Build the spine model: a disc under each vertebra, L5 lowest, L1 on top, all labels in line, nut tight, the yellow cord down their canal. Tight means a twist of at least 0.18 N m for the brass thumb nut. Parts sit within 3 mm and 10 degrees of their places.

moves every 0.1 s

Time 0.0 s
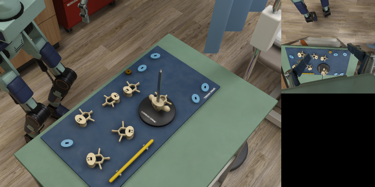C553 R465699497501600500542500591138e385598520

hold
B503498496
B512492486
B523483473
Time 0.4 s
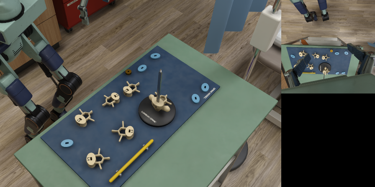C553 R466699491501600500544500590138e386598518

B533476460
B540470451
B543468447
B543468447
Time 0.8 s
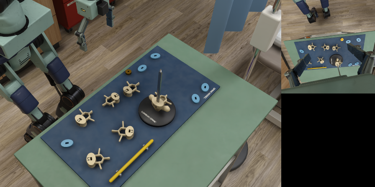C553 R469699455501600500557500582138e393598495

B540469450
B535473457
B526481468
B515489480
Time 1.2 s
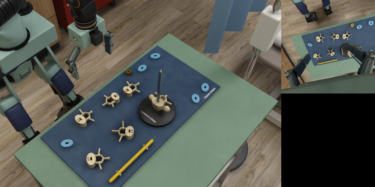C553 R467699426501600501567499574138e397598473

hold
hold
hold
hold
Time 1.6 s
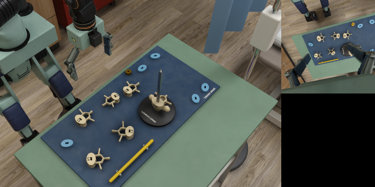C553 R467699426501600500567500574138e397598472

hold
hold
R497505498499498499460
R494510495498495498460
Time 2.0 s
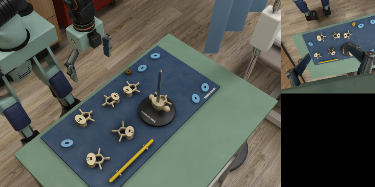C553 R466701425502600499565500576132e397598472

R489518490497490496460
R485526484495485493460
R482535479495481490460
R482541475495479489460
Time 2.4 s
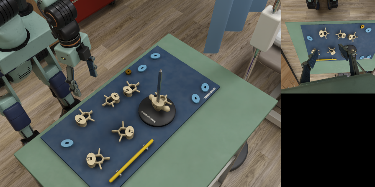C553 R459714417514599494545499589077e393598472

R483544473495480489468
R484543474496482490500
R483540475497483491500
R483538475497484491500
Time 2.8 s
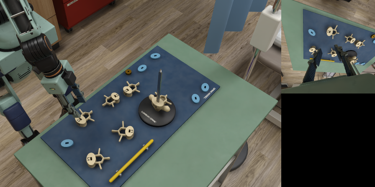C553 R452732405530595495518499598053e396600461

R482537475498484490500
R479536473499483490500
R478533473499482490500
R480527477500484490500
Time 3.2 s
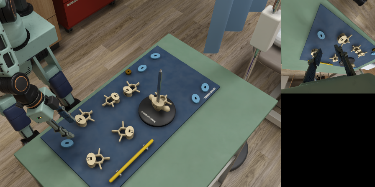C553 R442748394543590504493500600053e391609437

R485520484500489492500
R491514492500494496500
R497509497500497499500
R499504499
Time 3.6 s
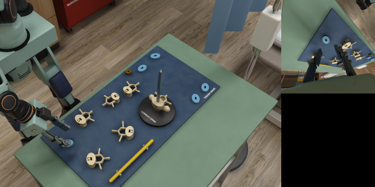C553 R439754391548587508484500599053e386616426

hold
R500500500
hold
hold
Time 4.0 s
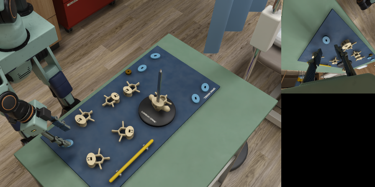C553 R439754391548588508484500599053e386616426

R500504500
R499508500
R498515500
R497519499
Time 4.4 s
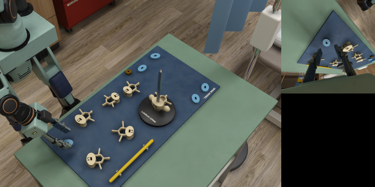C553 R438759391548588508484500599053e385619423

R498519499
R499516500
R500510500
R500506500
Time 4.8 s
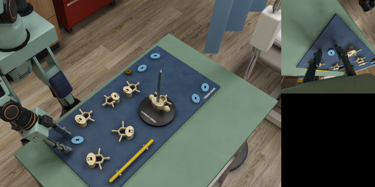C553 R438765391548588508484500599053e383624417

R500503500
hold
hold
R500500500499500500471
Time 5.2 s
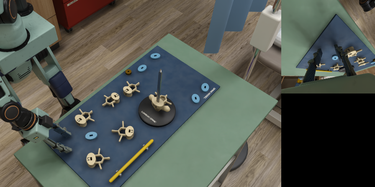C553 R438765391548588508484500599052e383624417

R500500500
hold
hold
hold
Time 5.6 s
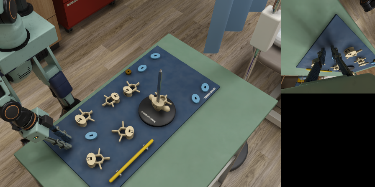C553 R438765391548588507484501599024e383624417

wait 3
R504497501
R510494502500500500519
R518489506500499500500
R525485509501498500500
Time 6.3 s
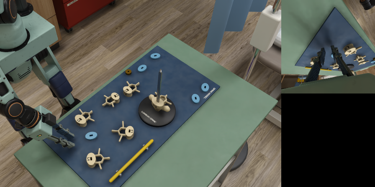C553 R442762392548588507483501599030e385622419

R531482511500496500500
R533481511500494500500
R528484511500495500500
R522489511
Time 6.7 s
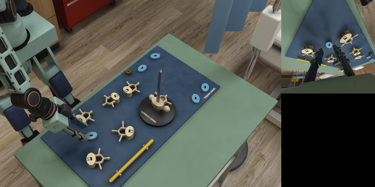C553 R455755397547588511476500597043e394618425

R514495507
R508500504
R503502502
R501501501
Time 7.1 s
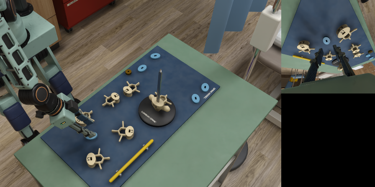C553 R460754399547588511476501597043e396617426

hold
hold
R500504500
R500509500
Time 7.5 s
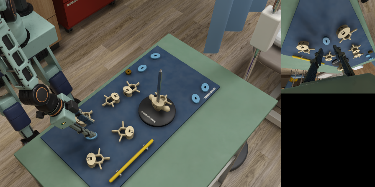C553 R460755399547588511476500597043e396618426

R500515499
R499519499
R499518499
R500515500
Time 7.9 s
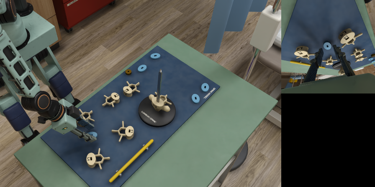C553 R459763399547588511476500597043e395623420

R500510500
R500506500
R500503500
hold
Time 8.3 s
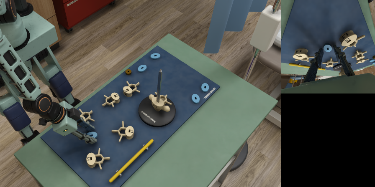C553 R459765399547588511476500597043e395626417

hold
R500500500500501500481
hold
hold
hold
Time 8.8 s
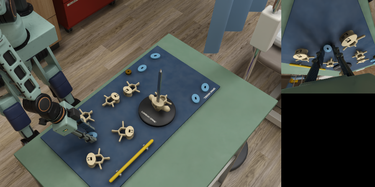C553 R459765399547588511477500597032e395626417

hold
hold
hold
R500500500500500500490
hold
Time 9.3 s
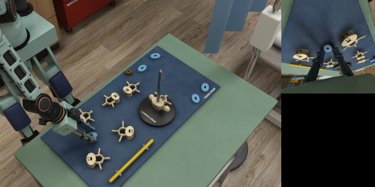C553 R459765399547588511477500597031e395626417

hold
hold
hold
R501494500
R503487501
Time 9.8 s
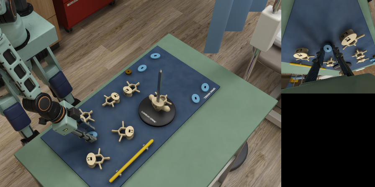C553 R460763399547588511477501597031e395625418

R507478503500502500500
R512468504500505500500
R519459506500508500500
R525453508500511500500
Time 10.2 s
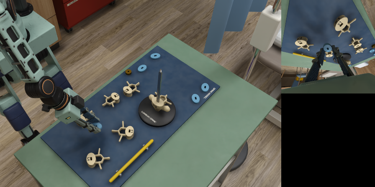C553 R466748401548588506487501599031e397615429

R529451510500512500500
R530451512500513500500
R531453513501514500500
R533454514501515500500
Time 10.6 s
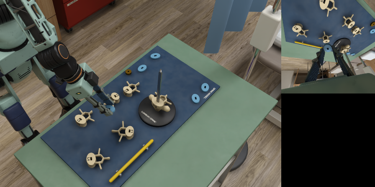C553 R480727406548588496507500600031e401604451

R534455516500516500500
R535457518500518499500
R535461519500519499500
R536464519500520500500
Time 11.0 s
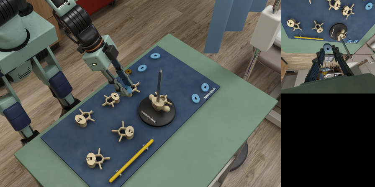C553 R496708414546587483533500594031e402600467

R538468521501521500500
R539471523501521500500
R539477523500520500500e523506522
R538482522499519499500
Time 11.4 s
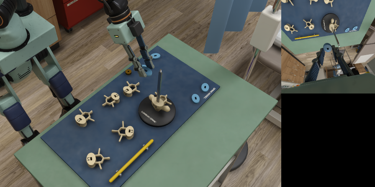C553 R513696424538588471560500580031e409601477

R534492518499514499500
R528498513500509499500
R519503508
R509506504
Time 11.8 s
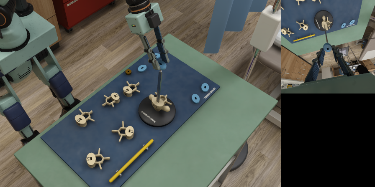C553 R523696429535587467569500573031e420606481

R503505501
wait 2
R500500500
hold
R500502500
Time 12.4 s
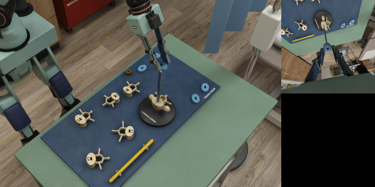C553 R524697429536587467569499573031e420606481

R500504500500501500500
R500506499
R500506499
R500505499
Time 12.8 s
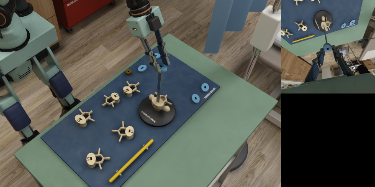C553 R524699429536587467569499572031e421607481

R500504500
R500505500
R500505500
R500505500
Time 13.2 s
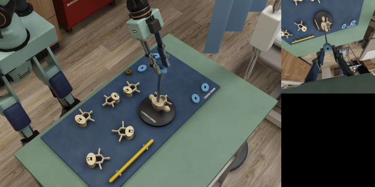C553 R524701429536587467569499572031e422607481

R500504500
R500505500
R500505500
R500505500
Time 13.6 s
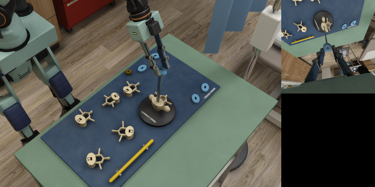C553 R524703429536587467569499572031e423607481

R500505500
R500505500
R500504500
hold
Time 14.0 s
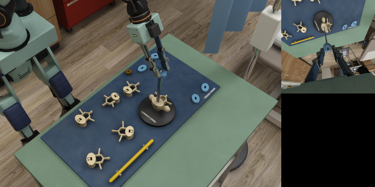C553 R524705429536587467569499572031e424608481

hold
hold
hold
R500500501
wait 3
R500504500
R500510500
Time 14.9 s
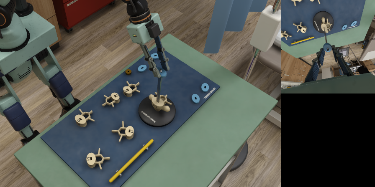C553 R524706429536587467569499572031e424608482

R500521500
R500531500
R500537500
R500538500
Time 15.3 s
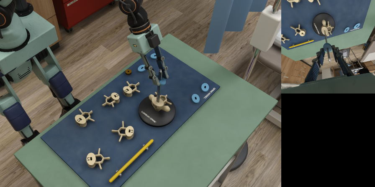C553 R524718429535587467569499572031e429611482

R500539501
R500540501
R500538500
R500535500
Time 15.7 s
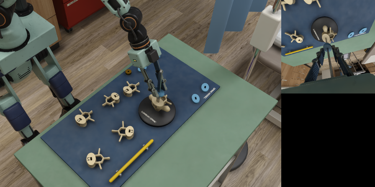C553 R524736429535587466569500572031e438618482

R500529501
R500524501
R500517500
R500510500499500500514
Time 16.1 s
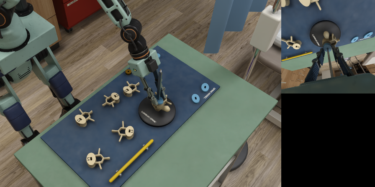C553 R524747429536587467569499572031e443623482

R500505501
hold
hold
R500499499
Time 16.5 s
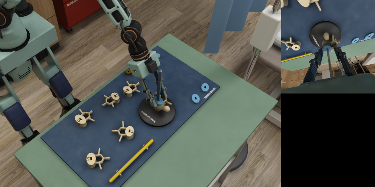C553 R524748430536587466569500572046e444624483

hold
hold
R496497503
R492493506
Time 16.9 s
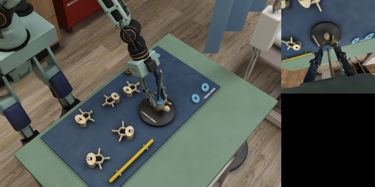C553 R523747430536587466569500572046e444623483

R486484509
R480475511
R475463508
R472455503
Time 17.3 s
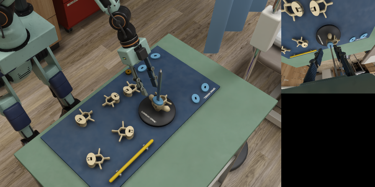C553 R514734434536587466569500572046e433614487

R469453496501496501500
R468455491501492501526
R469466487500486501500
R470476488500481501500
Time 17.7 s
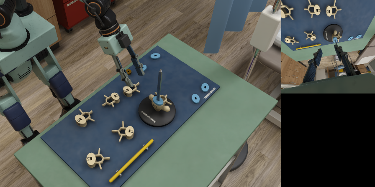C553 R500716430541587472556500583058e411602480

R472484488500479500500
R475491488500479500500
R476497489500479501500
R476502490500479501500
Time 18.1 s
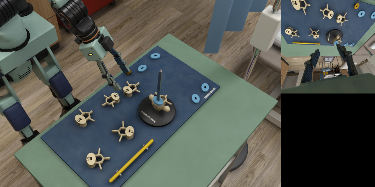C553 R488713425547587486528500596072e396598472

R475506490500478500500
R474509490500477500500
R472515489500474500500
R469521489500472500500
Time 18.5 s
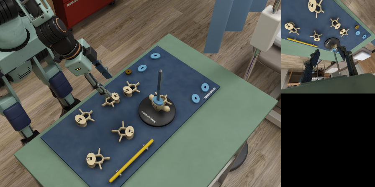C553 R476718420549587504492500600072e394599466

R466526488500471500500
R465530489500471500500
R466534491499472501500
R466537491499474501500
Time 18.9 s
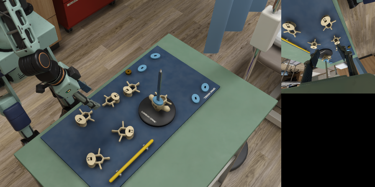C553 R461732416543587523451501587072e397604450

R469536493500477501500
R473535494500479500500
R479530496499483500500
R485526497499488501500
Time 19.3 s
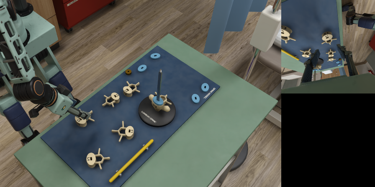C553 R449747414534587535428501569072e399613434

R491519498499493501500
R496513499500496501500
R498506500
R500502500
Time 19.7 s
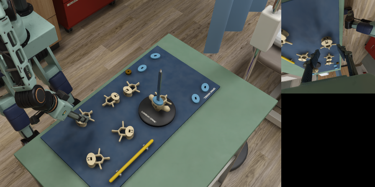C553 R448752413532587537424500565072e400617429

hold
hold
R500504500
R500509500
R500515500e505508492
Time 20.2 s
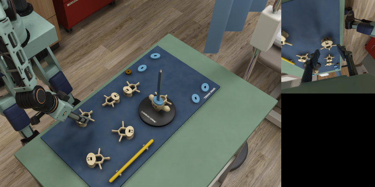C553 R448754413532588537424500565072e401618428

R500519500e506510489
R500519500e504511489
R500515500e502509491
R500510500499500499500e501506494
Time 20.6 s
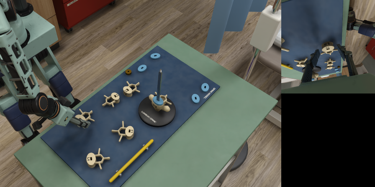C553 R448761413532588537424500565072e403623423

R500506500
hold
hold
hold
R500500500500500500470
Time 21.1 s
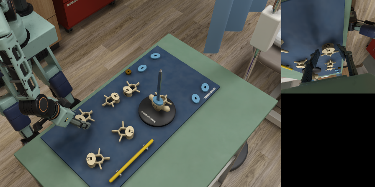C553 R448763413532588536424501565072e403623422

hold
hold
hold
hold
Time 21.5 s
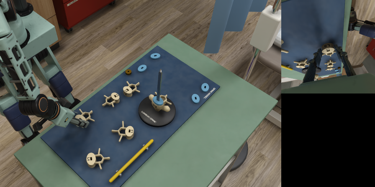C553 R448763413532588536424501565051e403623422

hold
hold
hold
R501495501
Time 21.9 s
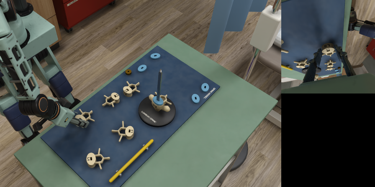C553 R448763413532588536424501565050e403623422

R502487501
R507476503
R512467505
R521459508
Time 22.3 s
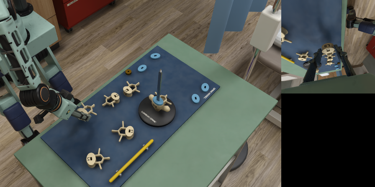C553 R452751415532588536424501566050e402617429

R527454510
R533452510501500500500
R535453509
R537455508501501500500
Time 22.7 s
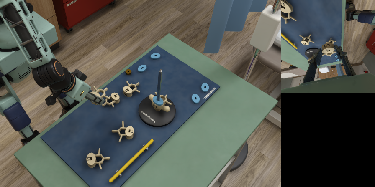C553 R467730419532588536425501566050e403609443

R539456507
R541458506500501499500
R543459505500502499500
R543461506
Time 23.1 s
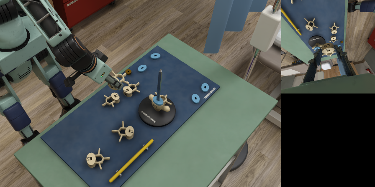C553 R485711422533588535426501568050e405606449

R546462505500501499500
R548466505500501499500
R549469505
R548475505501501499500
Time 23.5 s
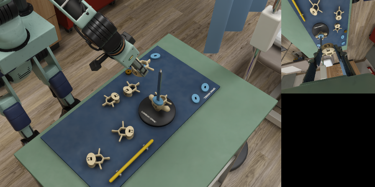C553 R506696424533588535427501568050e413609449

R545482506
R538491506e524513499
R530498506e520511501
R518503505e511508499
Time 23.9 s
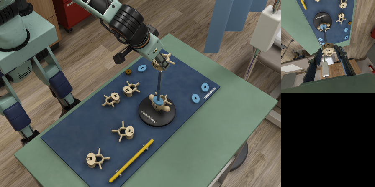C553 R522693427534587535427500568050e423615448

R508505502
R503504500
hold
hold
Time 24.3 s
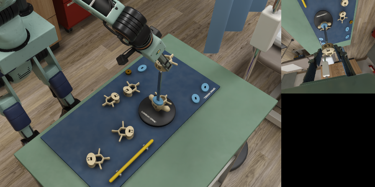C553 R523694427534587535427501569050e425617447

hold
hold
R499502500
R499504500
R500505500
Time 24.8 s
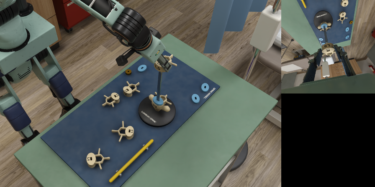C553 R523696427534587535427501569050e425617447

R500505500
R500505500
R500505500
R500505500
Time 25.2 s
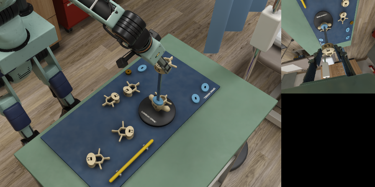C553 R523698427534587535427501569050e425617447

R500505500
R500505500
R500505500
R500505500
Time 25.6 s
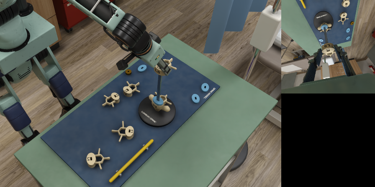C553 R523700427534587535427501569050e425618447

R500504500
R500504500
R500505500
R500505500
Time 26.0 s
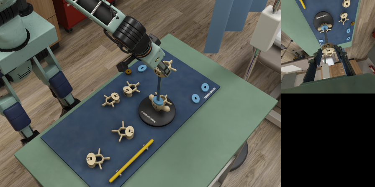C553 R523702427534587535427501569050e426618446

hold
hold
hold
R500502500
R500508500
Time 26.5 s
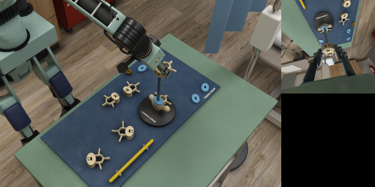C553 R523704427534587535427501569050e426618446

R500516500
R500526500
R500533500
R500537500
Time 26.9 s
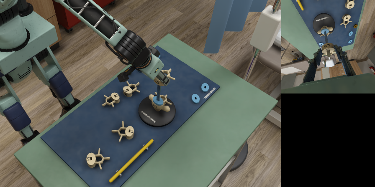C553 R523716427534587535427501569050e428621444

R500537500
R499538500
R500536500
R500534500
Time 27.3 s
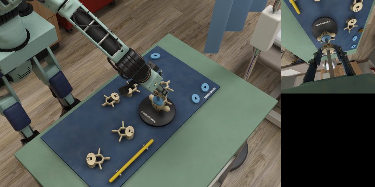C553 R523733427534587535427501569050e431627440

R499528500
R499523500
R500517500
R500511500
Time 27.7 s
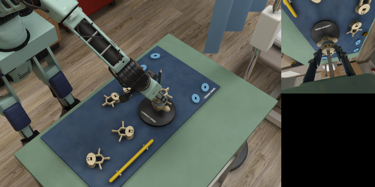C553 R523742427534587535427501569050e434631437

R500506500500500500514
hold
hold
hold
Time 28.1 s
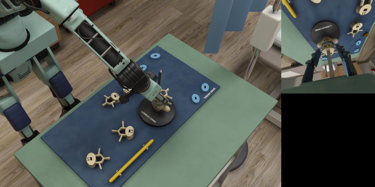C553 R523743427534587535427501569065e434632436

hold
hold
R500495500
R500488500
R500476501500501500500
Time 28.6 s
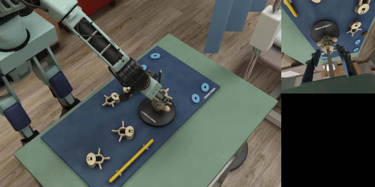C553 R523739427535587535428501569065e434631437

R501465502500503500500
R502455503500505500500
R505448504500508500500
R511450506500512500500
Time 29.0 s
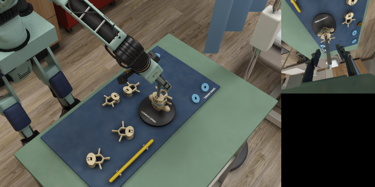C553 R524718428538587531435501576065e428621444

R516457509500516500500
R523474513500519501500
R528490515500523501500
R533508516500526500500
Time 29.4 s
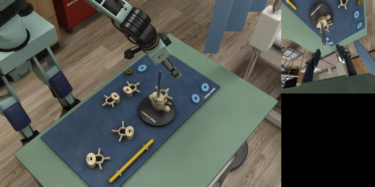C553 R535709434545587518462500593065e428616454

R534521518500527500503
R535531518500526500500
R536536518500525499500e533519535
R535539519499523499500e536526538
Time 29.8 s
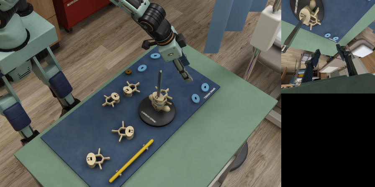C553 R551723442549587500500500600068e440622467

R535540520499520500500e536533537
R536541521499516500500
R537541521499511499500
R533538521
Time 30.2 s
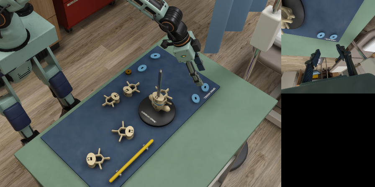C553 R566740452547588490521500598068e455638481

R529534520
R522528516
R515524513500500500500
R508517507
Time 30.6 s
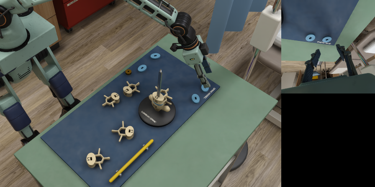C553 R575752459547588490521500598068e463654485

R503512502
R501505500
hold
R500501500
hold
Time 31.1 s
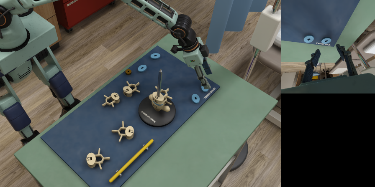C553 R576754459547587490521500598068e464656485

hold
hold
R499504500
R499509500
R500515499
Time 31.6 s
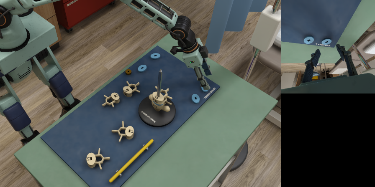C553 R575756459547588490521500598068e464657485

R501519499
R500519499
R500516500
R500510500500501499500
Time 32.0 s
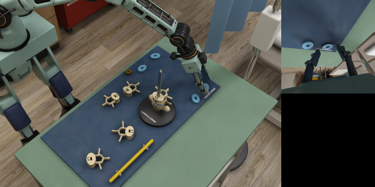C553 R575764458547588490521500598068e466662484

R500506500
R500502500500500500500
R500501500
hold
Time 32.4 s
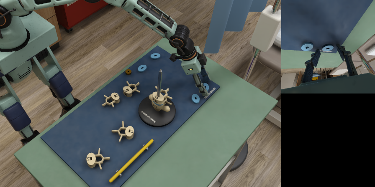C553 R575765458548587489522500598068e466663484

R500500500500500500469
hold
hold
hold
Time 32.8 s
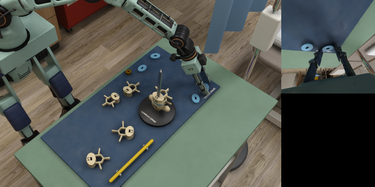C553 R575765458548587489522500598046e466663484

hold
hold
hold
hold
R499494500
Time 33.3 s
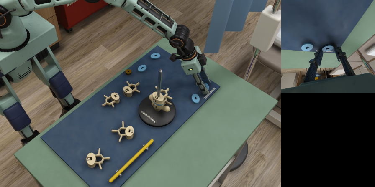C553 R575765458548587489522500598045e466663484

R498486498500499500500
R494475494500496500500
R489465489500494500500
R483456485501491501500
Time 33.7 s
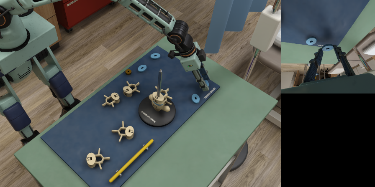C553 R573755456549587491517500599045e463653481

R478451481500487501500
R474449478500485501500
R471450479501484501500e471461470
R469451480501482501500
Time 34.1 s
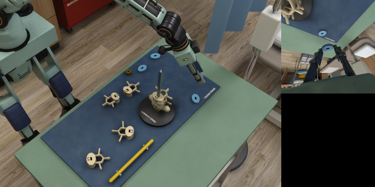C553 R562733447549587501496501600045e451634469

R468452481501481501500
R467452481500480501500
R466454482500479500500
R464458484501478501500
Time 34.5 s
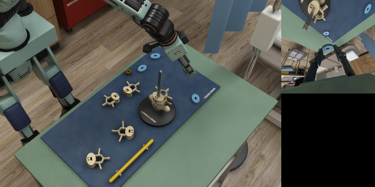C553 R547712439547587515467501594045e437621457

R462460483501477501500
R462466483501477501500
R464474484501478501500
R470485485501482500500
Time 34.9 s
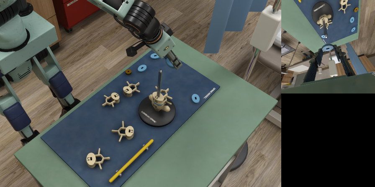C553 R531697432539587530438501578045e427617450

R476495487501486500500
R485502491500492501500
R493506496500497501500
R498505499
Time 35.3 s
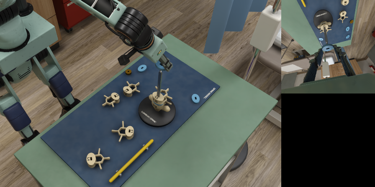C553 R524697428534587535428501569045e424617446

hold
R500500499
hold
hold
R500502500
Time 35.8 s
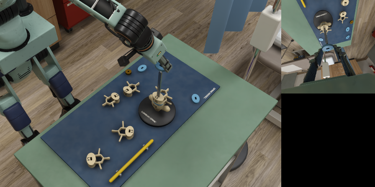C553 R524697428534587535428501569045e425618446

R501505500
R501506500
R500505501
R500504501
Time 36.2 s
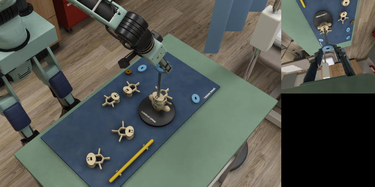C553 R524700428534587535428501569045e425618445

R500505500
R500506500
R500505500
R500504500
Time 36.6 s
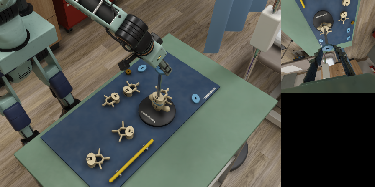C553 R524702428534587535428501569045e425618445

R500504500
R500505500
R500505500
R500505500
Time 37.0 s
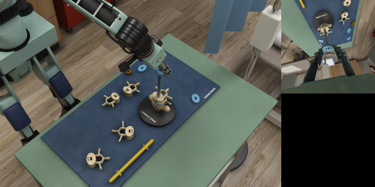C553 R524704428534587535428501569045e426619445

R500505500
hold
hold
hold
R500502500
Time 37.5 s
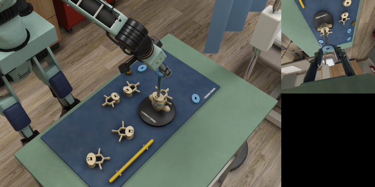C553 R524705428534587535428501569045e426619444

R500508500
R500517500
R500527500
R500534499
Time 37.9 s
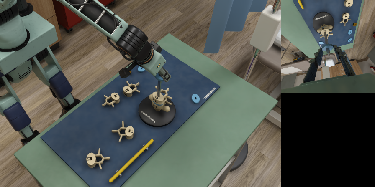C553 R524712428534587535428500569045e427621443

R500538500
R500538500
R500536499
R500531500
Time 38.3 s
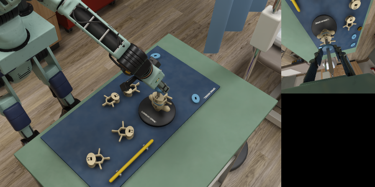C553 R524729428534587535428500569045e431627439

R500526500
R500520500
R500512499500500500500
R499507499500500500514
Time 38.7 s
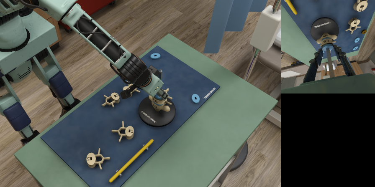C553 R524738428534587535428500569045e433630436

hold
R500501500
hold
hold
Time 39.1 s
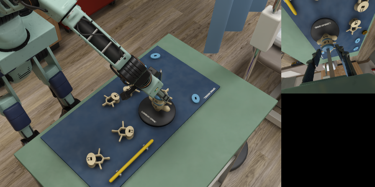C553 R524739428534587535428501569060e433631436

hold
R496498496500500501500
R490496491500501501500
R482494482499503501500
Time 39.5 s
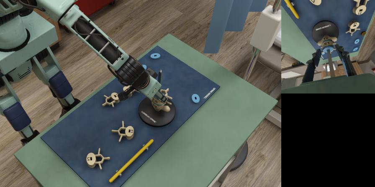C553 R521738425534588534429500570060e432630436

R474495474497505503500
R466500465495508505500
R461506462495511507500
R458512461494514509500
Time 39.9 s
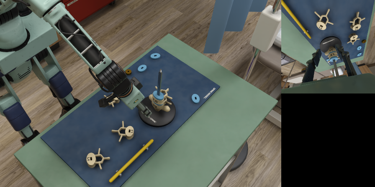C553 R505739409530592523439500580060e425624436

R459515463493516510509
R459516464493517511500
R458516464493517512500
R459514464494517513500e510503507
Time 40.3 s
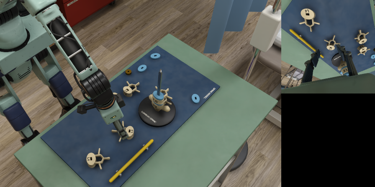C553 R486746393519598508462500592069e424622437

R458511464495516513500e512506504
R461508466496514512500
R463506467497512510500
R470505472498509507500
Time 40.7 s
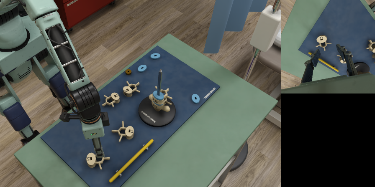C553 R469749378503600501482500598069e427625437

R476505478499506505500
R485505486
R492506493500501501500
R497504497
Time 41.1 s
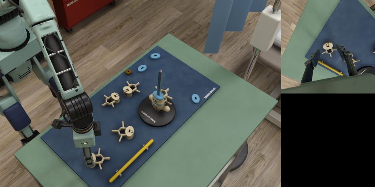C553 R463752373500600501486499599069e427628433

hold
hold
hold
R500504500
R500508500
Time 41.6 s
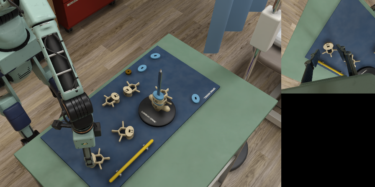C553 R463752373500600500486500599069e428628433

R500515501
R500519501
R500519501
R500515500
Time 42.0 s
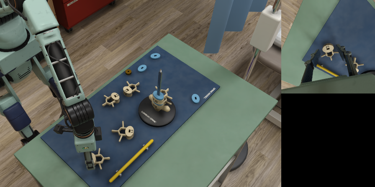C553 R463760373500600501486499599069e429632431

R500511501
R500506500
R500502500
hold
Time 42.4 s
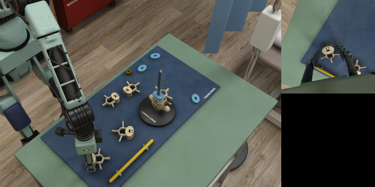C553 R463763373500600500486500599069e430634430

R500500500500500500470
hold
hold
hold
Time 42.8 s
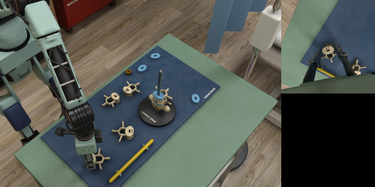C553 R463763373500600500486500599049e430634430

hold
hold
hold
hold
R501495501
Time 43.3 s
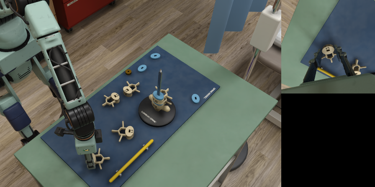C553 R463763373500600500486500599048e430634430

R502489502
R505478504499498500500
R509469508500495500500
R515461513500493500500
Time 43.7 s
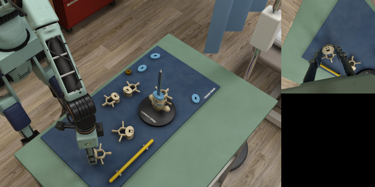C553 R465754375500600500482500598048e428628434

R520456518500491500500
R524454522501489501500e498482524
R526456522501488501500
R528457522500488500500
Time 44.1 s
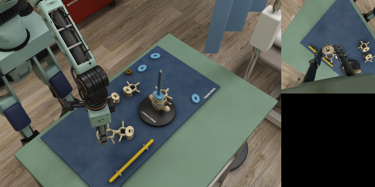C553 R476734384500600500467500594048e427620444

R528458524500488500500
R529458526501487500500
R530460526501487500500
R531460526501487500500
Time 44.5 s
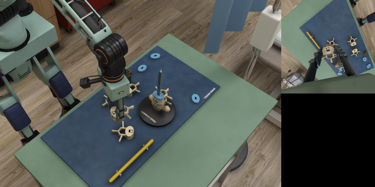C553 R489715395500600500449500586048e426616450

R532462527500486500500
R533465529500487500500
R535467531501488500500
R535472532500489500500
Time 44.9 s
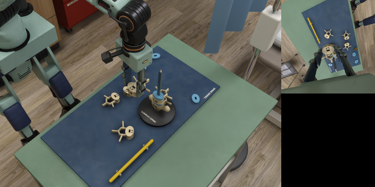C553 R503699408500600500433499574048e430617455

R536477533500491500500
R535484534
R533492531
R525501525
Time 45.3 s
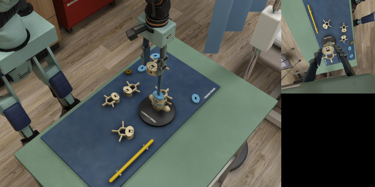C553 R519692423499600500427499568048e438623458

R519506520
R511508512
R505507505
R502504502
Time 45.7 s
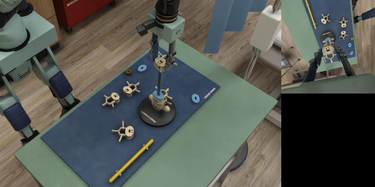C553 R524695429499600500427499569048e442626460

hold
R500500500500499500500
hold
hold
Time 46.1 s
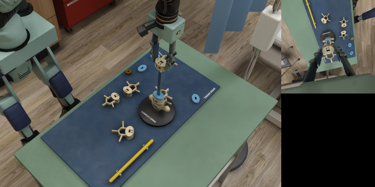C553 R524695429500600501427499568048e442626460

hold
R499502500
R499505500
R500505500501500499500
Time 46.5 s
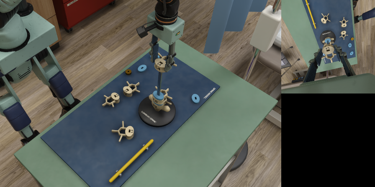C553 R524696429500600501427499568048e442626460

R500505500
R500505500
R500505500
R500505500
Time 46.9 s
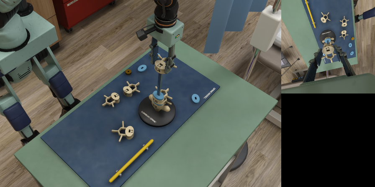C553 R524699429500600501427499568048e441625459

R500504500
R500504500
R500505500
R500505500e503501504
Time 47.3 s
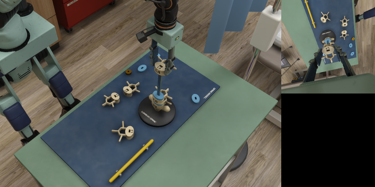C553 R524701429500600501427499568048e442626459

R500505500e503501504
R500505500e501500501
R500504500
R500503500
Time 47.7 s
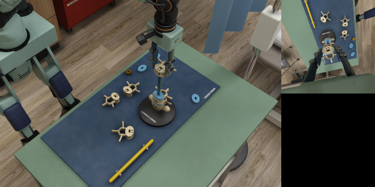C553 R524703429500600501427499568048e442626460

hold
hold
hold
R500503500
R500508500
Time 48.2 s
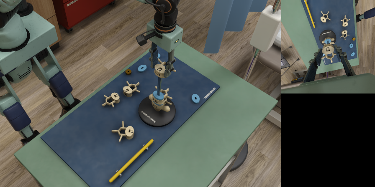C553 R524704429501600501427499568048e442626460

R500518500
R500527500
R500534500
R500536500
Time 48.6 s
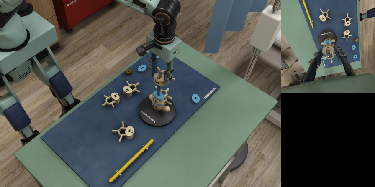C553 R524717429500600501427499568048e444627460

R500535500
R500533500
R499528500
R499522500
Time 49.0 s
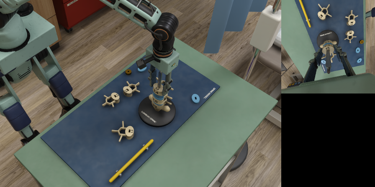C553 R524730429500600501427499568048e446631459

R500515501
R500509501500500500514
R500505500
hold
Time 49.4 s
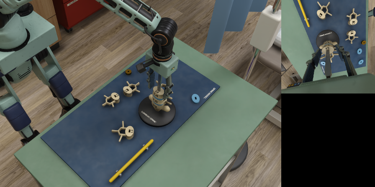C553 R524734429501600501427499568062e447632458

R500500500
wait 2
R500499500
R500495499500501500500
R502489501500503500500
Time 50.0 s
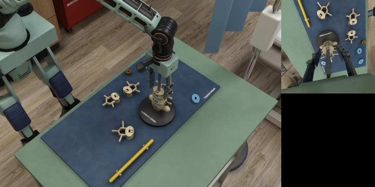C553 R524732429501600501428500569062e447632458

R510484509500506501500
R518482520500509501500
R525488533500512500500
R529494543500514500491
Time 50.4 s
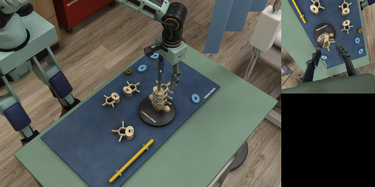C553 R533726440500600502439499579062e450634463

R525504549499515500500
R519513552499516500500
R510518554500515500500
R502522554500514499500
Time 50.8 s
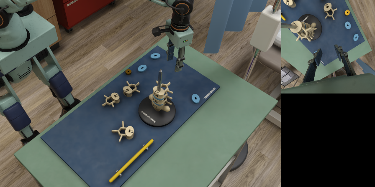C553 R540732463500600501459499591053e456639474

R493524552500513499500
R487523551500511500500
R483522550500508500500
R480522550500507500500
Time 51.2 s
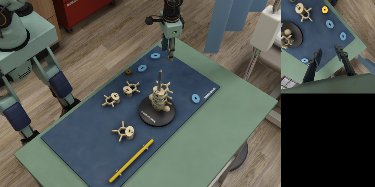C553 R534743486500600500474500597053e454636487

R479520544500505500500e492493526
R480519539e493495524
R483518531501501500500
R487517522
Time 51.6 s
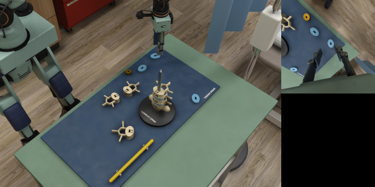C553 R526751502500600500478500598053e451634497

R492513512
R496510506
hold
hold
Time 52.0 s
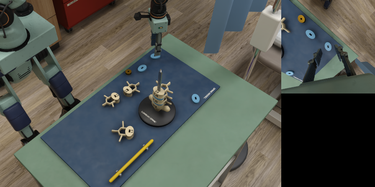C553 R524755504500600501478499598053e451635499

hold
R501504500
R501509500
R501515500
R501519500
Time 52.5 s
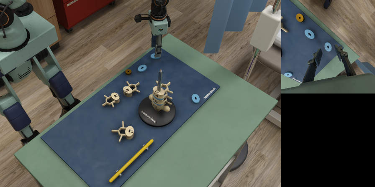C553 R525758504500600501478499598053e453637499

R501520500
R500516500
R500510500
R500506500
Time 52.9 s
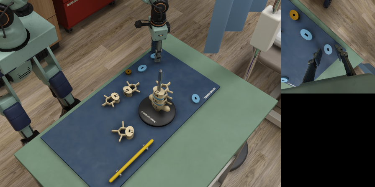C553 R525765504500600501478499598053e455641499

R500503500
hold
hold
R500500500500499500470
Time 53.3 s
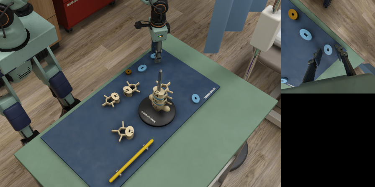C553 R525766504500600501478499597053e455641499

hold
hold
hold
hold
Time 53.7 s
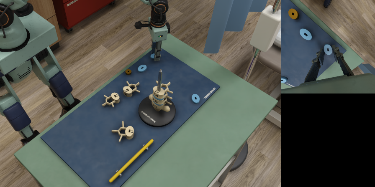C553 R525766504500600501477499597032e455641499

hold
hold
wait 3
R500495499
R500488496500501500500
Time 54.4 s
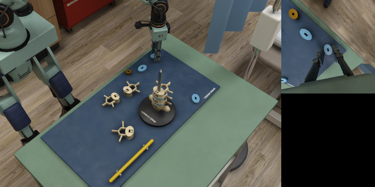C553 R525765504500600501477499597031e455641499

R500477489500504500500
R501469481500508500500
R502462473500511500500
R502457466500514501500
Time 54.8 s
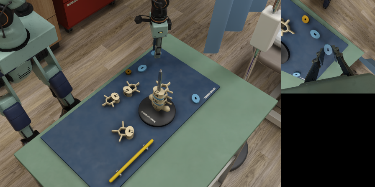C553 R525752496501600501488499599031e451633495

R502455463500516501500
R502456460500517500500
R500458460500517500500
R500458460500518501500
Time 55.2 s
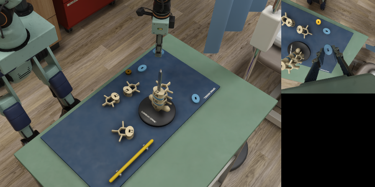C553 R526733479501600501513499599031e445625488

R500458460500520501500e493492491
R499459460500520501500
R498460460499520500500
R498461458499522500500
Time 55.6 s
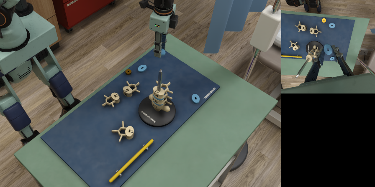C553 R525714461501600501543499590031e442622483

R497463459500521500500
R497465458500519500500
R497470457500514500500
R498477457500508501500
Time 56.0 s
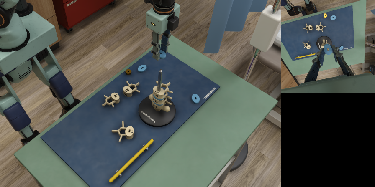C553 R524698442501600501566499575031e442622475

R501490463
R503502472
R503507483
R502508492
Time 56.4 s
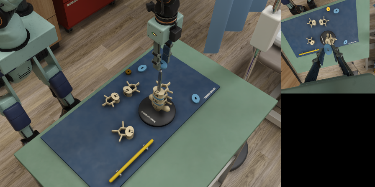C553 R524697429500600501568499573031e445627468

R501505498
hold
hold
hold
R500501500
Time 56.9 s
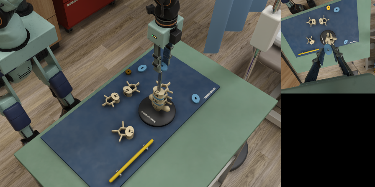C553 R525698428500600501568499573031e446627468

R499504500500501499500
R499506500
R500505500
R500504500
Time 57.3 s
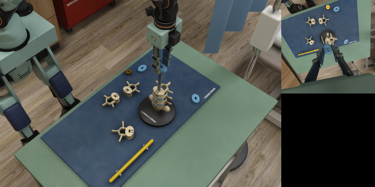C553 R524700428501600501569499573031e445626468

R500504500
R500504500
R500505500
R500505500
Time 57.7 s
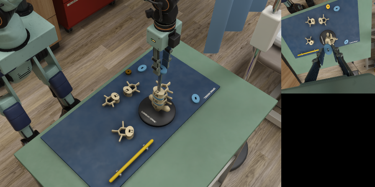C553 R524702428501600501569499573031e445627468

R500505500
R500505500
R500505500
R500505500
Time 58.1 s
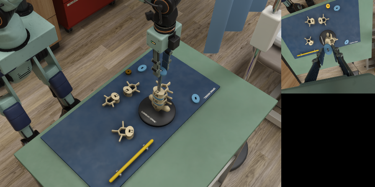C553 R524704428501600501569499573031e445627468

R500505500
R500504500
hold
hold
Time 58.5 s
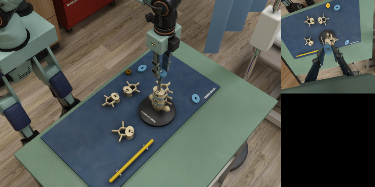C553 R524706428501600501569499573031e446627468

hold
R500502500
R500508500
R500516500
R500526500
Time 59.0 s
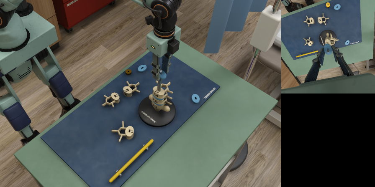C553 R524710428501600501569499573031e446627469

R500533500
R500535500
R500531500500500500500
R500526500
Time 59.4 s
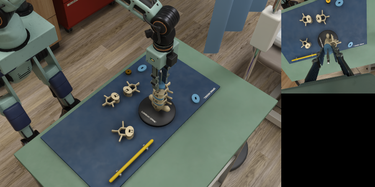C553 R524724428501600501569499573031e449631468

R500519500
R499513500
R500507500501500500514
hold
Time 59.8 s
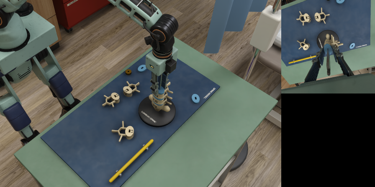C553 R524731428501600501569498573033e450633468

hold
hold
hold
hold
R499495501500499500500
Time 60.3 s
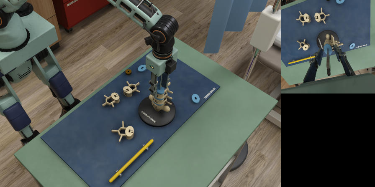C553 R524731428501600502569498573046e450633468

R496490503500497500500
R486488508499492500500
R476489511499488500500
R469496507500483500500
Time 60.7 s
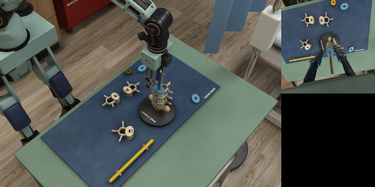C553 R519726431501600501560499580046e444625470

R465506499500479501521
R467518486500478501500
R473525474500478501500
R480529464500481501500
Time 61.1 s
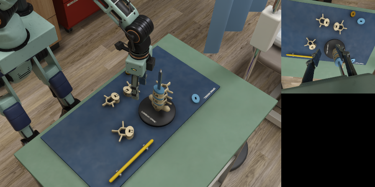C553 R505733426501600500531499595067e438620466

R485531458500484500500
R488530459500488500500
R490526463500493500500
R493522471
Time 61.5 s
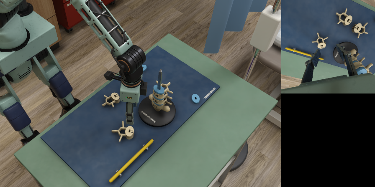C553 R499745408500600501513499599067e441627454

R494519479
R497514488499500500500
R499510494
hold
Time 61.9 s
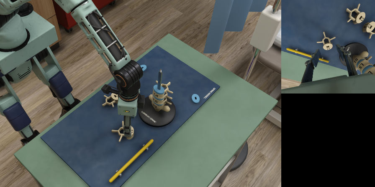C553 R497752402500600500512500599067e442631449

R500501500
hold
hold
R500504500
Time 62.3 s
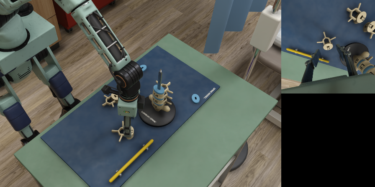C553 R497753402500600500512500599067e442631449

R500509500
R500515500
R500519500500499500500
R500518500
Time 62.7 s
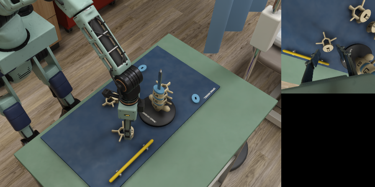C553 R497759402500600500512500599067e444634448

R500515500
R500510500
R499506500
R500503500
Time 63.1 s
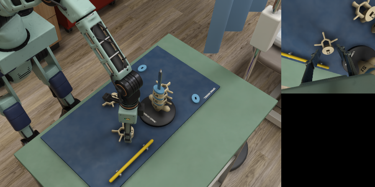C553 R497764402500600500512500599067e445637447

R500501500
hold
R500500500500500500470
hold
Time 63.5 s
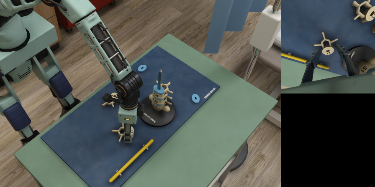C553 R497764402500600500512500599061e446637446

hold
hold
hold
hold
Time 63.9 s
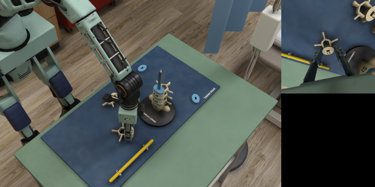C553 R497764402500600500512500599045e446637446

hold
hold
R500494500500501500500
R500486501500503500500e498493507
R500476503500509500500e496487512
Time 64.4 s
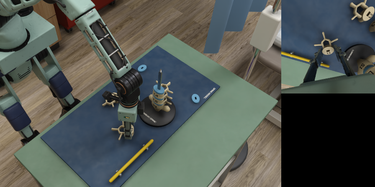C553 R497760402500600500515500599045e445636448

R500468507500517500500e494483516
R500460511500523500500
R501456516500527500500
R502455519500530501500
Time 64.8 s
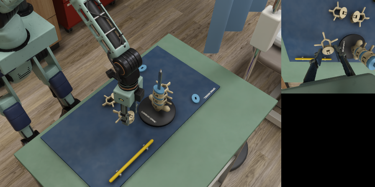C553 R497742408501600500550500586045e441626457

R502456520501530501500
R503457521501530501500
R504457522501530501500
R506459522500530501500
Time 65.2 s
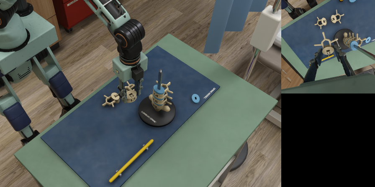C553 R499723418500600500584499555045e436618467

R508460521500531500500
R510461520500531500500
R512463518501531501500
R516467517501532501500
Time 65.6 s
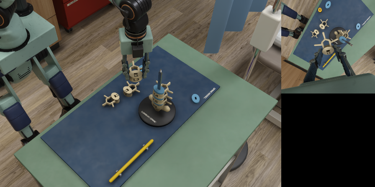C553 R504705426500600501600500510045e433615475

R519470515500532500500e508505512
R522473511500533500500e514510510
R525479508500533500500e518514503
R528487502500531500500e521519497
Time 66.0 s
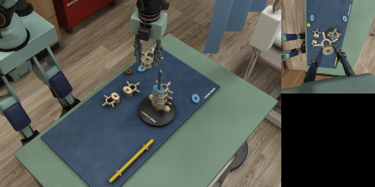C553 R514694431500600500592500461045e439619478

R528493498500528500500
R524500495500523499500
R519506495500517499500
R511507496501511499500
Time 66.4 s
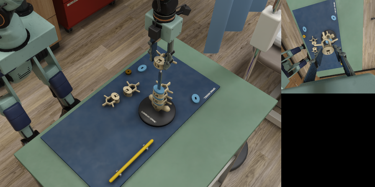C553 R524695429500600500575500434045e448628475

R506506498500505499500
R502503499500502499500
hold
hold
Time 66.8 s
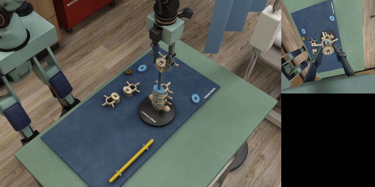C553 R525696429501600501573500432045e448629474

R500501500
R500503500
R499505499
R499505499
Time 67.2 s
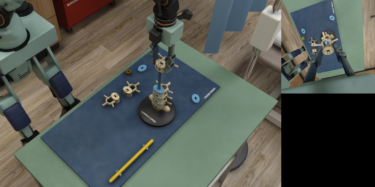C553 R524698428501600501573500432045e449629474

R500504500
R500504501
R500505500
R500505500
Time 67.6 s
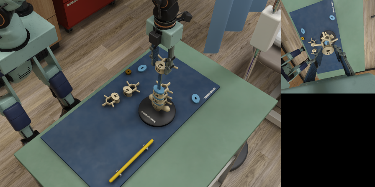C553 R524700428501600501573500432045e449630475

R500505500
R500504500
R500504500
R500505500
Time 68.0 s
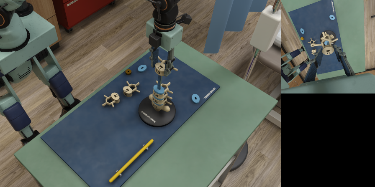C553 R524702428501600501573500432045e449630475

R500505500
R500505500
R500505500
hold
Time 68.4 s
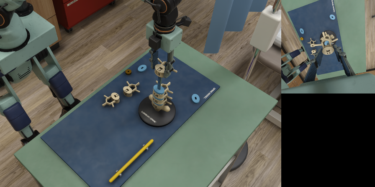C553 R524704428501600501573500432045e449630475

hold
hold
R500502500
R500507500
R500514500
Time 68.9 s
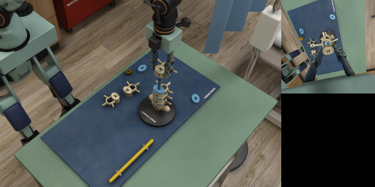C553 R524705428501600501573500432045e449630476

R500524500
R500530500
R500532500
R500528500
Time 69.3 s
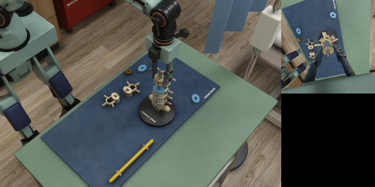C553 R524718428501600501573500432045e451633476

R500522500
R500517500
R500511500
R500506500500500500514
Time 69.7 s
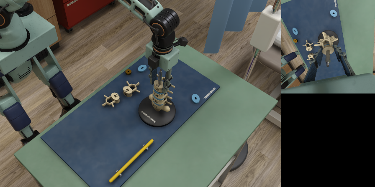C553 R524726429501600501573500432045e453634476

hold
hold
hold
hold
hold
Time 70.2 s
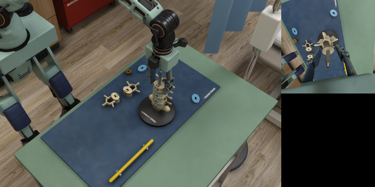C553 R524726429501600501573500432059e453635476

R501495501500501500500
R504489503500502500500
R509480507501504499500
R516475511502506498500
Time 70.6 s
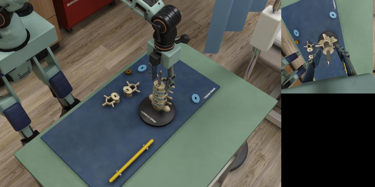C553 R526721430502600501571500429059e452634477

R526479515503511497500
R534489517504516496500
R540504516505520494500
R543516514505522492508
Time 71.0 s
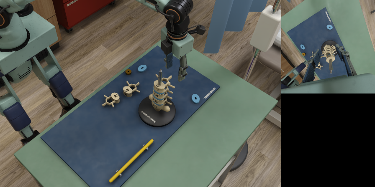C553 R540716437509599506553500415059e456641474

R543527509504524491500
R540533505503524491500
R537539503502523490500
R533543502502521491500
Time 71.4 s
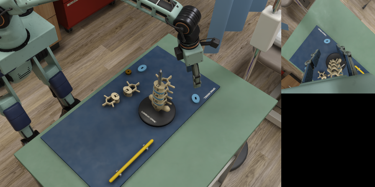C553 R558730440523597505520500402067e462652474

R524544503501513494500
R516544504500506496500
R507538507
R501529508
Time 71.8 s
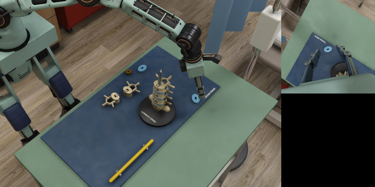C553 R565748442529596503507501400067e466663475

R498520506
R498512503
R499506501
hold
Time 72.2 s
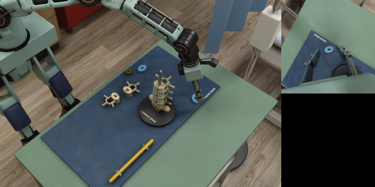C553 R564754444529596503507500400067e466664476

hold
hold
R500504500
R500508500
R500515500
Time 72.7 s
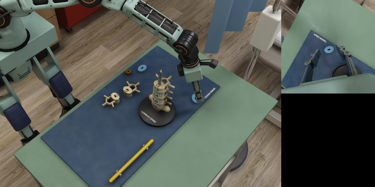C553 R564756444529596503507500400067e466665476

R500519500500501500500
R500519500
R500515500
R500510500
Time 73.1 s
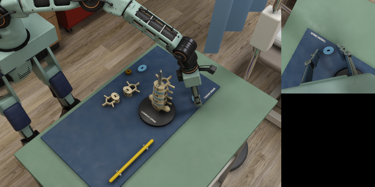C553 R564764444529596502506500400067e467669476

R500506500
hold
hold
R500500501500500500470
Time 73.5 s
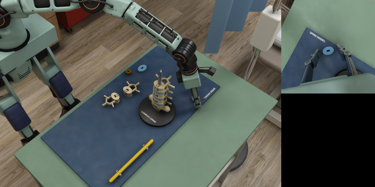C553 R564765444529596502506500400067e467670476

hold
R500500500
hold
hold
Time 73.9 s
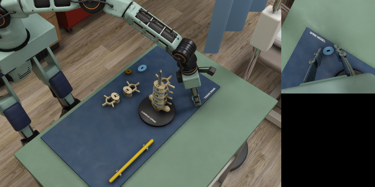C553 R564765444529596502506500400046e467670476

hold
hold
hold
R500495500e499498504
R499488499
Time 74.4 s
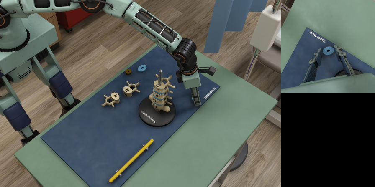C553 R564765444529596502506501400045e467669476

R497478497500497500500
R494469494500494500500
R491458491500492500500
R488451489500489500500
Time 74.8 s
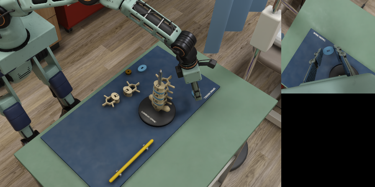C553 R562751441530595504514500401045e465660476

R485448489500487501500
R483448489500485501500
R481449490500483501500
R479449492501482501500
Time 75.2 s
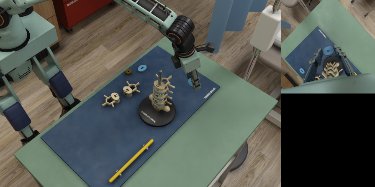C553 R555728437528595510536499407045e459646471

R476451493501481501500
R474453495500480501500e486478492
R470456496500480501500e485478495
R467459495500481501500
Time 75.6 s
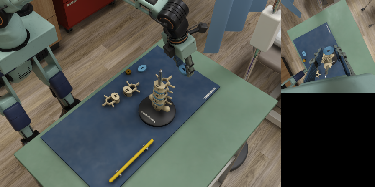C553 R543707434523596518562499421045e452635468

R464467492501486501500
R464476491501492501500
R469487491
R476496490500499501500
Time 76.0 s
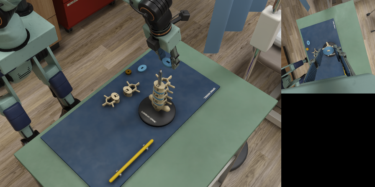C553 R528696431521595521572500431045e442624467

R486503492
R493506495
R498505498
hold
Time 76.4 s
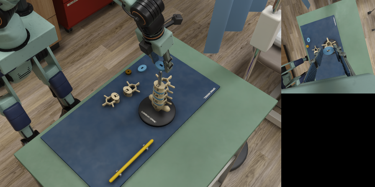C553 R524698428520596521572500431045e441622467

R500500500
hold
hold
R500502500
R500504500
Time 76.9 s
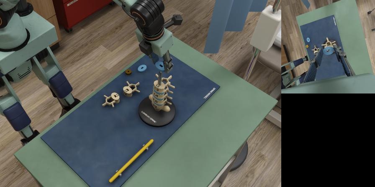C553 R524698428520596521572500431045e441622467

R500505500
R500505500
R500505500
R500505500
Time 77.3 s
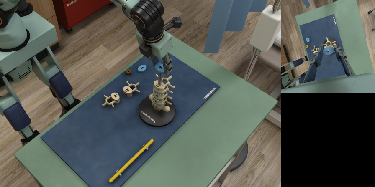C553 R524700428520596521572500431045e441622467

R500505500
R500505500
R500505500
R500505500
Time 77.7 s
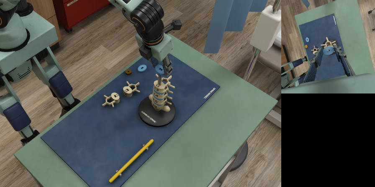C553 R524703428520596521572500431045e441623467

R500505500
R500505500
R500505500
R500504500
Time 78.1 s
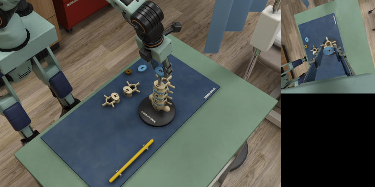C553 R524705428520596521572500431045e442623467

R500503500
R500501500
hold
hold
R500502500
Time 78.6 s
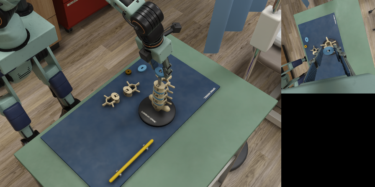C553 R524705428520596521572500431045e442623467

R500507500
R500515500
R500523500
R500527500
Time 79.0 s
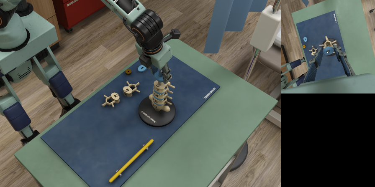C553 R524713428520596521572500431045e443624467

R500525500
R500519500
R500511500
R500507500500500500514
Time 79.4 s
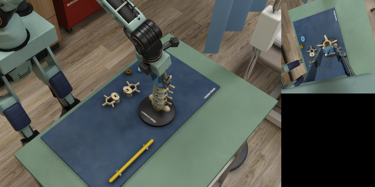C553 R524721428520596521572500431045e445627466

hold
hold
hold
hold
hold
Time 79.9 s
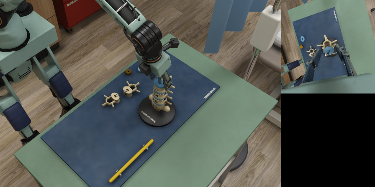C553 R524721428520596521572500431060e445627466

R498495498
R494490495
R484490488497500502500
R473496482495500504500
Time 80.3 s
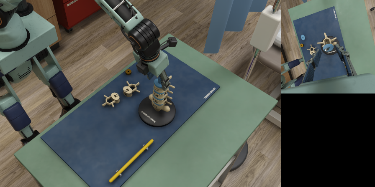C553 R521718425519596520572500431060e443625466

R466509481494501506500
R462524486492501508504
R466535501491501508500
R471540517491501508500
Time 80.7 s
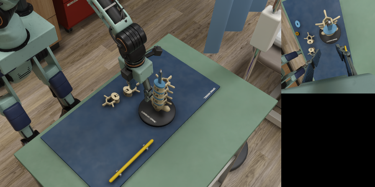C553 R505727421509599509571500430064e441621471

R478539532493501507500
R483537543494501506500
R487532547496500504500
R489525544
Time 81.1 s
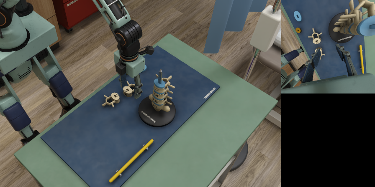C553 R497743438501600500571499429064e441621483

R492520536e499501520
R494517528
R496513517
R498509508
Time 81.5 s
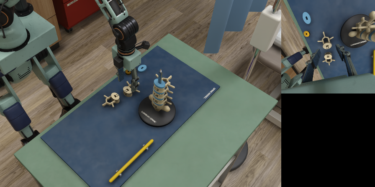C553 R494751450501600499571499429064e441622490

R500505503
hold
hold
hold
R500503500
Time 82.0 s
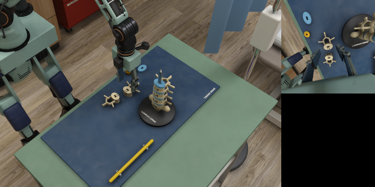C553 R494752451501600500571499429064e442622490

R500508500
R500515500
R500519500
R500519499
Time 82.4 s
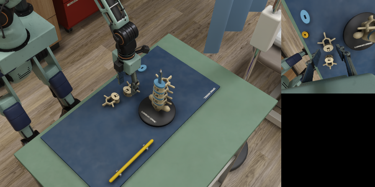C553 R494758451500600500571500429064e445625489

R500516500
R500510500
R500506500
hold
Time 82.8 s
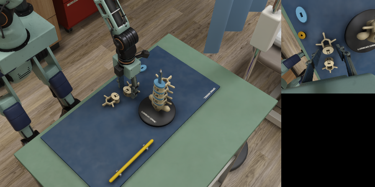C553 R494763451500600500571500429064e447628488

hold
R500500500500500500470
hold
hold
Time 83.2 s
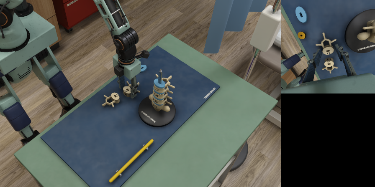C553 R494764451501600500571500429050e448628488

hold
hold
hold
hold
hold
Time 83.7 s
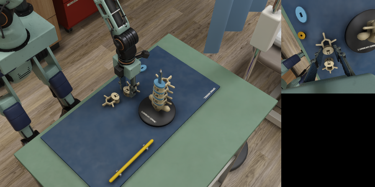C553 R494764451500600500571500429043e448628488

R500494500
R500486499
R502473498
R504462496
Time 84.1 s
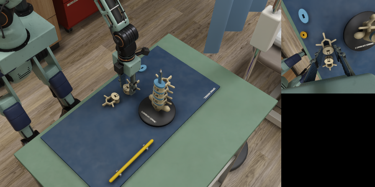C553 R495757451501600500571499429043e444625489

R507451494
R509445492
R511441490
R513441489
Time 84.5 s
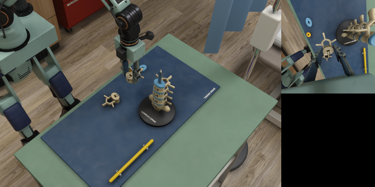C553 R498734448501600500571499429043e436616489

R515441488
R516442487500499501500
R520444485
R525449482500499500500e512508490
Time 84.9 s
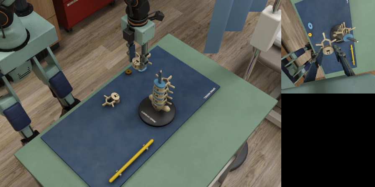C553 R506707442500600500572500430043e433614486

R531460478
R534474477500498500500
R533487477
R527498481
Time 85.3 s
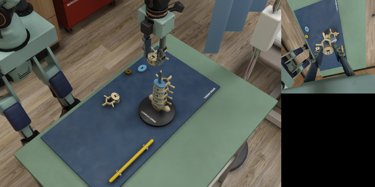C553 R519694432500600500573500432043e444624478

R518504488
R509506494
R504504498
hold
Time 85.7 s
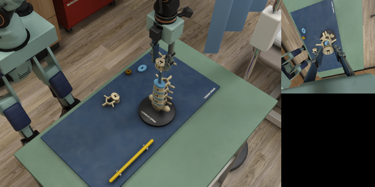C553 R524696429500600500573500432043e448629474

hold
R500500500
hold
R500502500
R499505500
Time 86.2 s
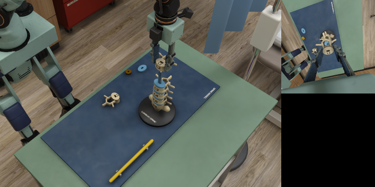C553 R524697429500600500573500432043e448629474

R499506500
R500505500
R500504500
R500505500
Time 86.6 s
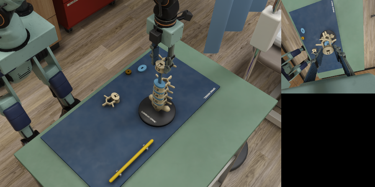C553 R524699429500600500573500432043e448629474

R500505500
R500505500
R500504500
R500504500
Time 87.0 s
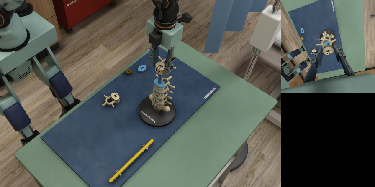C553 R524701429500600500573500432043e448629474

R500505500
R500505500
R500504500
R500504500
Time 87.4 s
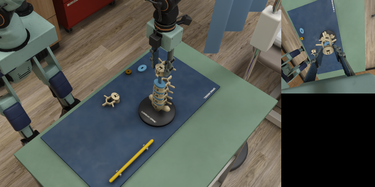C553 R524703429500600500573499432043e449629475

R500503500
hold
R500500500
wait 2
R500503500
R500508500
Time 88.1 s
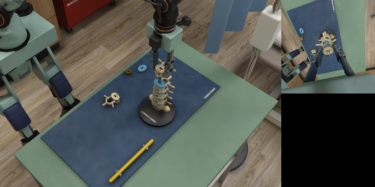C553 R524704429500600500573499432043e449630475

R500516500
R500522500
R500522500
R500519500
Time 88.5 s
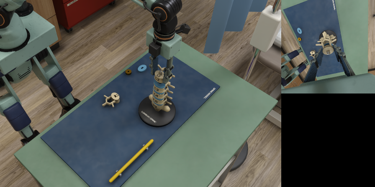C553 R524713429500600500573500432043e450631475

R500513500
R500508500500500501514
R500504500
hold
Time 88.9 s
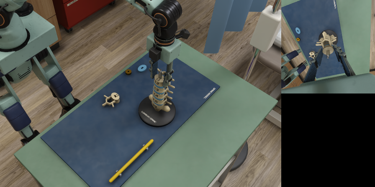C553 R524717429499600500573500432050e451632475

hold
hold
hold
R496500496
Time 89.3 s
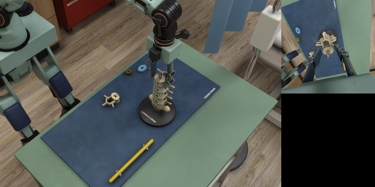C553 R524717428499600500573500432057e451632475

R491500491
R481501486
R471503486
R464509495
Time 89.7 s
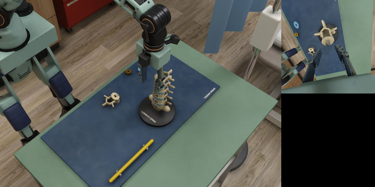C553 R514718423500600500573500432057e447628475

R462514508500501499496
R467518526
R474521540
R485523550500501501500
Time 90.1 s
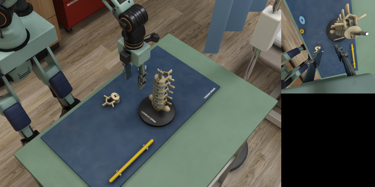C553 R501727436501600500572499431053e438618482

R494523554
R502523554
R507524554
R510525554
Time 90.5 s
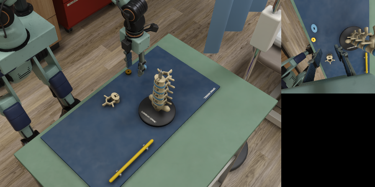C553 R502737460501600500572499430053e437618493

R512525551e509513526
R513526547e511516524
R513525540e510516520
R510522531
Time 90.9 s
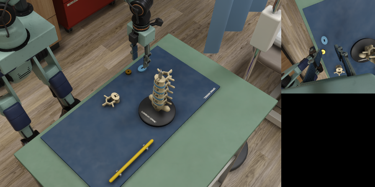C553 R508749480500600500572500430053e441624504

R507519523
R505515514
R502510506
R501504502
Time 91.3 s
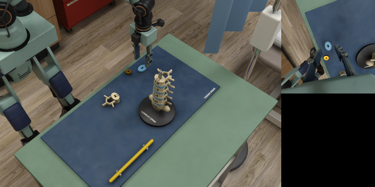C553 R510754485500600500572500430053e444629507

hold
R500500500
hold
R500501500
R500504500
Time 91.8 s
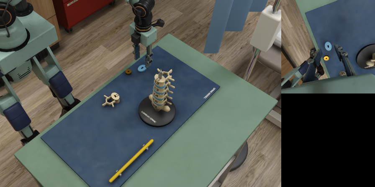C553 R510755485501600500572500430053e444629507

R500508500
R500515500
R500519499
R500519499
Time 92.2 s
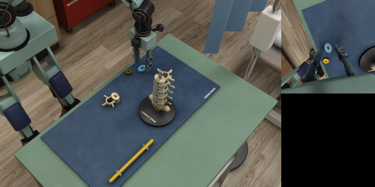C553 R509762485500600500572500430053e447632507

R500515500
R500510500
R500506500
R500503500
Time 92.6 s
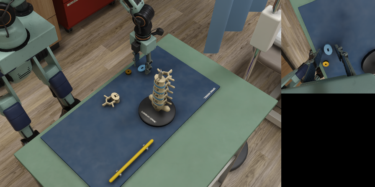C553 R510766485500600500572500430053e449635507

hold
hold
R500500500500500500471
hold
hold
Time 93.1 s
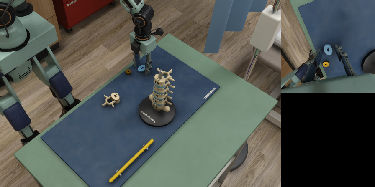C553 R509766485500600500572500430047e449635507

hold
hold
hold
hold
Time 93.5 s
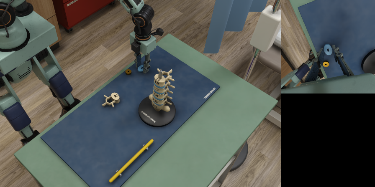C553 R509766485500600500572500430032e449635507

hold
R500494499500500500490
R501488497500499500500
R503479493500495500500
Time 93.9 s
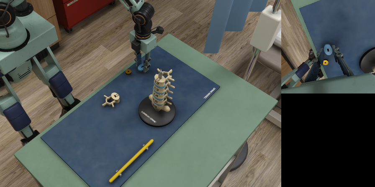C553 R510762484501600500573500431031e448633506

R504471487500491500500
R506462481500487500500
R507457476500483500500
R507455473500480500500
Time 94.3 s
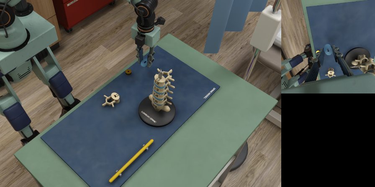C553 R513745475501600500586499450031e444626500

R507456472500478501500
R507457472500477501500
R506458473500476500500
R505459472500475500500
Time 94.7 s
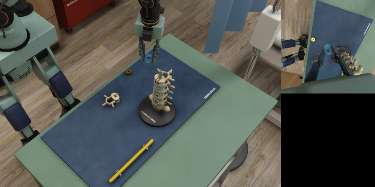C553 R515726463501600500599499484031e439620491

R505460473500474500500
R505463474500473501500
R505465474500472500500
R505468474500472500500
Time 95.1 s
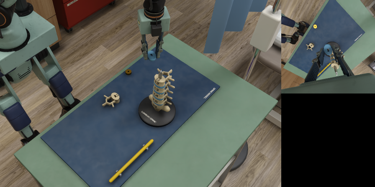C553 R518709451501600501597499526031e437617482

R505470473500471500500
R505474474500472500500
R506478474499473500500
R507484475499477500500
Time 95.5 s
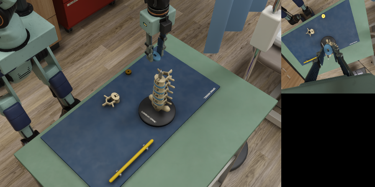C553 R520698439501600500577500563031e438619474

R508489475500482500500
R510497476500489500500
R510503479
R507507487
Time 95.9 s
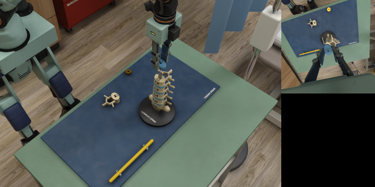C553 R524697429500600500568500573031e443625467

R504507493
hold
hold
hold
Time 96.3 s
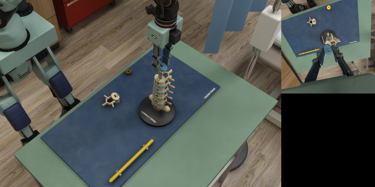C553 R524699428500600500568500573031e444626466

R500501500
R500504500
R500505501501501500500
R500505501
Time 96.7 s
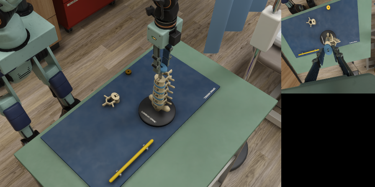C553 R524700429500600501569499573031e444626466

R500505500
R500505500
R500505500
R500505500e501500505
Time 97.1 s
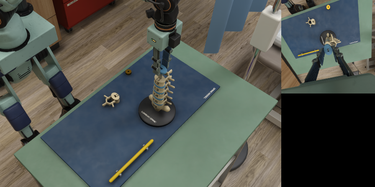C553 R524702429500600501569499573031e444626466

R500505500e501500505
R500505500e500500502
R500505500
R500505500
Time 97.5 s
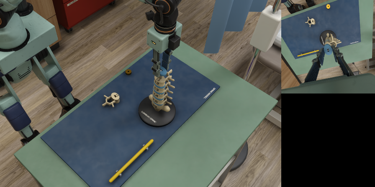C553 R524705429500600501569499573031e445627467

R500505500
R500505500
hold
R500501500
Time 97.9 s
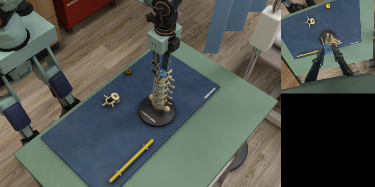C553 R524706429500600501569499573031e445627467

hold
R500500500
hold
R500503500
R500507500
R500510500
R500513500
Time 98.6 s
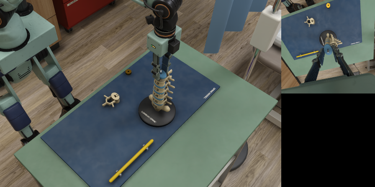C553 R524709429500600501569499573031e446627467

R500512500
R500508500
R500504500500500499514
hold
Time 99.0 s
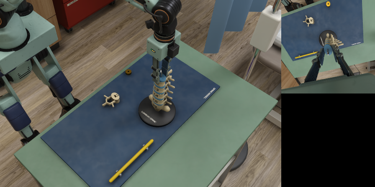C553 R524713429501600501569499573035e446628467

hold
hold
hold
hold
R497497503499501500500
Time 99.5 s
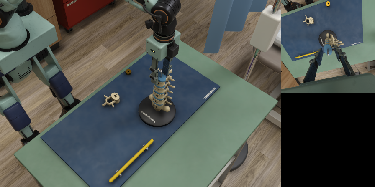C553 R524713429501600501569499572046e446627467

R493492507500503500500
R487484511500508500500
R482478512500514500500
R478478511500522501500
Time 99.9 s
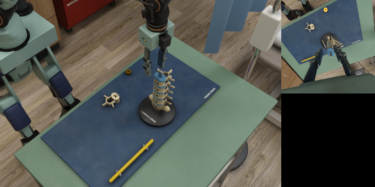C553 R518705433502600500580499560046e440621471

R475483507500528501500
R475494504500530501500
R475504503500532500516
R476514503500532500500
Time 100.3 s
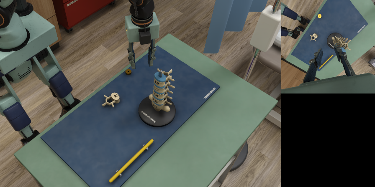C553 R507704435502600500599498516051e432613477

R476521504501532501500
R476527505501531501500
R475532505500530501500
R476535507500529500500
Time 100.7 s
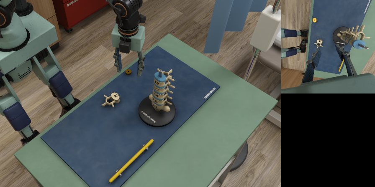C553 R496717437501600500595499469062e428610480

R476540508500529500500e501502512
R478542508500527501500
R479544508500525501500
R481543507499523500500
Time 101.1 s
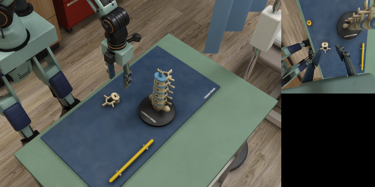C553 R486736441500600500575500434062e430612484

R484541507500520500500
R490535505500514500500
R494528502500509500500
R497519501500505500500
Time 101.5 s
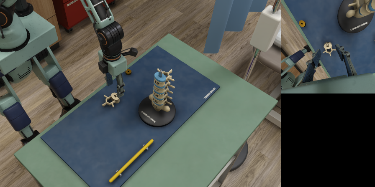C553 R482750443500600500560500420062e436617485

R499512501
hold
R500501500
hold
hold
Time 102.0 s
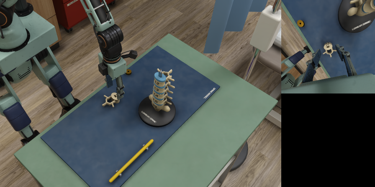C553 R482753443500600500560500420062e438618485

R500503500
R500508500
R500515500
R499519500500501500500
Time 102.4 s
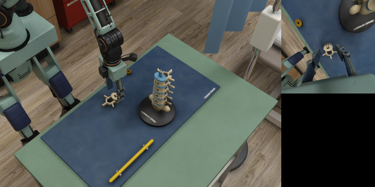C553 R482757443500600500560500420062e440620484

R500518500
R500515501
R500510500
R500506500
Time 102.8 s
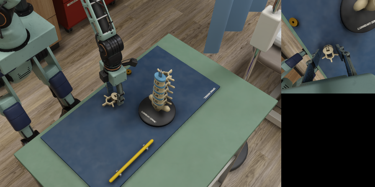C553 R482763443500600500559500419062e444623482

hold
hold
R500500500500500500470
hold
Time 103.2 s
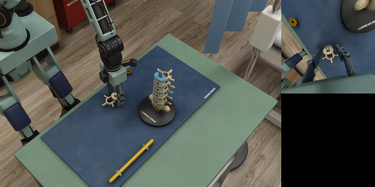C553 R482764443500600500559500419056e444624482

hold
hold
hold
hold
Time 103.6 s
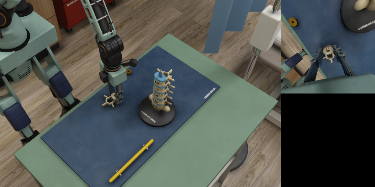C553 R482764443500600500559500419040e444624482

hold
hold
R501495499500499500500
R501489497500497500500
R504482494500492500500
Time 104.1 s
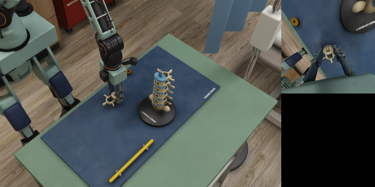C553 R482760442500600500562500422040e443623482

R507477489500486500500
R510472483500479500500
R513469479500474500500
R514468477500472500500
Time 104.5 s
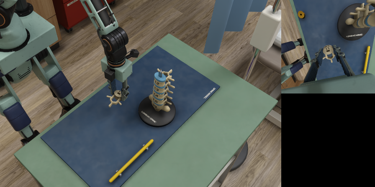C553 R487747434501600500585499447040e438618479

R514468477500470500500
R514469479500470500500
R513470480500470500500
R513470482500469500500
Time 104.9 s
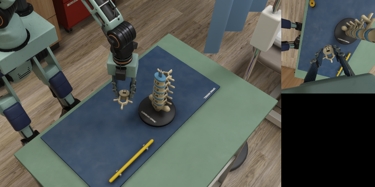C553 R493734425501600500600499492040e435616472

R513471483500469500500
R513472484499469500500
R513472486500469500500
R512473489500469500500
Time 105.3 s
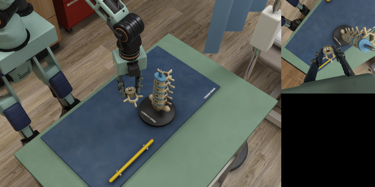C553 R499721418501600500592500539040e433616466

R512474490500469500500
R512475492500469500500
R512476494500468500500
R512477495500468500500
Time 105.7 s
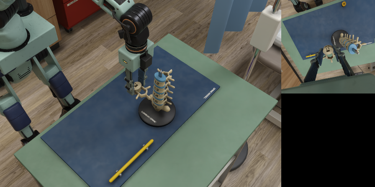C553 R504710415500600500563500578040e432616462

R513477498500468500500
R513479500500468500500
R513480502500468500500
R514482505500468500500
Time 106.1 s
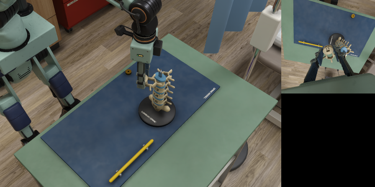C553 R510700415500600500519500598040e433618459

R514483506500468500500e506505499
R514485509500468500500
R515488512500468500500
R516491514500468500500
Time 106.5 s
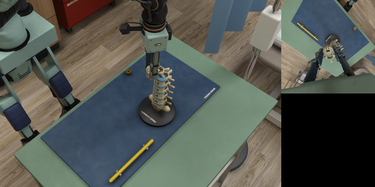C553 R516694420500600500469500595040e436621458

R516493515500470500500
R515497516500473500500
R513501515500476499500
R510504512500481499500
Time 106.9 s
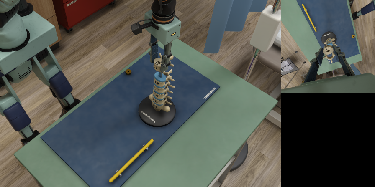C553 R523693427501600500435501576040e439624458

R507505509501486500500
R505506506501493500500
R503507503500497500500
hold
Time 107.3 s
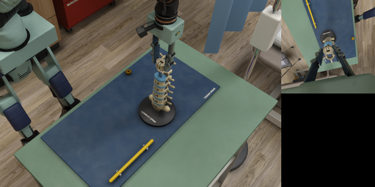C553 R524696429501600500427500568040e441625458

hold
hold
R499501500
R499504500
R500505500
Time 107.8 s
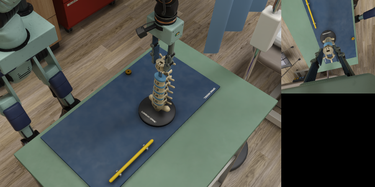C553 R524697429501600500427500569040e441625458

R500505499
R500505500
R500505500
R500505500
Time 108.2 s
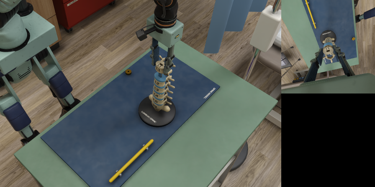C553 R524699429501600500427500569040e441625458

R500506500
R500506500
R500505500
R500505500
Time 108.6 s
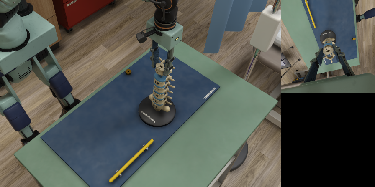C553 R524702429501600500427500569040e441625458

R500505500
R500505500
R500505500
R500505500
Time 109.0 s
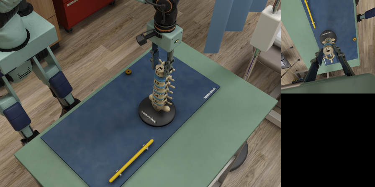C553 R524704429501600500427500569040e441625458

R500505500
R500505500
R500505500
R500505500
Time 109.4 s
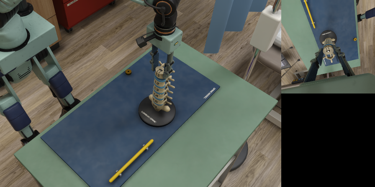C553 R524706429501600500427500569040e441626458

R500505500
R500504500
hold
hold
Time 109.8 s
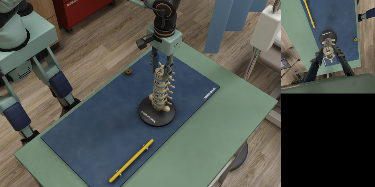C553 R524708429501600500427500569040e441626458

R500500500500500500514
hold
hold
hold
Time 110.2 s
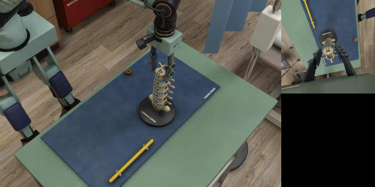C553 R524708429501600500427500569054e441626458

hold
hold
R501495500
R502488502
R501479506
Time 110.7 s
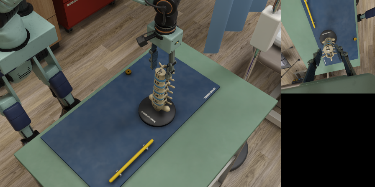C553 R525704429501600500427500569054e441626458

R499473511
R493475519
R487484527500499500500
R479498535500496500500
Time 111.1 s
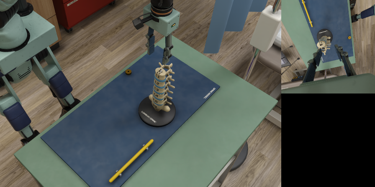C553 R521696439501600500426501568054e437620462

R473511540500494500492
R473523541500493501500
R474531538500493501500
R478538534501495500500
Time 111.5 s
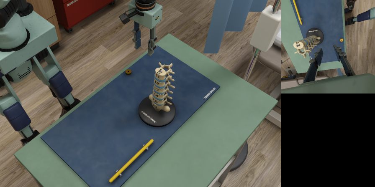C553 R509707456501600499420501560046e426610470

R479541533501497500500
R482544530500498501500
R483548527e506502510
R484549524e509505509
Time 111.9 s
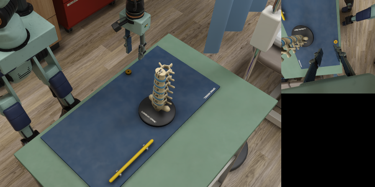C553 R501727469500600500419500558046e426610474

R485548522e512508507
R488546519e515509505
R490541515e516510504
R492534512e514510504
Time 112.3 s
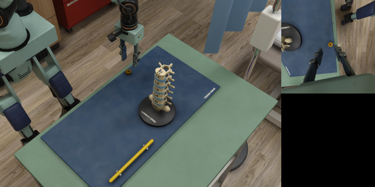C553 R496747477500600500419500558046e433614477

R494526508e511509503
R496518505e508506502
R498511502e505504500
R500505501e502502500
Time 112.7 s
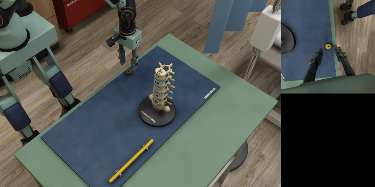C553 R495754479500600500419500558046e437617478

hold
hold
hold
R500504500
R500509500
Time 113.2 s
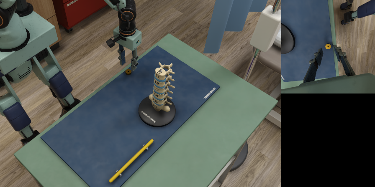C553 R495755479500600500419500558046e437617478

R500515500
R500519500
R500519500
R500515500
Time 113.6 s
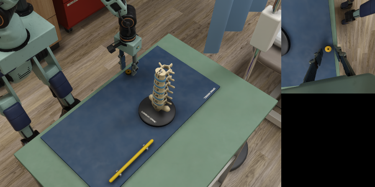C553 R495763479500600500419500558046e442622477

R500510500
R500506500
hold
hold
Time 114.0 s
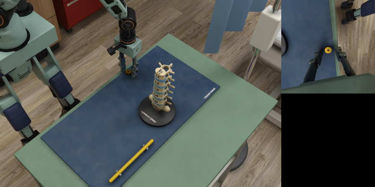C553 R495765479500600500419500558046e443623477

R499500500501500500470
hold
hold
hold
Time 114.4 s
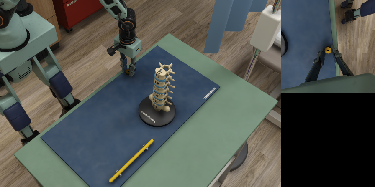C553 R494765479500600501419500558025e443623477

hold
hold
hold
hold
R501495499
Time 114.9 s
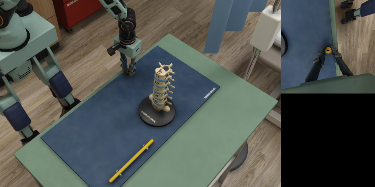C553 R494765479500600501419500558025e443623477

R502488498500499500500
R503477496500496500500
R506468493500493500500
R509459489500489500500
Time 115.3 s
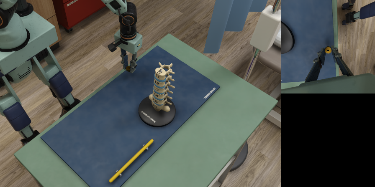C553 R496756477501600501415500553025e438619475

R512452485500485500500
R514449482500483500500
R515451480500482500500
R516452479500479501500
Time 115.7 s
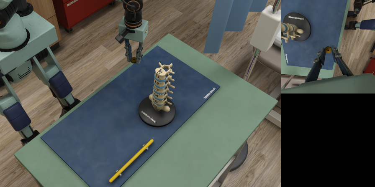C553 R502734470501600501405501531025e429612470

R515453477500478501500e492495493
R515457476500477500500
R516458475500476500500
R517461472500475500500
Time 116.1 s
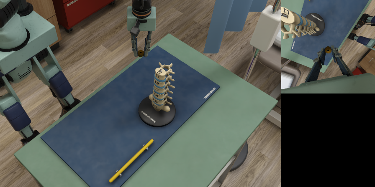C553 R509714459500600501400501495025e426611466

R517465470500474500500
R518469467500474500500
R519473465499475500500
R519480464499482500500
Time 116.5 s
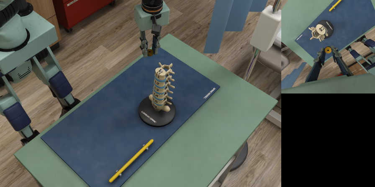C553 R516699445500600500410500457025e430615459

R519486463500488500500
R516495468
R513501475
R509505485
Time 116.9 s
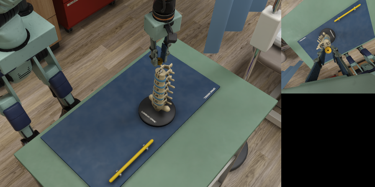C553 R523696431500600501415500448025e438624452

R505506492
R502504497
hold
hold
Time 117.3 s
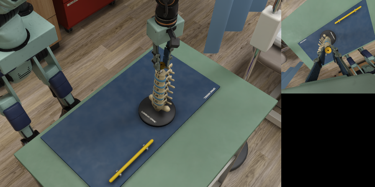C553 R524698429500600500415500448025e439626452

R500501500
R500503500
R500505500
R500505500500500499500
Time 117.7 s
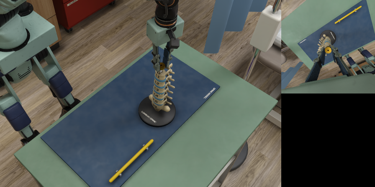C553 R524699429500600500415500448025e439626451

R500505500
R499505501
R500505501
R500505500
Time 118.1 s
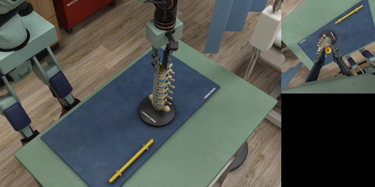C553 R524701429501600500415501448025e438626451

R500505500
R500504500
R500500500
hold
hold
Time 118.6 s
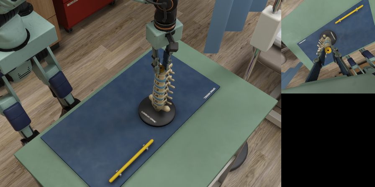C553 R524702429501600500415501448025e438626451

hold
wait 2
R500500501500522500500
R500500501500544500500
R500500501500552500500
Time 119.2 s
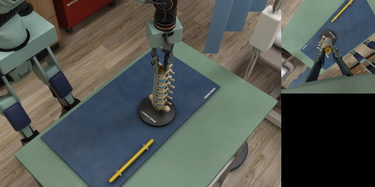C553 R524702429501600500402501478025e439625453

R500500501500552500500
R500500501501552500500
R500500501501552500500
R500500501500553500500
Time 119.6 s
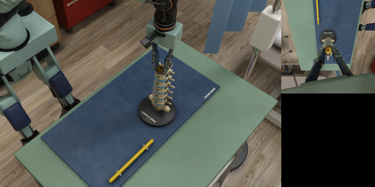C553 R524702429501600500416501555025e440625456

R500500501500552500500
R500500501500552500500
R500500501500552500500
R500500501501552500500
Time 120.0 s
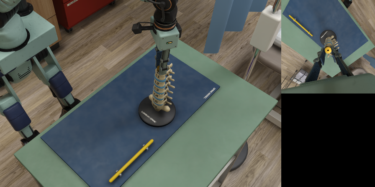C553 R524702429501600500481500598025e441625460

R500500501501552500500
R500500501500553500500
R500500501501552500500
R500500501501552500500
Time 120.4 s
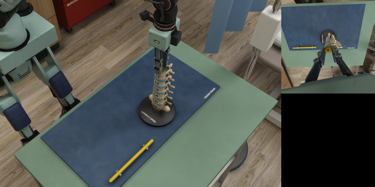C553 R524702429501600500557499582025e442625463

R500500501500552500500
R500500501500553500500
R500500501501552500500
R500500501501552500500
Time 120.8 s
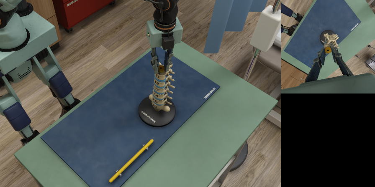C553 R524702429501600500599499516025e444626466

R500500501500552500500e505503511
R500500501500553500500
R500500501500553500500
R500500501500552500500
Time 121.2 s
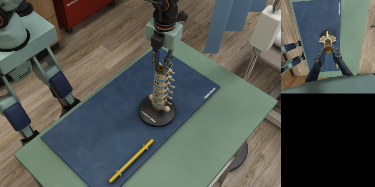C553 R524702429501600500580499440025e446627471

R500500501500551500500
R500500501501551500500
R500500501501549500500
R500500501501530500500
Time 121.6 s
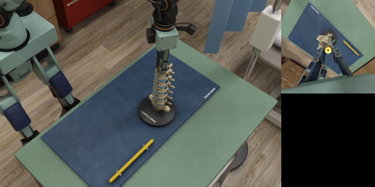C553 R524702429501600500515500401025e447628474

R500500501500510501500
hold
R500500501501500500500
hold
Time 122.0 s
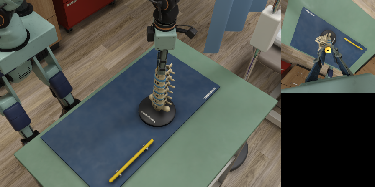C553 R524702429501600500506500400025e448629474

R500500501500500500512
hold
R500500500501499500500
hold
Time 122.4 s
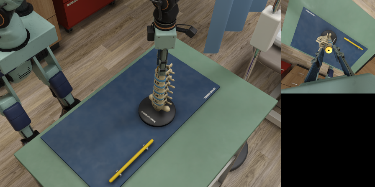C553 R524702429501600500506500400037e448629474

R499501499500496500500
R500500501500478500500
R500500501500458500500
R500500499500449500500
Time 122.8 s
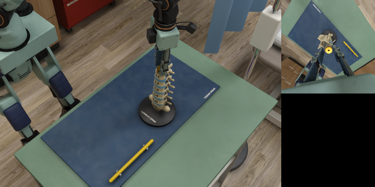C553 R524702429501600500539500408037e447628472

R499500499500448499500
R500499500500447499500
R500500500500447500500
R501500500500448500500
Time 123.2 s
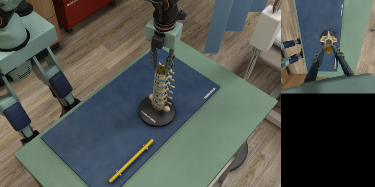C553 R524702429501600500593499464037e445626469

R500500500500448500500
R499499499500447500500e497498496
R500500500500448500500
R500501501500448500500
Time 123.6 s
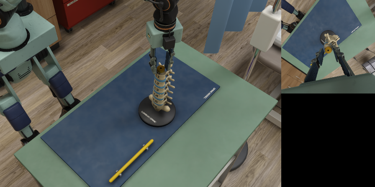C553 R524702429501600500591499542037e444626466

R500500500500448499500
R500500499500448499500
R500500500500447500500
R500500500499448500500
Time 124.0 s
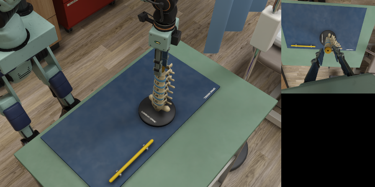C553 R524702429501600501532499595037e442625462

R500500500499448500500
R500500500500448500500
R500500500500447500500
R500500500500448500500
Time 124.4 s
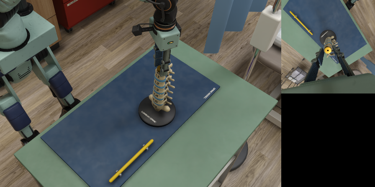C553 R524702429501600500454500589037e440624458

R500500500500448500500
R500500499500448500500
R500500500500447500500
R500500501500447500500
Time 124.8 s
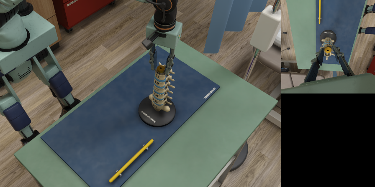C553 R524702429501600501404501529037e439625454

R500500500499447500500
R500500500500448500500
R500500500500451500500
R501500499500464500500
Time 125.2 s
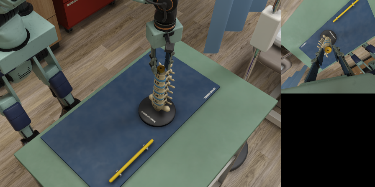C553 R524702429501600500412501452037e438626451

R500500500500480500500
R500500500500492500500
R500500500500498500500
hold
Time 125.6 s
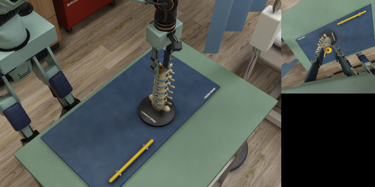C553 R524702429501600500422501437037e438626450

R500501501500500500480
hold
hold
hold
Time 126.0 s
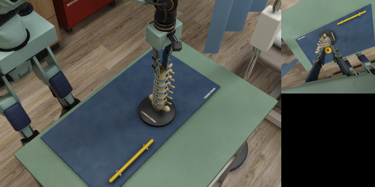C553 R524703429501600500423501437025e438626450

hold
R500499500500500500491
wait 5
R501499499
hold
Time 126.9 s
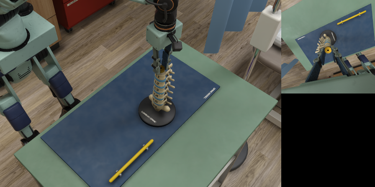C553 R524703429501600500423501437024e438626450

hold
R501499500500523500500
R500499500500546500500
R500499499500554500500
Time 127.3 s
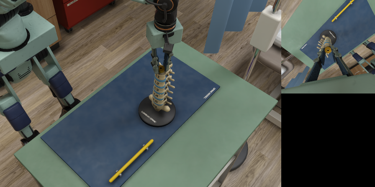C553 R524703429501600501403501476024e439626451

R500499499500554500500
R500499499500554500500
R500499500500553500500
R500499500500553500500e503498513
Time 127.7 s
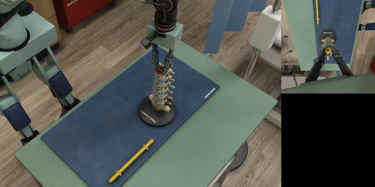C553 R524703429501600501417500555024e440625455

R500499500500553500500
R499499500499554500500
R499499500500553500500
R499499500500553501500
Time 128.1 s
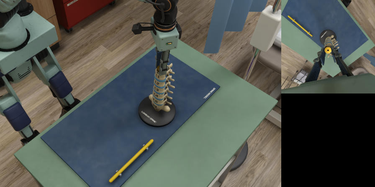C553 R524703429501600501483500599024e441625460

R499499500500553501500
R499499500500554500500
R499499500500554500500
R499499500500554500500
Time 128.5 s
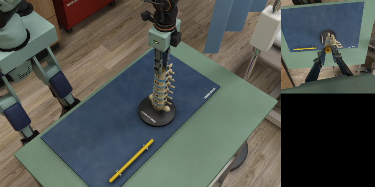C553 R524703429501600500561499579024e443625463

R499499501500553500500
R499499501501553500500
R499499501501554500500
R500499501501553500500
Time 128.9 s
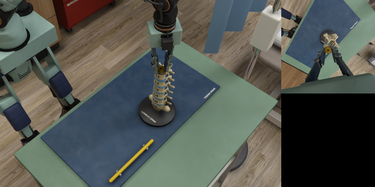C553 R524703429501600500600499509024e444626467

R500499501500553500500
R500499501500553500500
R500499501500553500500
R500499501500553500500
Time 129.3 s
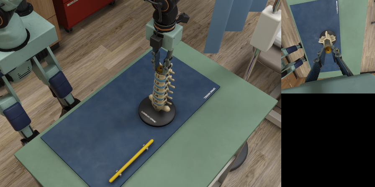C553 R524703429501600500575499434024e446627470

R500499501501553500500
R500499501501554500500
R501499501500550500500
R501499501500530501500
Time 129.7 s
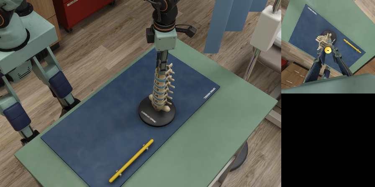C553 R524703429501600500510500400024e447628473

R501499500500510500500e503503503
hold
hold
R501499500500500500512
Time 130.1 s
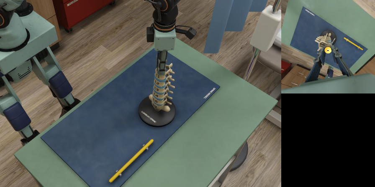C553 R524703429501600500506500400024e448629474

hold
hold
hold
R499500499500496500500
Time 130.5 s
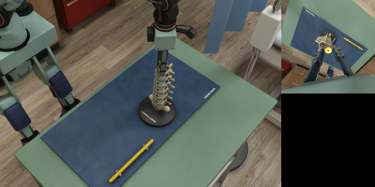C553 R524702429501600500506500400036e448629474

R499500500500477500500
R500500500500457500500
R500500500500449500500
R500500500500448500500
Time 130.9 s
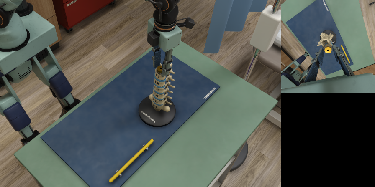C553 R524702429501600500564500423036e447628472

R500500500500447500500
R500500500500447499500
R500500500500448500500
R500500500500448500500
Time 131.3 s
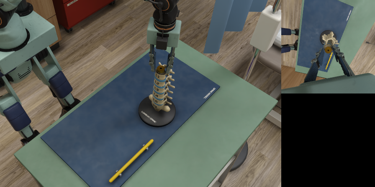C553 R524702429501600500600499493036e445626468

R500500500500447500500
R499500500500448500500
R500500500500448500500
R501500500500448500500
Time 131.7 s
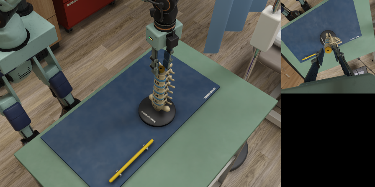C553 R524703429501600500574499567036e443625464

R500500500500448500500
R500500500500447500500e498499495
R500500500500447500500
R500500500500448500500
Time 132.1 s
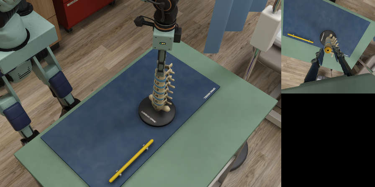C553 R524702429501600500503500600036e442625461

R500500500500448500500
R500500500500448500500
R500501500500447500500
R500500500500447500500
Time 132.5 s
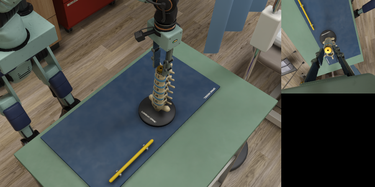C553 R524703429501600500430500572036e441625457

R500500500500448500500
R500500500500447500500
R500500500500447500500
R500500500500448500500
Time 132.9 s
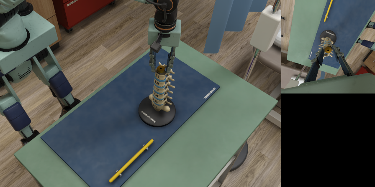C553 R524702429501600501400501499036e439626453

R500500500500448500500
R500500500500451500500
R500500500500465500500
R500500500500480500500
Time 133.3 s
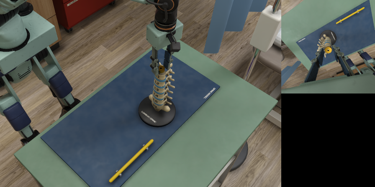C553 R524702429500600500420501441036e439626450

R500500500500492500500
hold
hold
R500500500500500500480
hold
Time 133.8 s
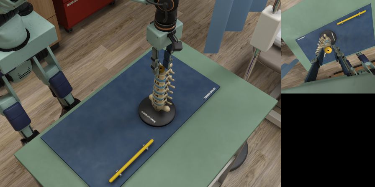C553 R524702429500600500422501437034e439626450

hold
hold
hold
R500500500
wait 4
R500501500
hold
hold
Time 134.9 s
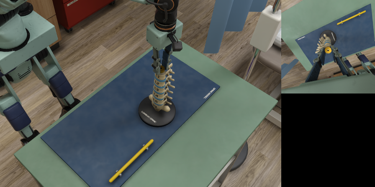C553 R524702429500600500422500437025e439626450

R500501500500523499500
R500501500500546499500
R500501500500553500500
R500501500501553500500
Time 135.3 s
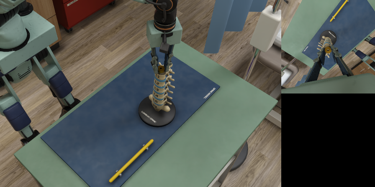C553 R524702429501600500401501487025e439625452

R500501500500553500500
R500501500500553500500
R500501500500554500500
R500501500500554500500
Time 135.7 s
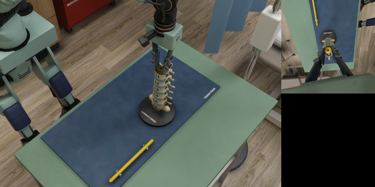C553 R524703429501600500423501563025e440625456

R500501500500554500500
R500501500500553500500e505501512
R500501500501553500500
R500501500501553500500
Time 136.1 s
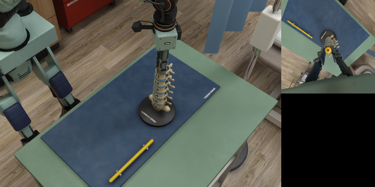C553 R524703429501600500494500600025e441625460

R500501500500553501500
R500501500500554501500
R500501500500554500500
R500501500500553500500
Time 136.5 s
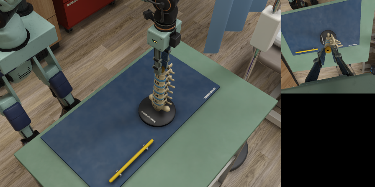C553 R524703429501600500569499573025e443625464

R500501500500553500500
R500501500500554500500
R500501500500553500500
R500501500500553500500
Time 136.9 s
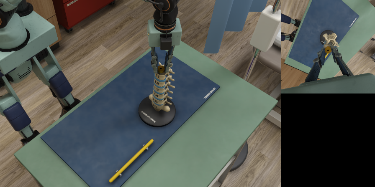C553 R524703429501600500600499499024e445626467

R500501500500553500500
R500501500500554500500
R500501500500554500500
R500501500500554500500
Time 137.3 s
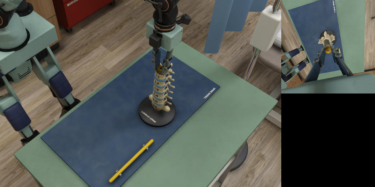C553 R524703429501600500568500427024e446627471

R500501500500554500500
R500501500500550500500e506505510
R500501500500531500500
hold
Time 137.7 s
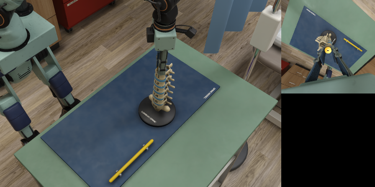C553 R524703429501600500507500400025e448629474

hold
hold
R500501500500500500512
hold
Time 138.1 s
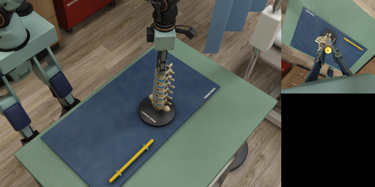C553 R524703429501600500506500400027e448629474

hold
hold
R500500500500488500500
R500500500500466500500
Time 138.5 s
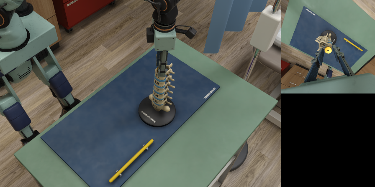C553 R524703429501600500513500401037e448628474

R500500499500452500500
R500499500500448500500
R500499500500448500500
R500500500500448500500
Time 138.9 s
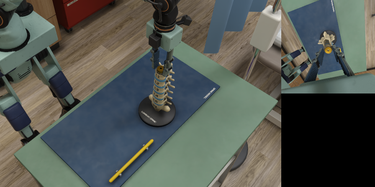C553 R524703429501600500578500438037e446627470

R500501500500448500500
R500500500500448500500
R500500500500448500500
R500500500500447499500
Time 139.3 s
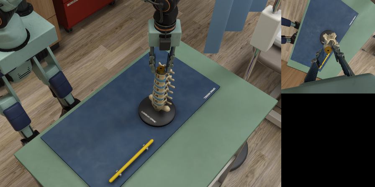C553 R524703429500600500599500513037e444626467

R500500500500448499500
R500499500500448500500
R500500500500448500500
R500501500500448500500
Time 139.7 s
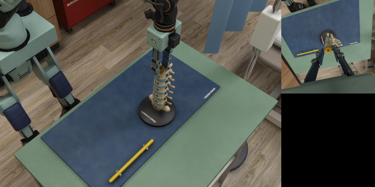C553 R524703429501600501559499581037e442625463

R500500500500448500500
R500500500500448500500e499500495
R500500500500447500500
R500500500499447500500
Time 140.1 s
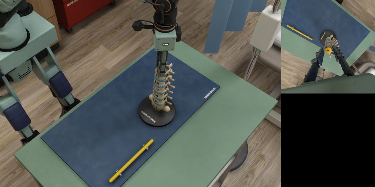C553 R524703429501600501483499598037e441625460

R500500500499448500500
R500500500500448500500
R500500500500448500500
R500500500500448500500
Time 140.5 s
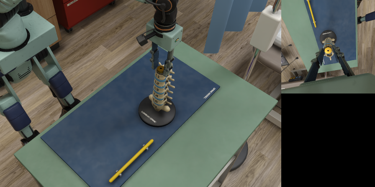C553 R524703429501600500417501556037e440625456

R500500500500448500500
R500501500500448500500
R500501500500448500500
R500500500500447500500
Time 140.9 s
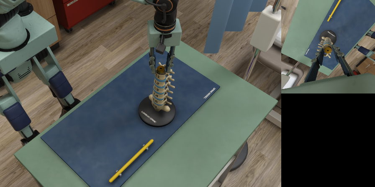C553 R524703429501600500402501480037e439626452

R501499500500456500500
R500500500500473500500
R500500501500487500500
hold
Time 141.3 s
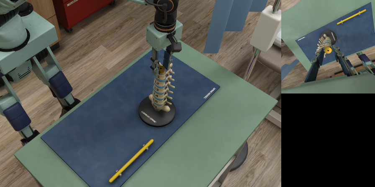C553 R524703429501600500422501438037e438626450

hold
R500500499500500500480
hold
hold
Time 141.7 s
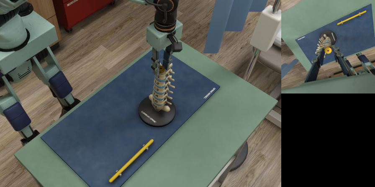C553 R524703429501600500422501437028e438626450

hold
hold
hold
hold
hold
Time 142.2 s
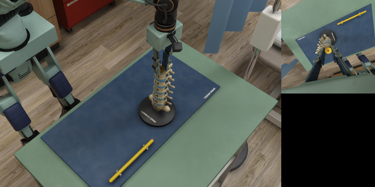C553 R524703429501600500422501437025e438626450

R500501501500523500500
R500501501500546500500
R500501501500553500500
R500501501500553500500
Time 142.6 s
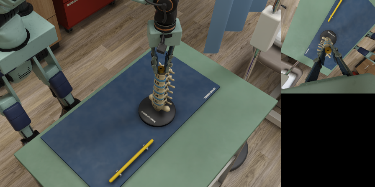C553 R524703429501600500400501497025e439626452

R500501501500553500500
R500501501500553500500
R500501501500553500500
R500501501500553500500
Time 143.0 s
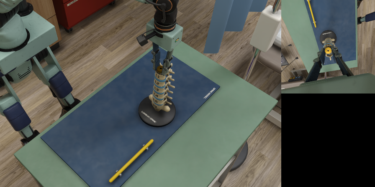C553 R524703429501600500430500571025e440625456

R500501500500553500500
R500501500500554500500
R500501500500554500500
R501501500500553500500
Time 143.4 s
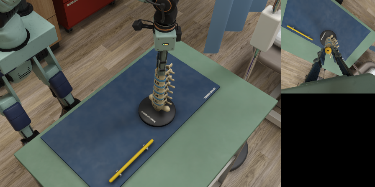C553 R524703429501600500504500600025e441625460

R501501500500553500500e504500512
R500501500500554500500
R500501500500553500500
R500501500500553500500
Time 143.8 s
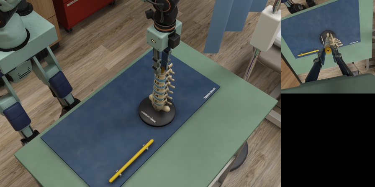C553 R524703429501600500576499565025e443625464

R500501500500553500500
R500501500500553500500
R500501500500553500500
R500501500500554500500
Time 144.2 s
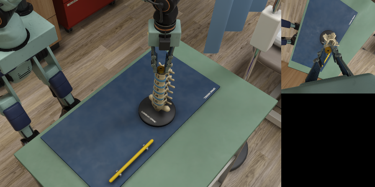C553 R524703429501600500599499489025e445626468

R500501500500554500500
R500501500500553500500
R500501500500554500500
R500501500500553500500
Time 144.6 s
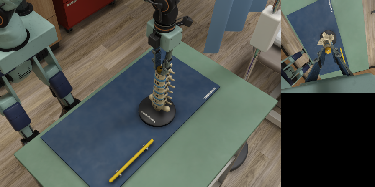C553 R524703429501600500560500420025e446627471

R499501500500553500500
R499501500500550500500
R499501500500531501500
R499501500500510501500
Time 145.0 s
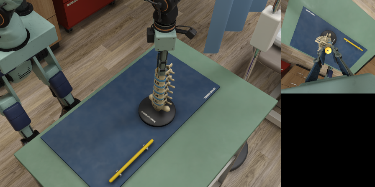C553 R524703429501600500506500400025e448628474

hold
hold
R499501500501500500511
hold
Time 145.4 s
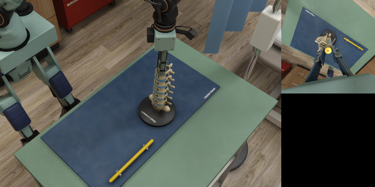C553 R524703429501600500505500400027e448628474

R499501500500499500500
hold
R501499501500496500500
R501499500500478500500
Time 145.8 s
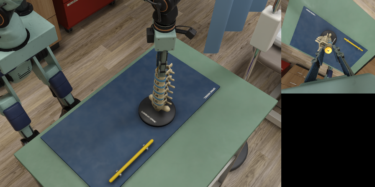C553 R524703429501600500513500401036e448628474

R500500499500458500500e499500496
R499500499500449500500
R500500500500447500500
R500500500499448500500
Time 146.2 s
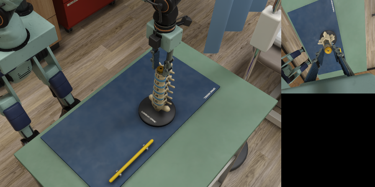C553 R524703429501600500578500438036e447627471

R500500500500448499500
R500500500500448500500
R500500499500448500500
R501500501500448500500
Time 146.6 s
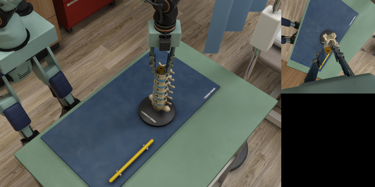C553 R524704429501600500599499513036e445626467

R500499500500448500500
R500499500500448500500
R500500500500448500500
R500501500500447500500
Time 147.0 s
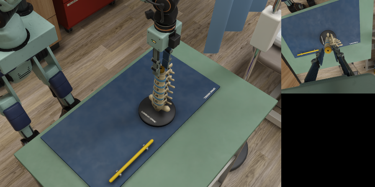C553 R524703429501600500560499580036e443625464

R500500500500448500500
R500500500500448500500
R500500500500447500500
R500500500500448500500
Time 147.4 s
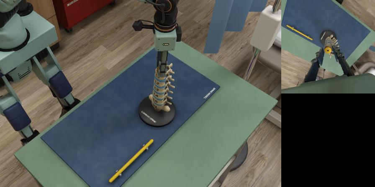C553 R524703429501600500483500599036e442625460

R500500500500448500500
R499500500500448500500
R500501500500447500500
R500500500500447500500
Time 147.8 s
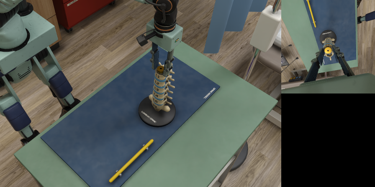C553 R524703429501600500418500557036e440625456

R500500500500448500500
R500500500500448500500
R500501500500448500500e498501495
R500500500500448500500
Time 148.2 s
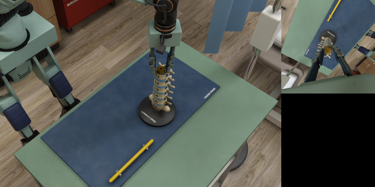C553 R524704429501600500402501480036e439626453

R500500500500450500500
R500500499500465500500
R500500500500481500500
R500500501500492500500
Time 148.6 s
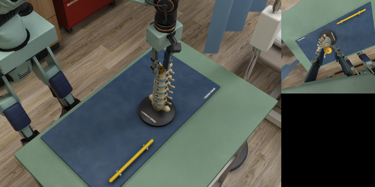C553 R524703429501600500421501439036e439626450

R500500500500498500500
hold
R500500500500500500481
hold
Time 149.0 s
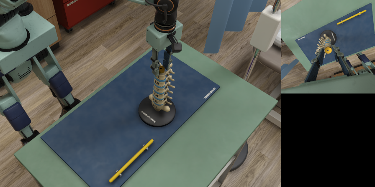C553 R524703429501600500422501438031e439626450

hold
hold
hold
hold
R500500500500500500490
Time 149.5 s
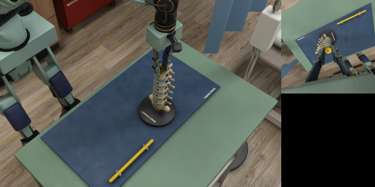C553 R524703429501600500422501438025e439626450

hold
hold
hold
hold
R500500500500523500500
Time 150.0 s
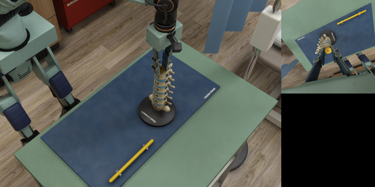C553 R524703429501600500419501441025e439626450

R500500500500545500500
R500500500500552500500
R500500500500552499500
R500500500500552500500
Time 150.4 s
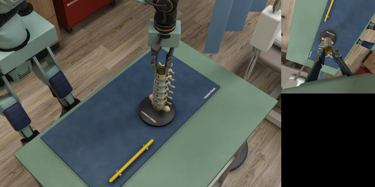C553 R524704429501600500401501517024e439625454

R500500500500553500500
R500500500500552500500
R500500500500553500500
R500500500500553500500
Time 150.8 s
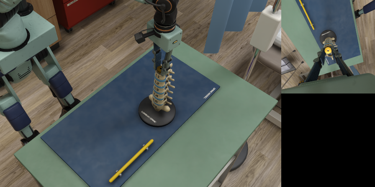C553 R524704429501600500444500583024e440625457

R500500500500552500500
R500500500500552500500
R500500500500552500500
R500500500500552500500
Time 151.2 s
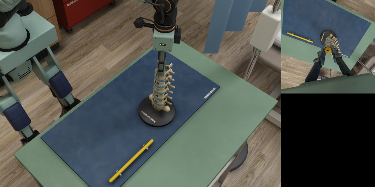C553 R524704429501600500520500598024e442625461

R500500500500552500500
R500500500501553500500
R500500500501553500500
R500500500500553500500
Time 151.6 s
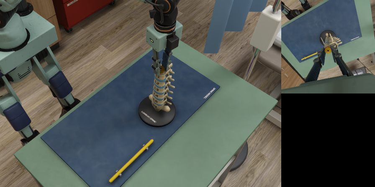C553 R524704429501600500585499553024e443625464

R500500500500552500500e504502512
R500500500500553500500
R500500501500550500500
R500500501500539500500
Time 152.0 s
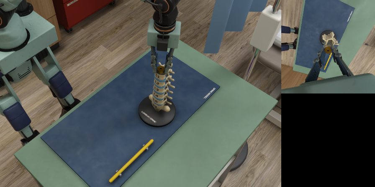C553 R524704429501600500598499480024e445626468

R500500500500528500500
R500500500500523500500
R500500500500522500500
R500500500500523500500
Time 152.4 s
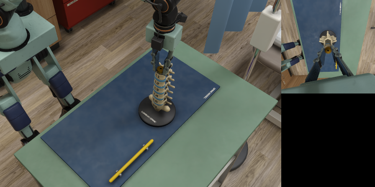C553 R524704429501600500585499447024e446627470

R500500500500522500500
R500500500500516500500
R500500500500511500500
R500500500500499500500
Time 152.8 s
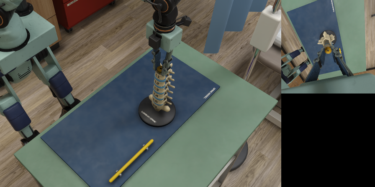C553 R524704429501600500572499431025e446627471

hold
hold
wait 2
R500500500500499500514
hold
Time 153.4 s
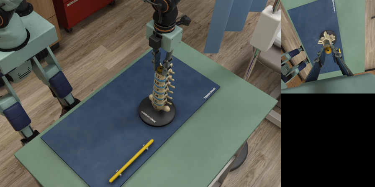C553 R524704429501600500575499434026e446627471

hold
hold
hold
hold
R496498496
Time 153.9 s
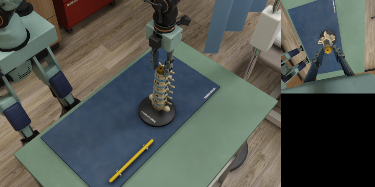C553 R524704429501600500575499434039e446627471

R491498490501500499500
R486503480503500498500
R482510470504500496500
R479521461505501495500
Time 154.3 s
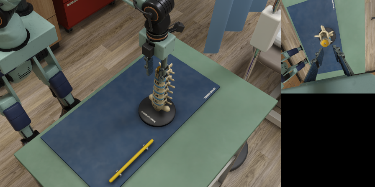C553 R519705420504600503575499434039e443624467

R478530457506501495493
R479536456507500494500
R478537456507500494500
R477536455506501494500
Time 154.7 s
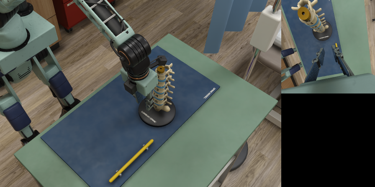C553 R509720401513598514575500433032e440627452

R477535455505501495500
R476534455505500495500
R474532454505501495500
R473530453504501496500
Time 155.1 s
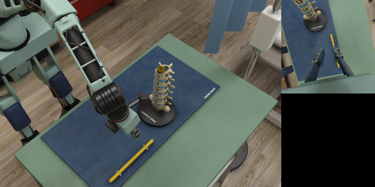C553 R498735381520596522574500433032e437637434

R474528454503500496500
R476526457
R477523460501501499500
R482520468
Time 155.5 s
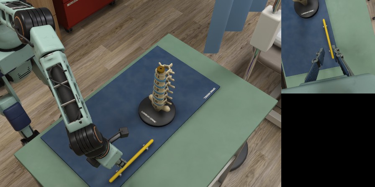C553 R487747362523594525574500432032e432652418

R487517476
R493513486
R496509492
R499505497
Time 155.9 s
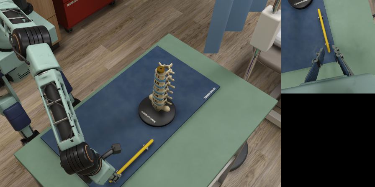C553 R482753354524594525574500432032e429660412

hold
hold
hold
R500503500
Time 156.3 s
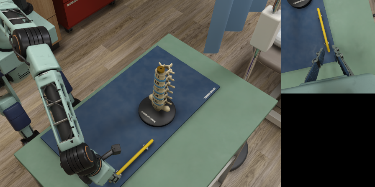C553 R482753354524594525573500432032e429660412

R499508500
R499515501
R498519501
R498519501
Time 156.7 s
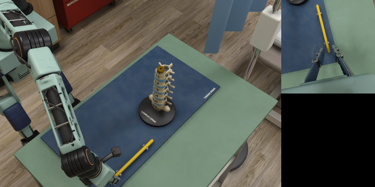C553 R482759354524594525573500432032e430663412

R499516500
R500510500
R500506500
R500503500
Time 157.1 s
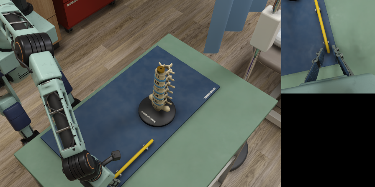C553 R482764355524594525573500432032e430665411

hold
hold
R500500500500500500468
hold
hold
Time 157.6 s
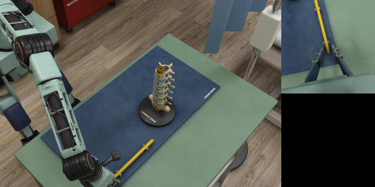C553 R482764355524594525573500432025e430666411

hold
hold
hold
hold
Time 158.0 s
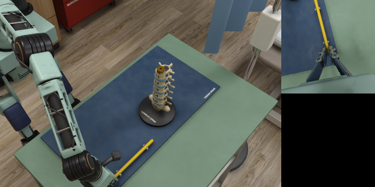C553 R482764355524594525573500432011e430666411

hold
R500494500
R499486502499500500500
R499475506498499501500
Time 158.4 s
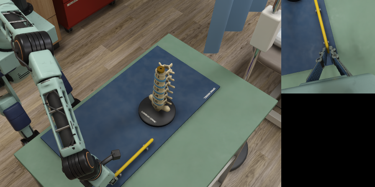C553 R482762355524594524573499432011e430663412

R499465512496498504500e509465521
R500455520493496507500e513454534
R501449527491495508500e512448543
R501447531490494509500e510451549
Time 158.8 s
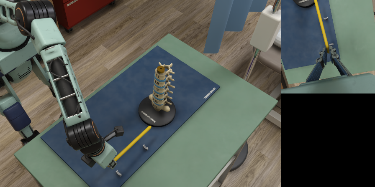C553 R482743363516598515577498436011e434643426

R502448533490493510500
R504449535489493510500
R506450535488494510500
R508451535488494510500
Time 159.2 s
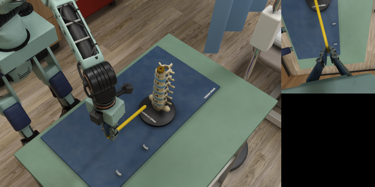C553 R483721378501600498583498444011e435624449

R510451536488493510500
R510453536487493509500
R512452537486493509500
R514453537486493509500
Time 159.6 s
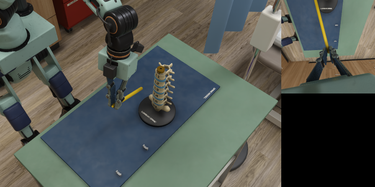C553 R488699394490597478589499454011e432615469

R517454537485493508500
R518455536484493508500
R520455536484493508500
R522458535483492507500
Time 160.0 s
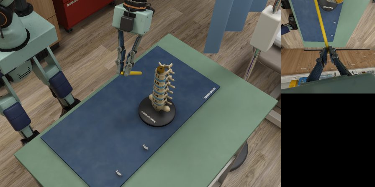C553 R496679410483587455593499464011e430612484

R523458535482492507500
R525460534482492506500
R529461533481492506500
R532464531480492505500
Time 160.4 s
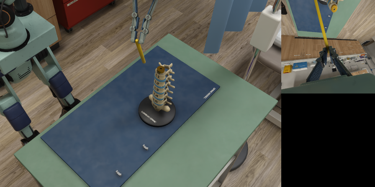C553 R507661425483570431597500476011e433616496

R535467529479491504500
R535473524480491504500
R534479520481492503500
R531488513483493502500
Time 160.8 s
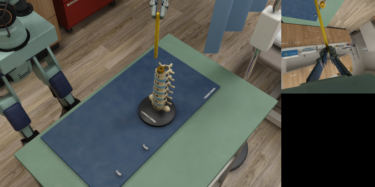C553 R521649436490546412599500489011e441625506

R526496509487494501500
R517502504493496501500
R509505501
R504504499
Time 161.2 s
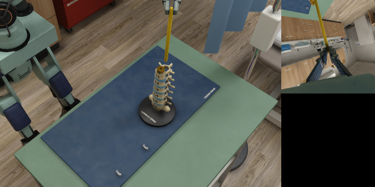C553 R529649438494535406600501494011e445631509

hold
R500501500
hold
hold
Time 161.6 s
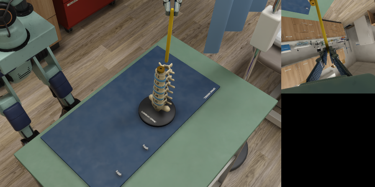C553 R530649438495535406600501495011e446631509

R500502500
R500504500
R500508500
R499511500
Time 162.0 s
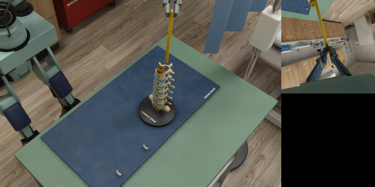C553 R530651438494535406600501495011e445632509

R499516499500500499500
R500520499
R500524500
R500528501e502506509
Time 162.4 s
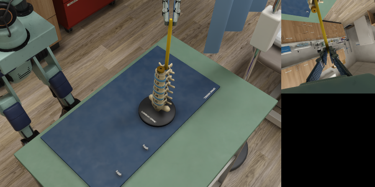C553 R529660438495535406600500494011e445632511

R500530501
R500530500
R500531500
R500531500
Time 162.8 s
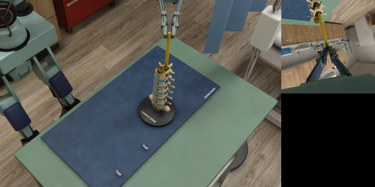C553 R529674438495535406600500494011e446636515

R500530500
R500530500
R500531500
R500531500
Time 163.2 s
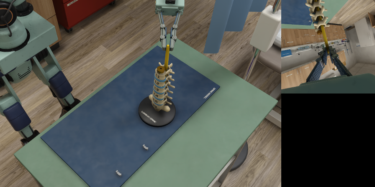C553 R529687438495535406600500494011e449640517

R500529500
R500528501
R500524500
R500519500
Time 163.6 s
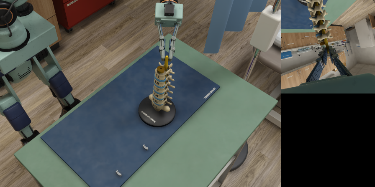C553 R529700438495535406600500494011e451646518

R500512500
R500507500
R500504500
hold
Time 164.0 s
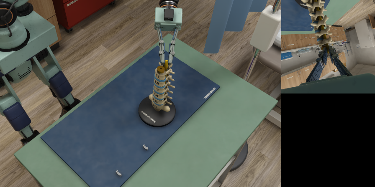C553 R529703438495535406600500494011e452647519

hold
hold
R500500500
R500502500
R499504500
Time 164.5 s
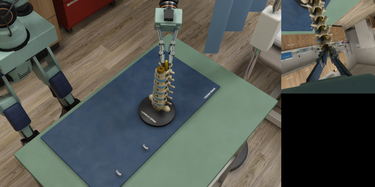C553 R529704438495535407600500494011e452647519

R499504500
R500504500
R500504500
R500500500
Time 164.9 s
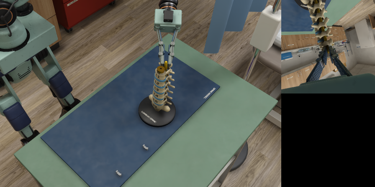C553 R529705438495535406600500494011e452648519

hold
hold
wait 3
R500500500500500500509
hold
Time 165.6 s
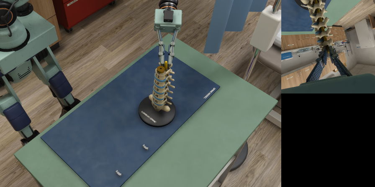C553 R529705438495535406600500494011e452648519

hold
hold
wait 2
R500500500500500501510
R500500500500500501504
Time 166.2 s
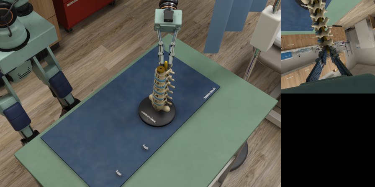C553 R529705438494535406600501494018e452648519

hold
hold
hold
hold
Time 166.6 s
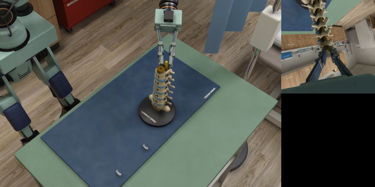C553 R529705438494535406600501494016e452648519

R501498503500500500507
R501495507
R501491513
R501487518500500500540
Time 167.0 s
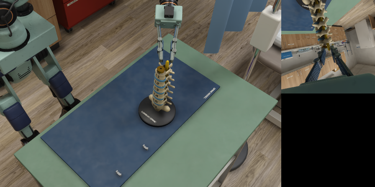C553 R529702442494535406600501494024e452647520

R501482524500500500540
R501479527500500500540
R501480527500500500530
R502482524
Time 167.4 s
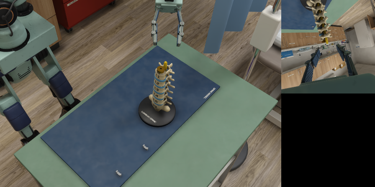C553 R530693454495535407600501495070e449645522

R501485519
R501489515
R501493511
R500496506
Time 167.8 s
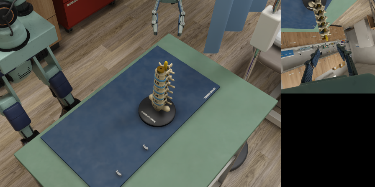C553 R530689460495535407600501495070e448645524

R500498502
hold
hold
hold
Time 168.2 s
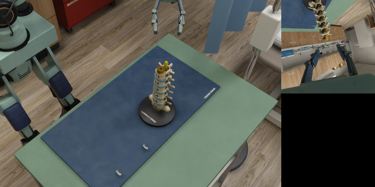C553 R530689460495535406600501495070e448645524

R500500500
hold
hold
hold
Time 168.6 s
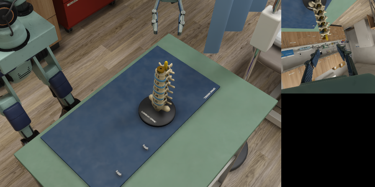C553 R530689460495535406600501495070e448645524

done
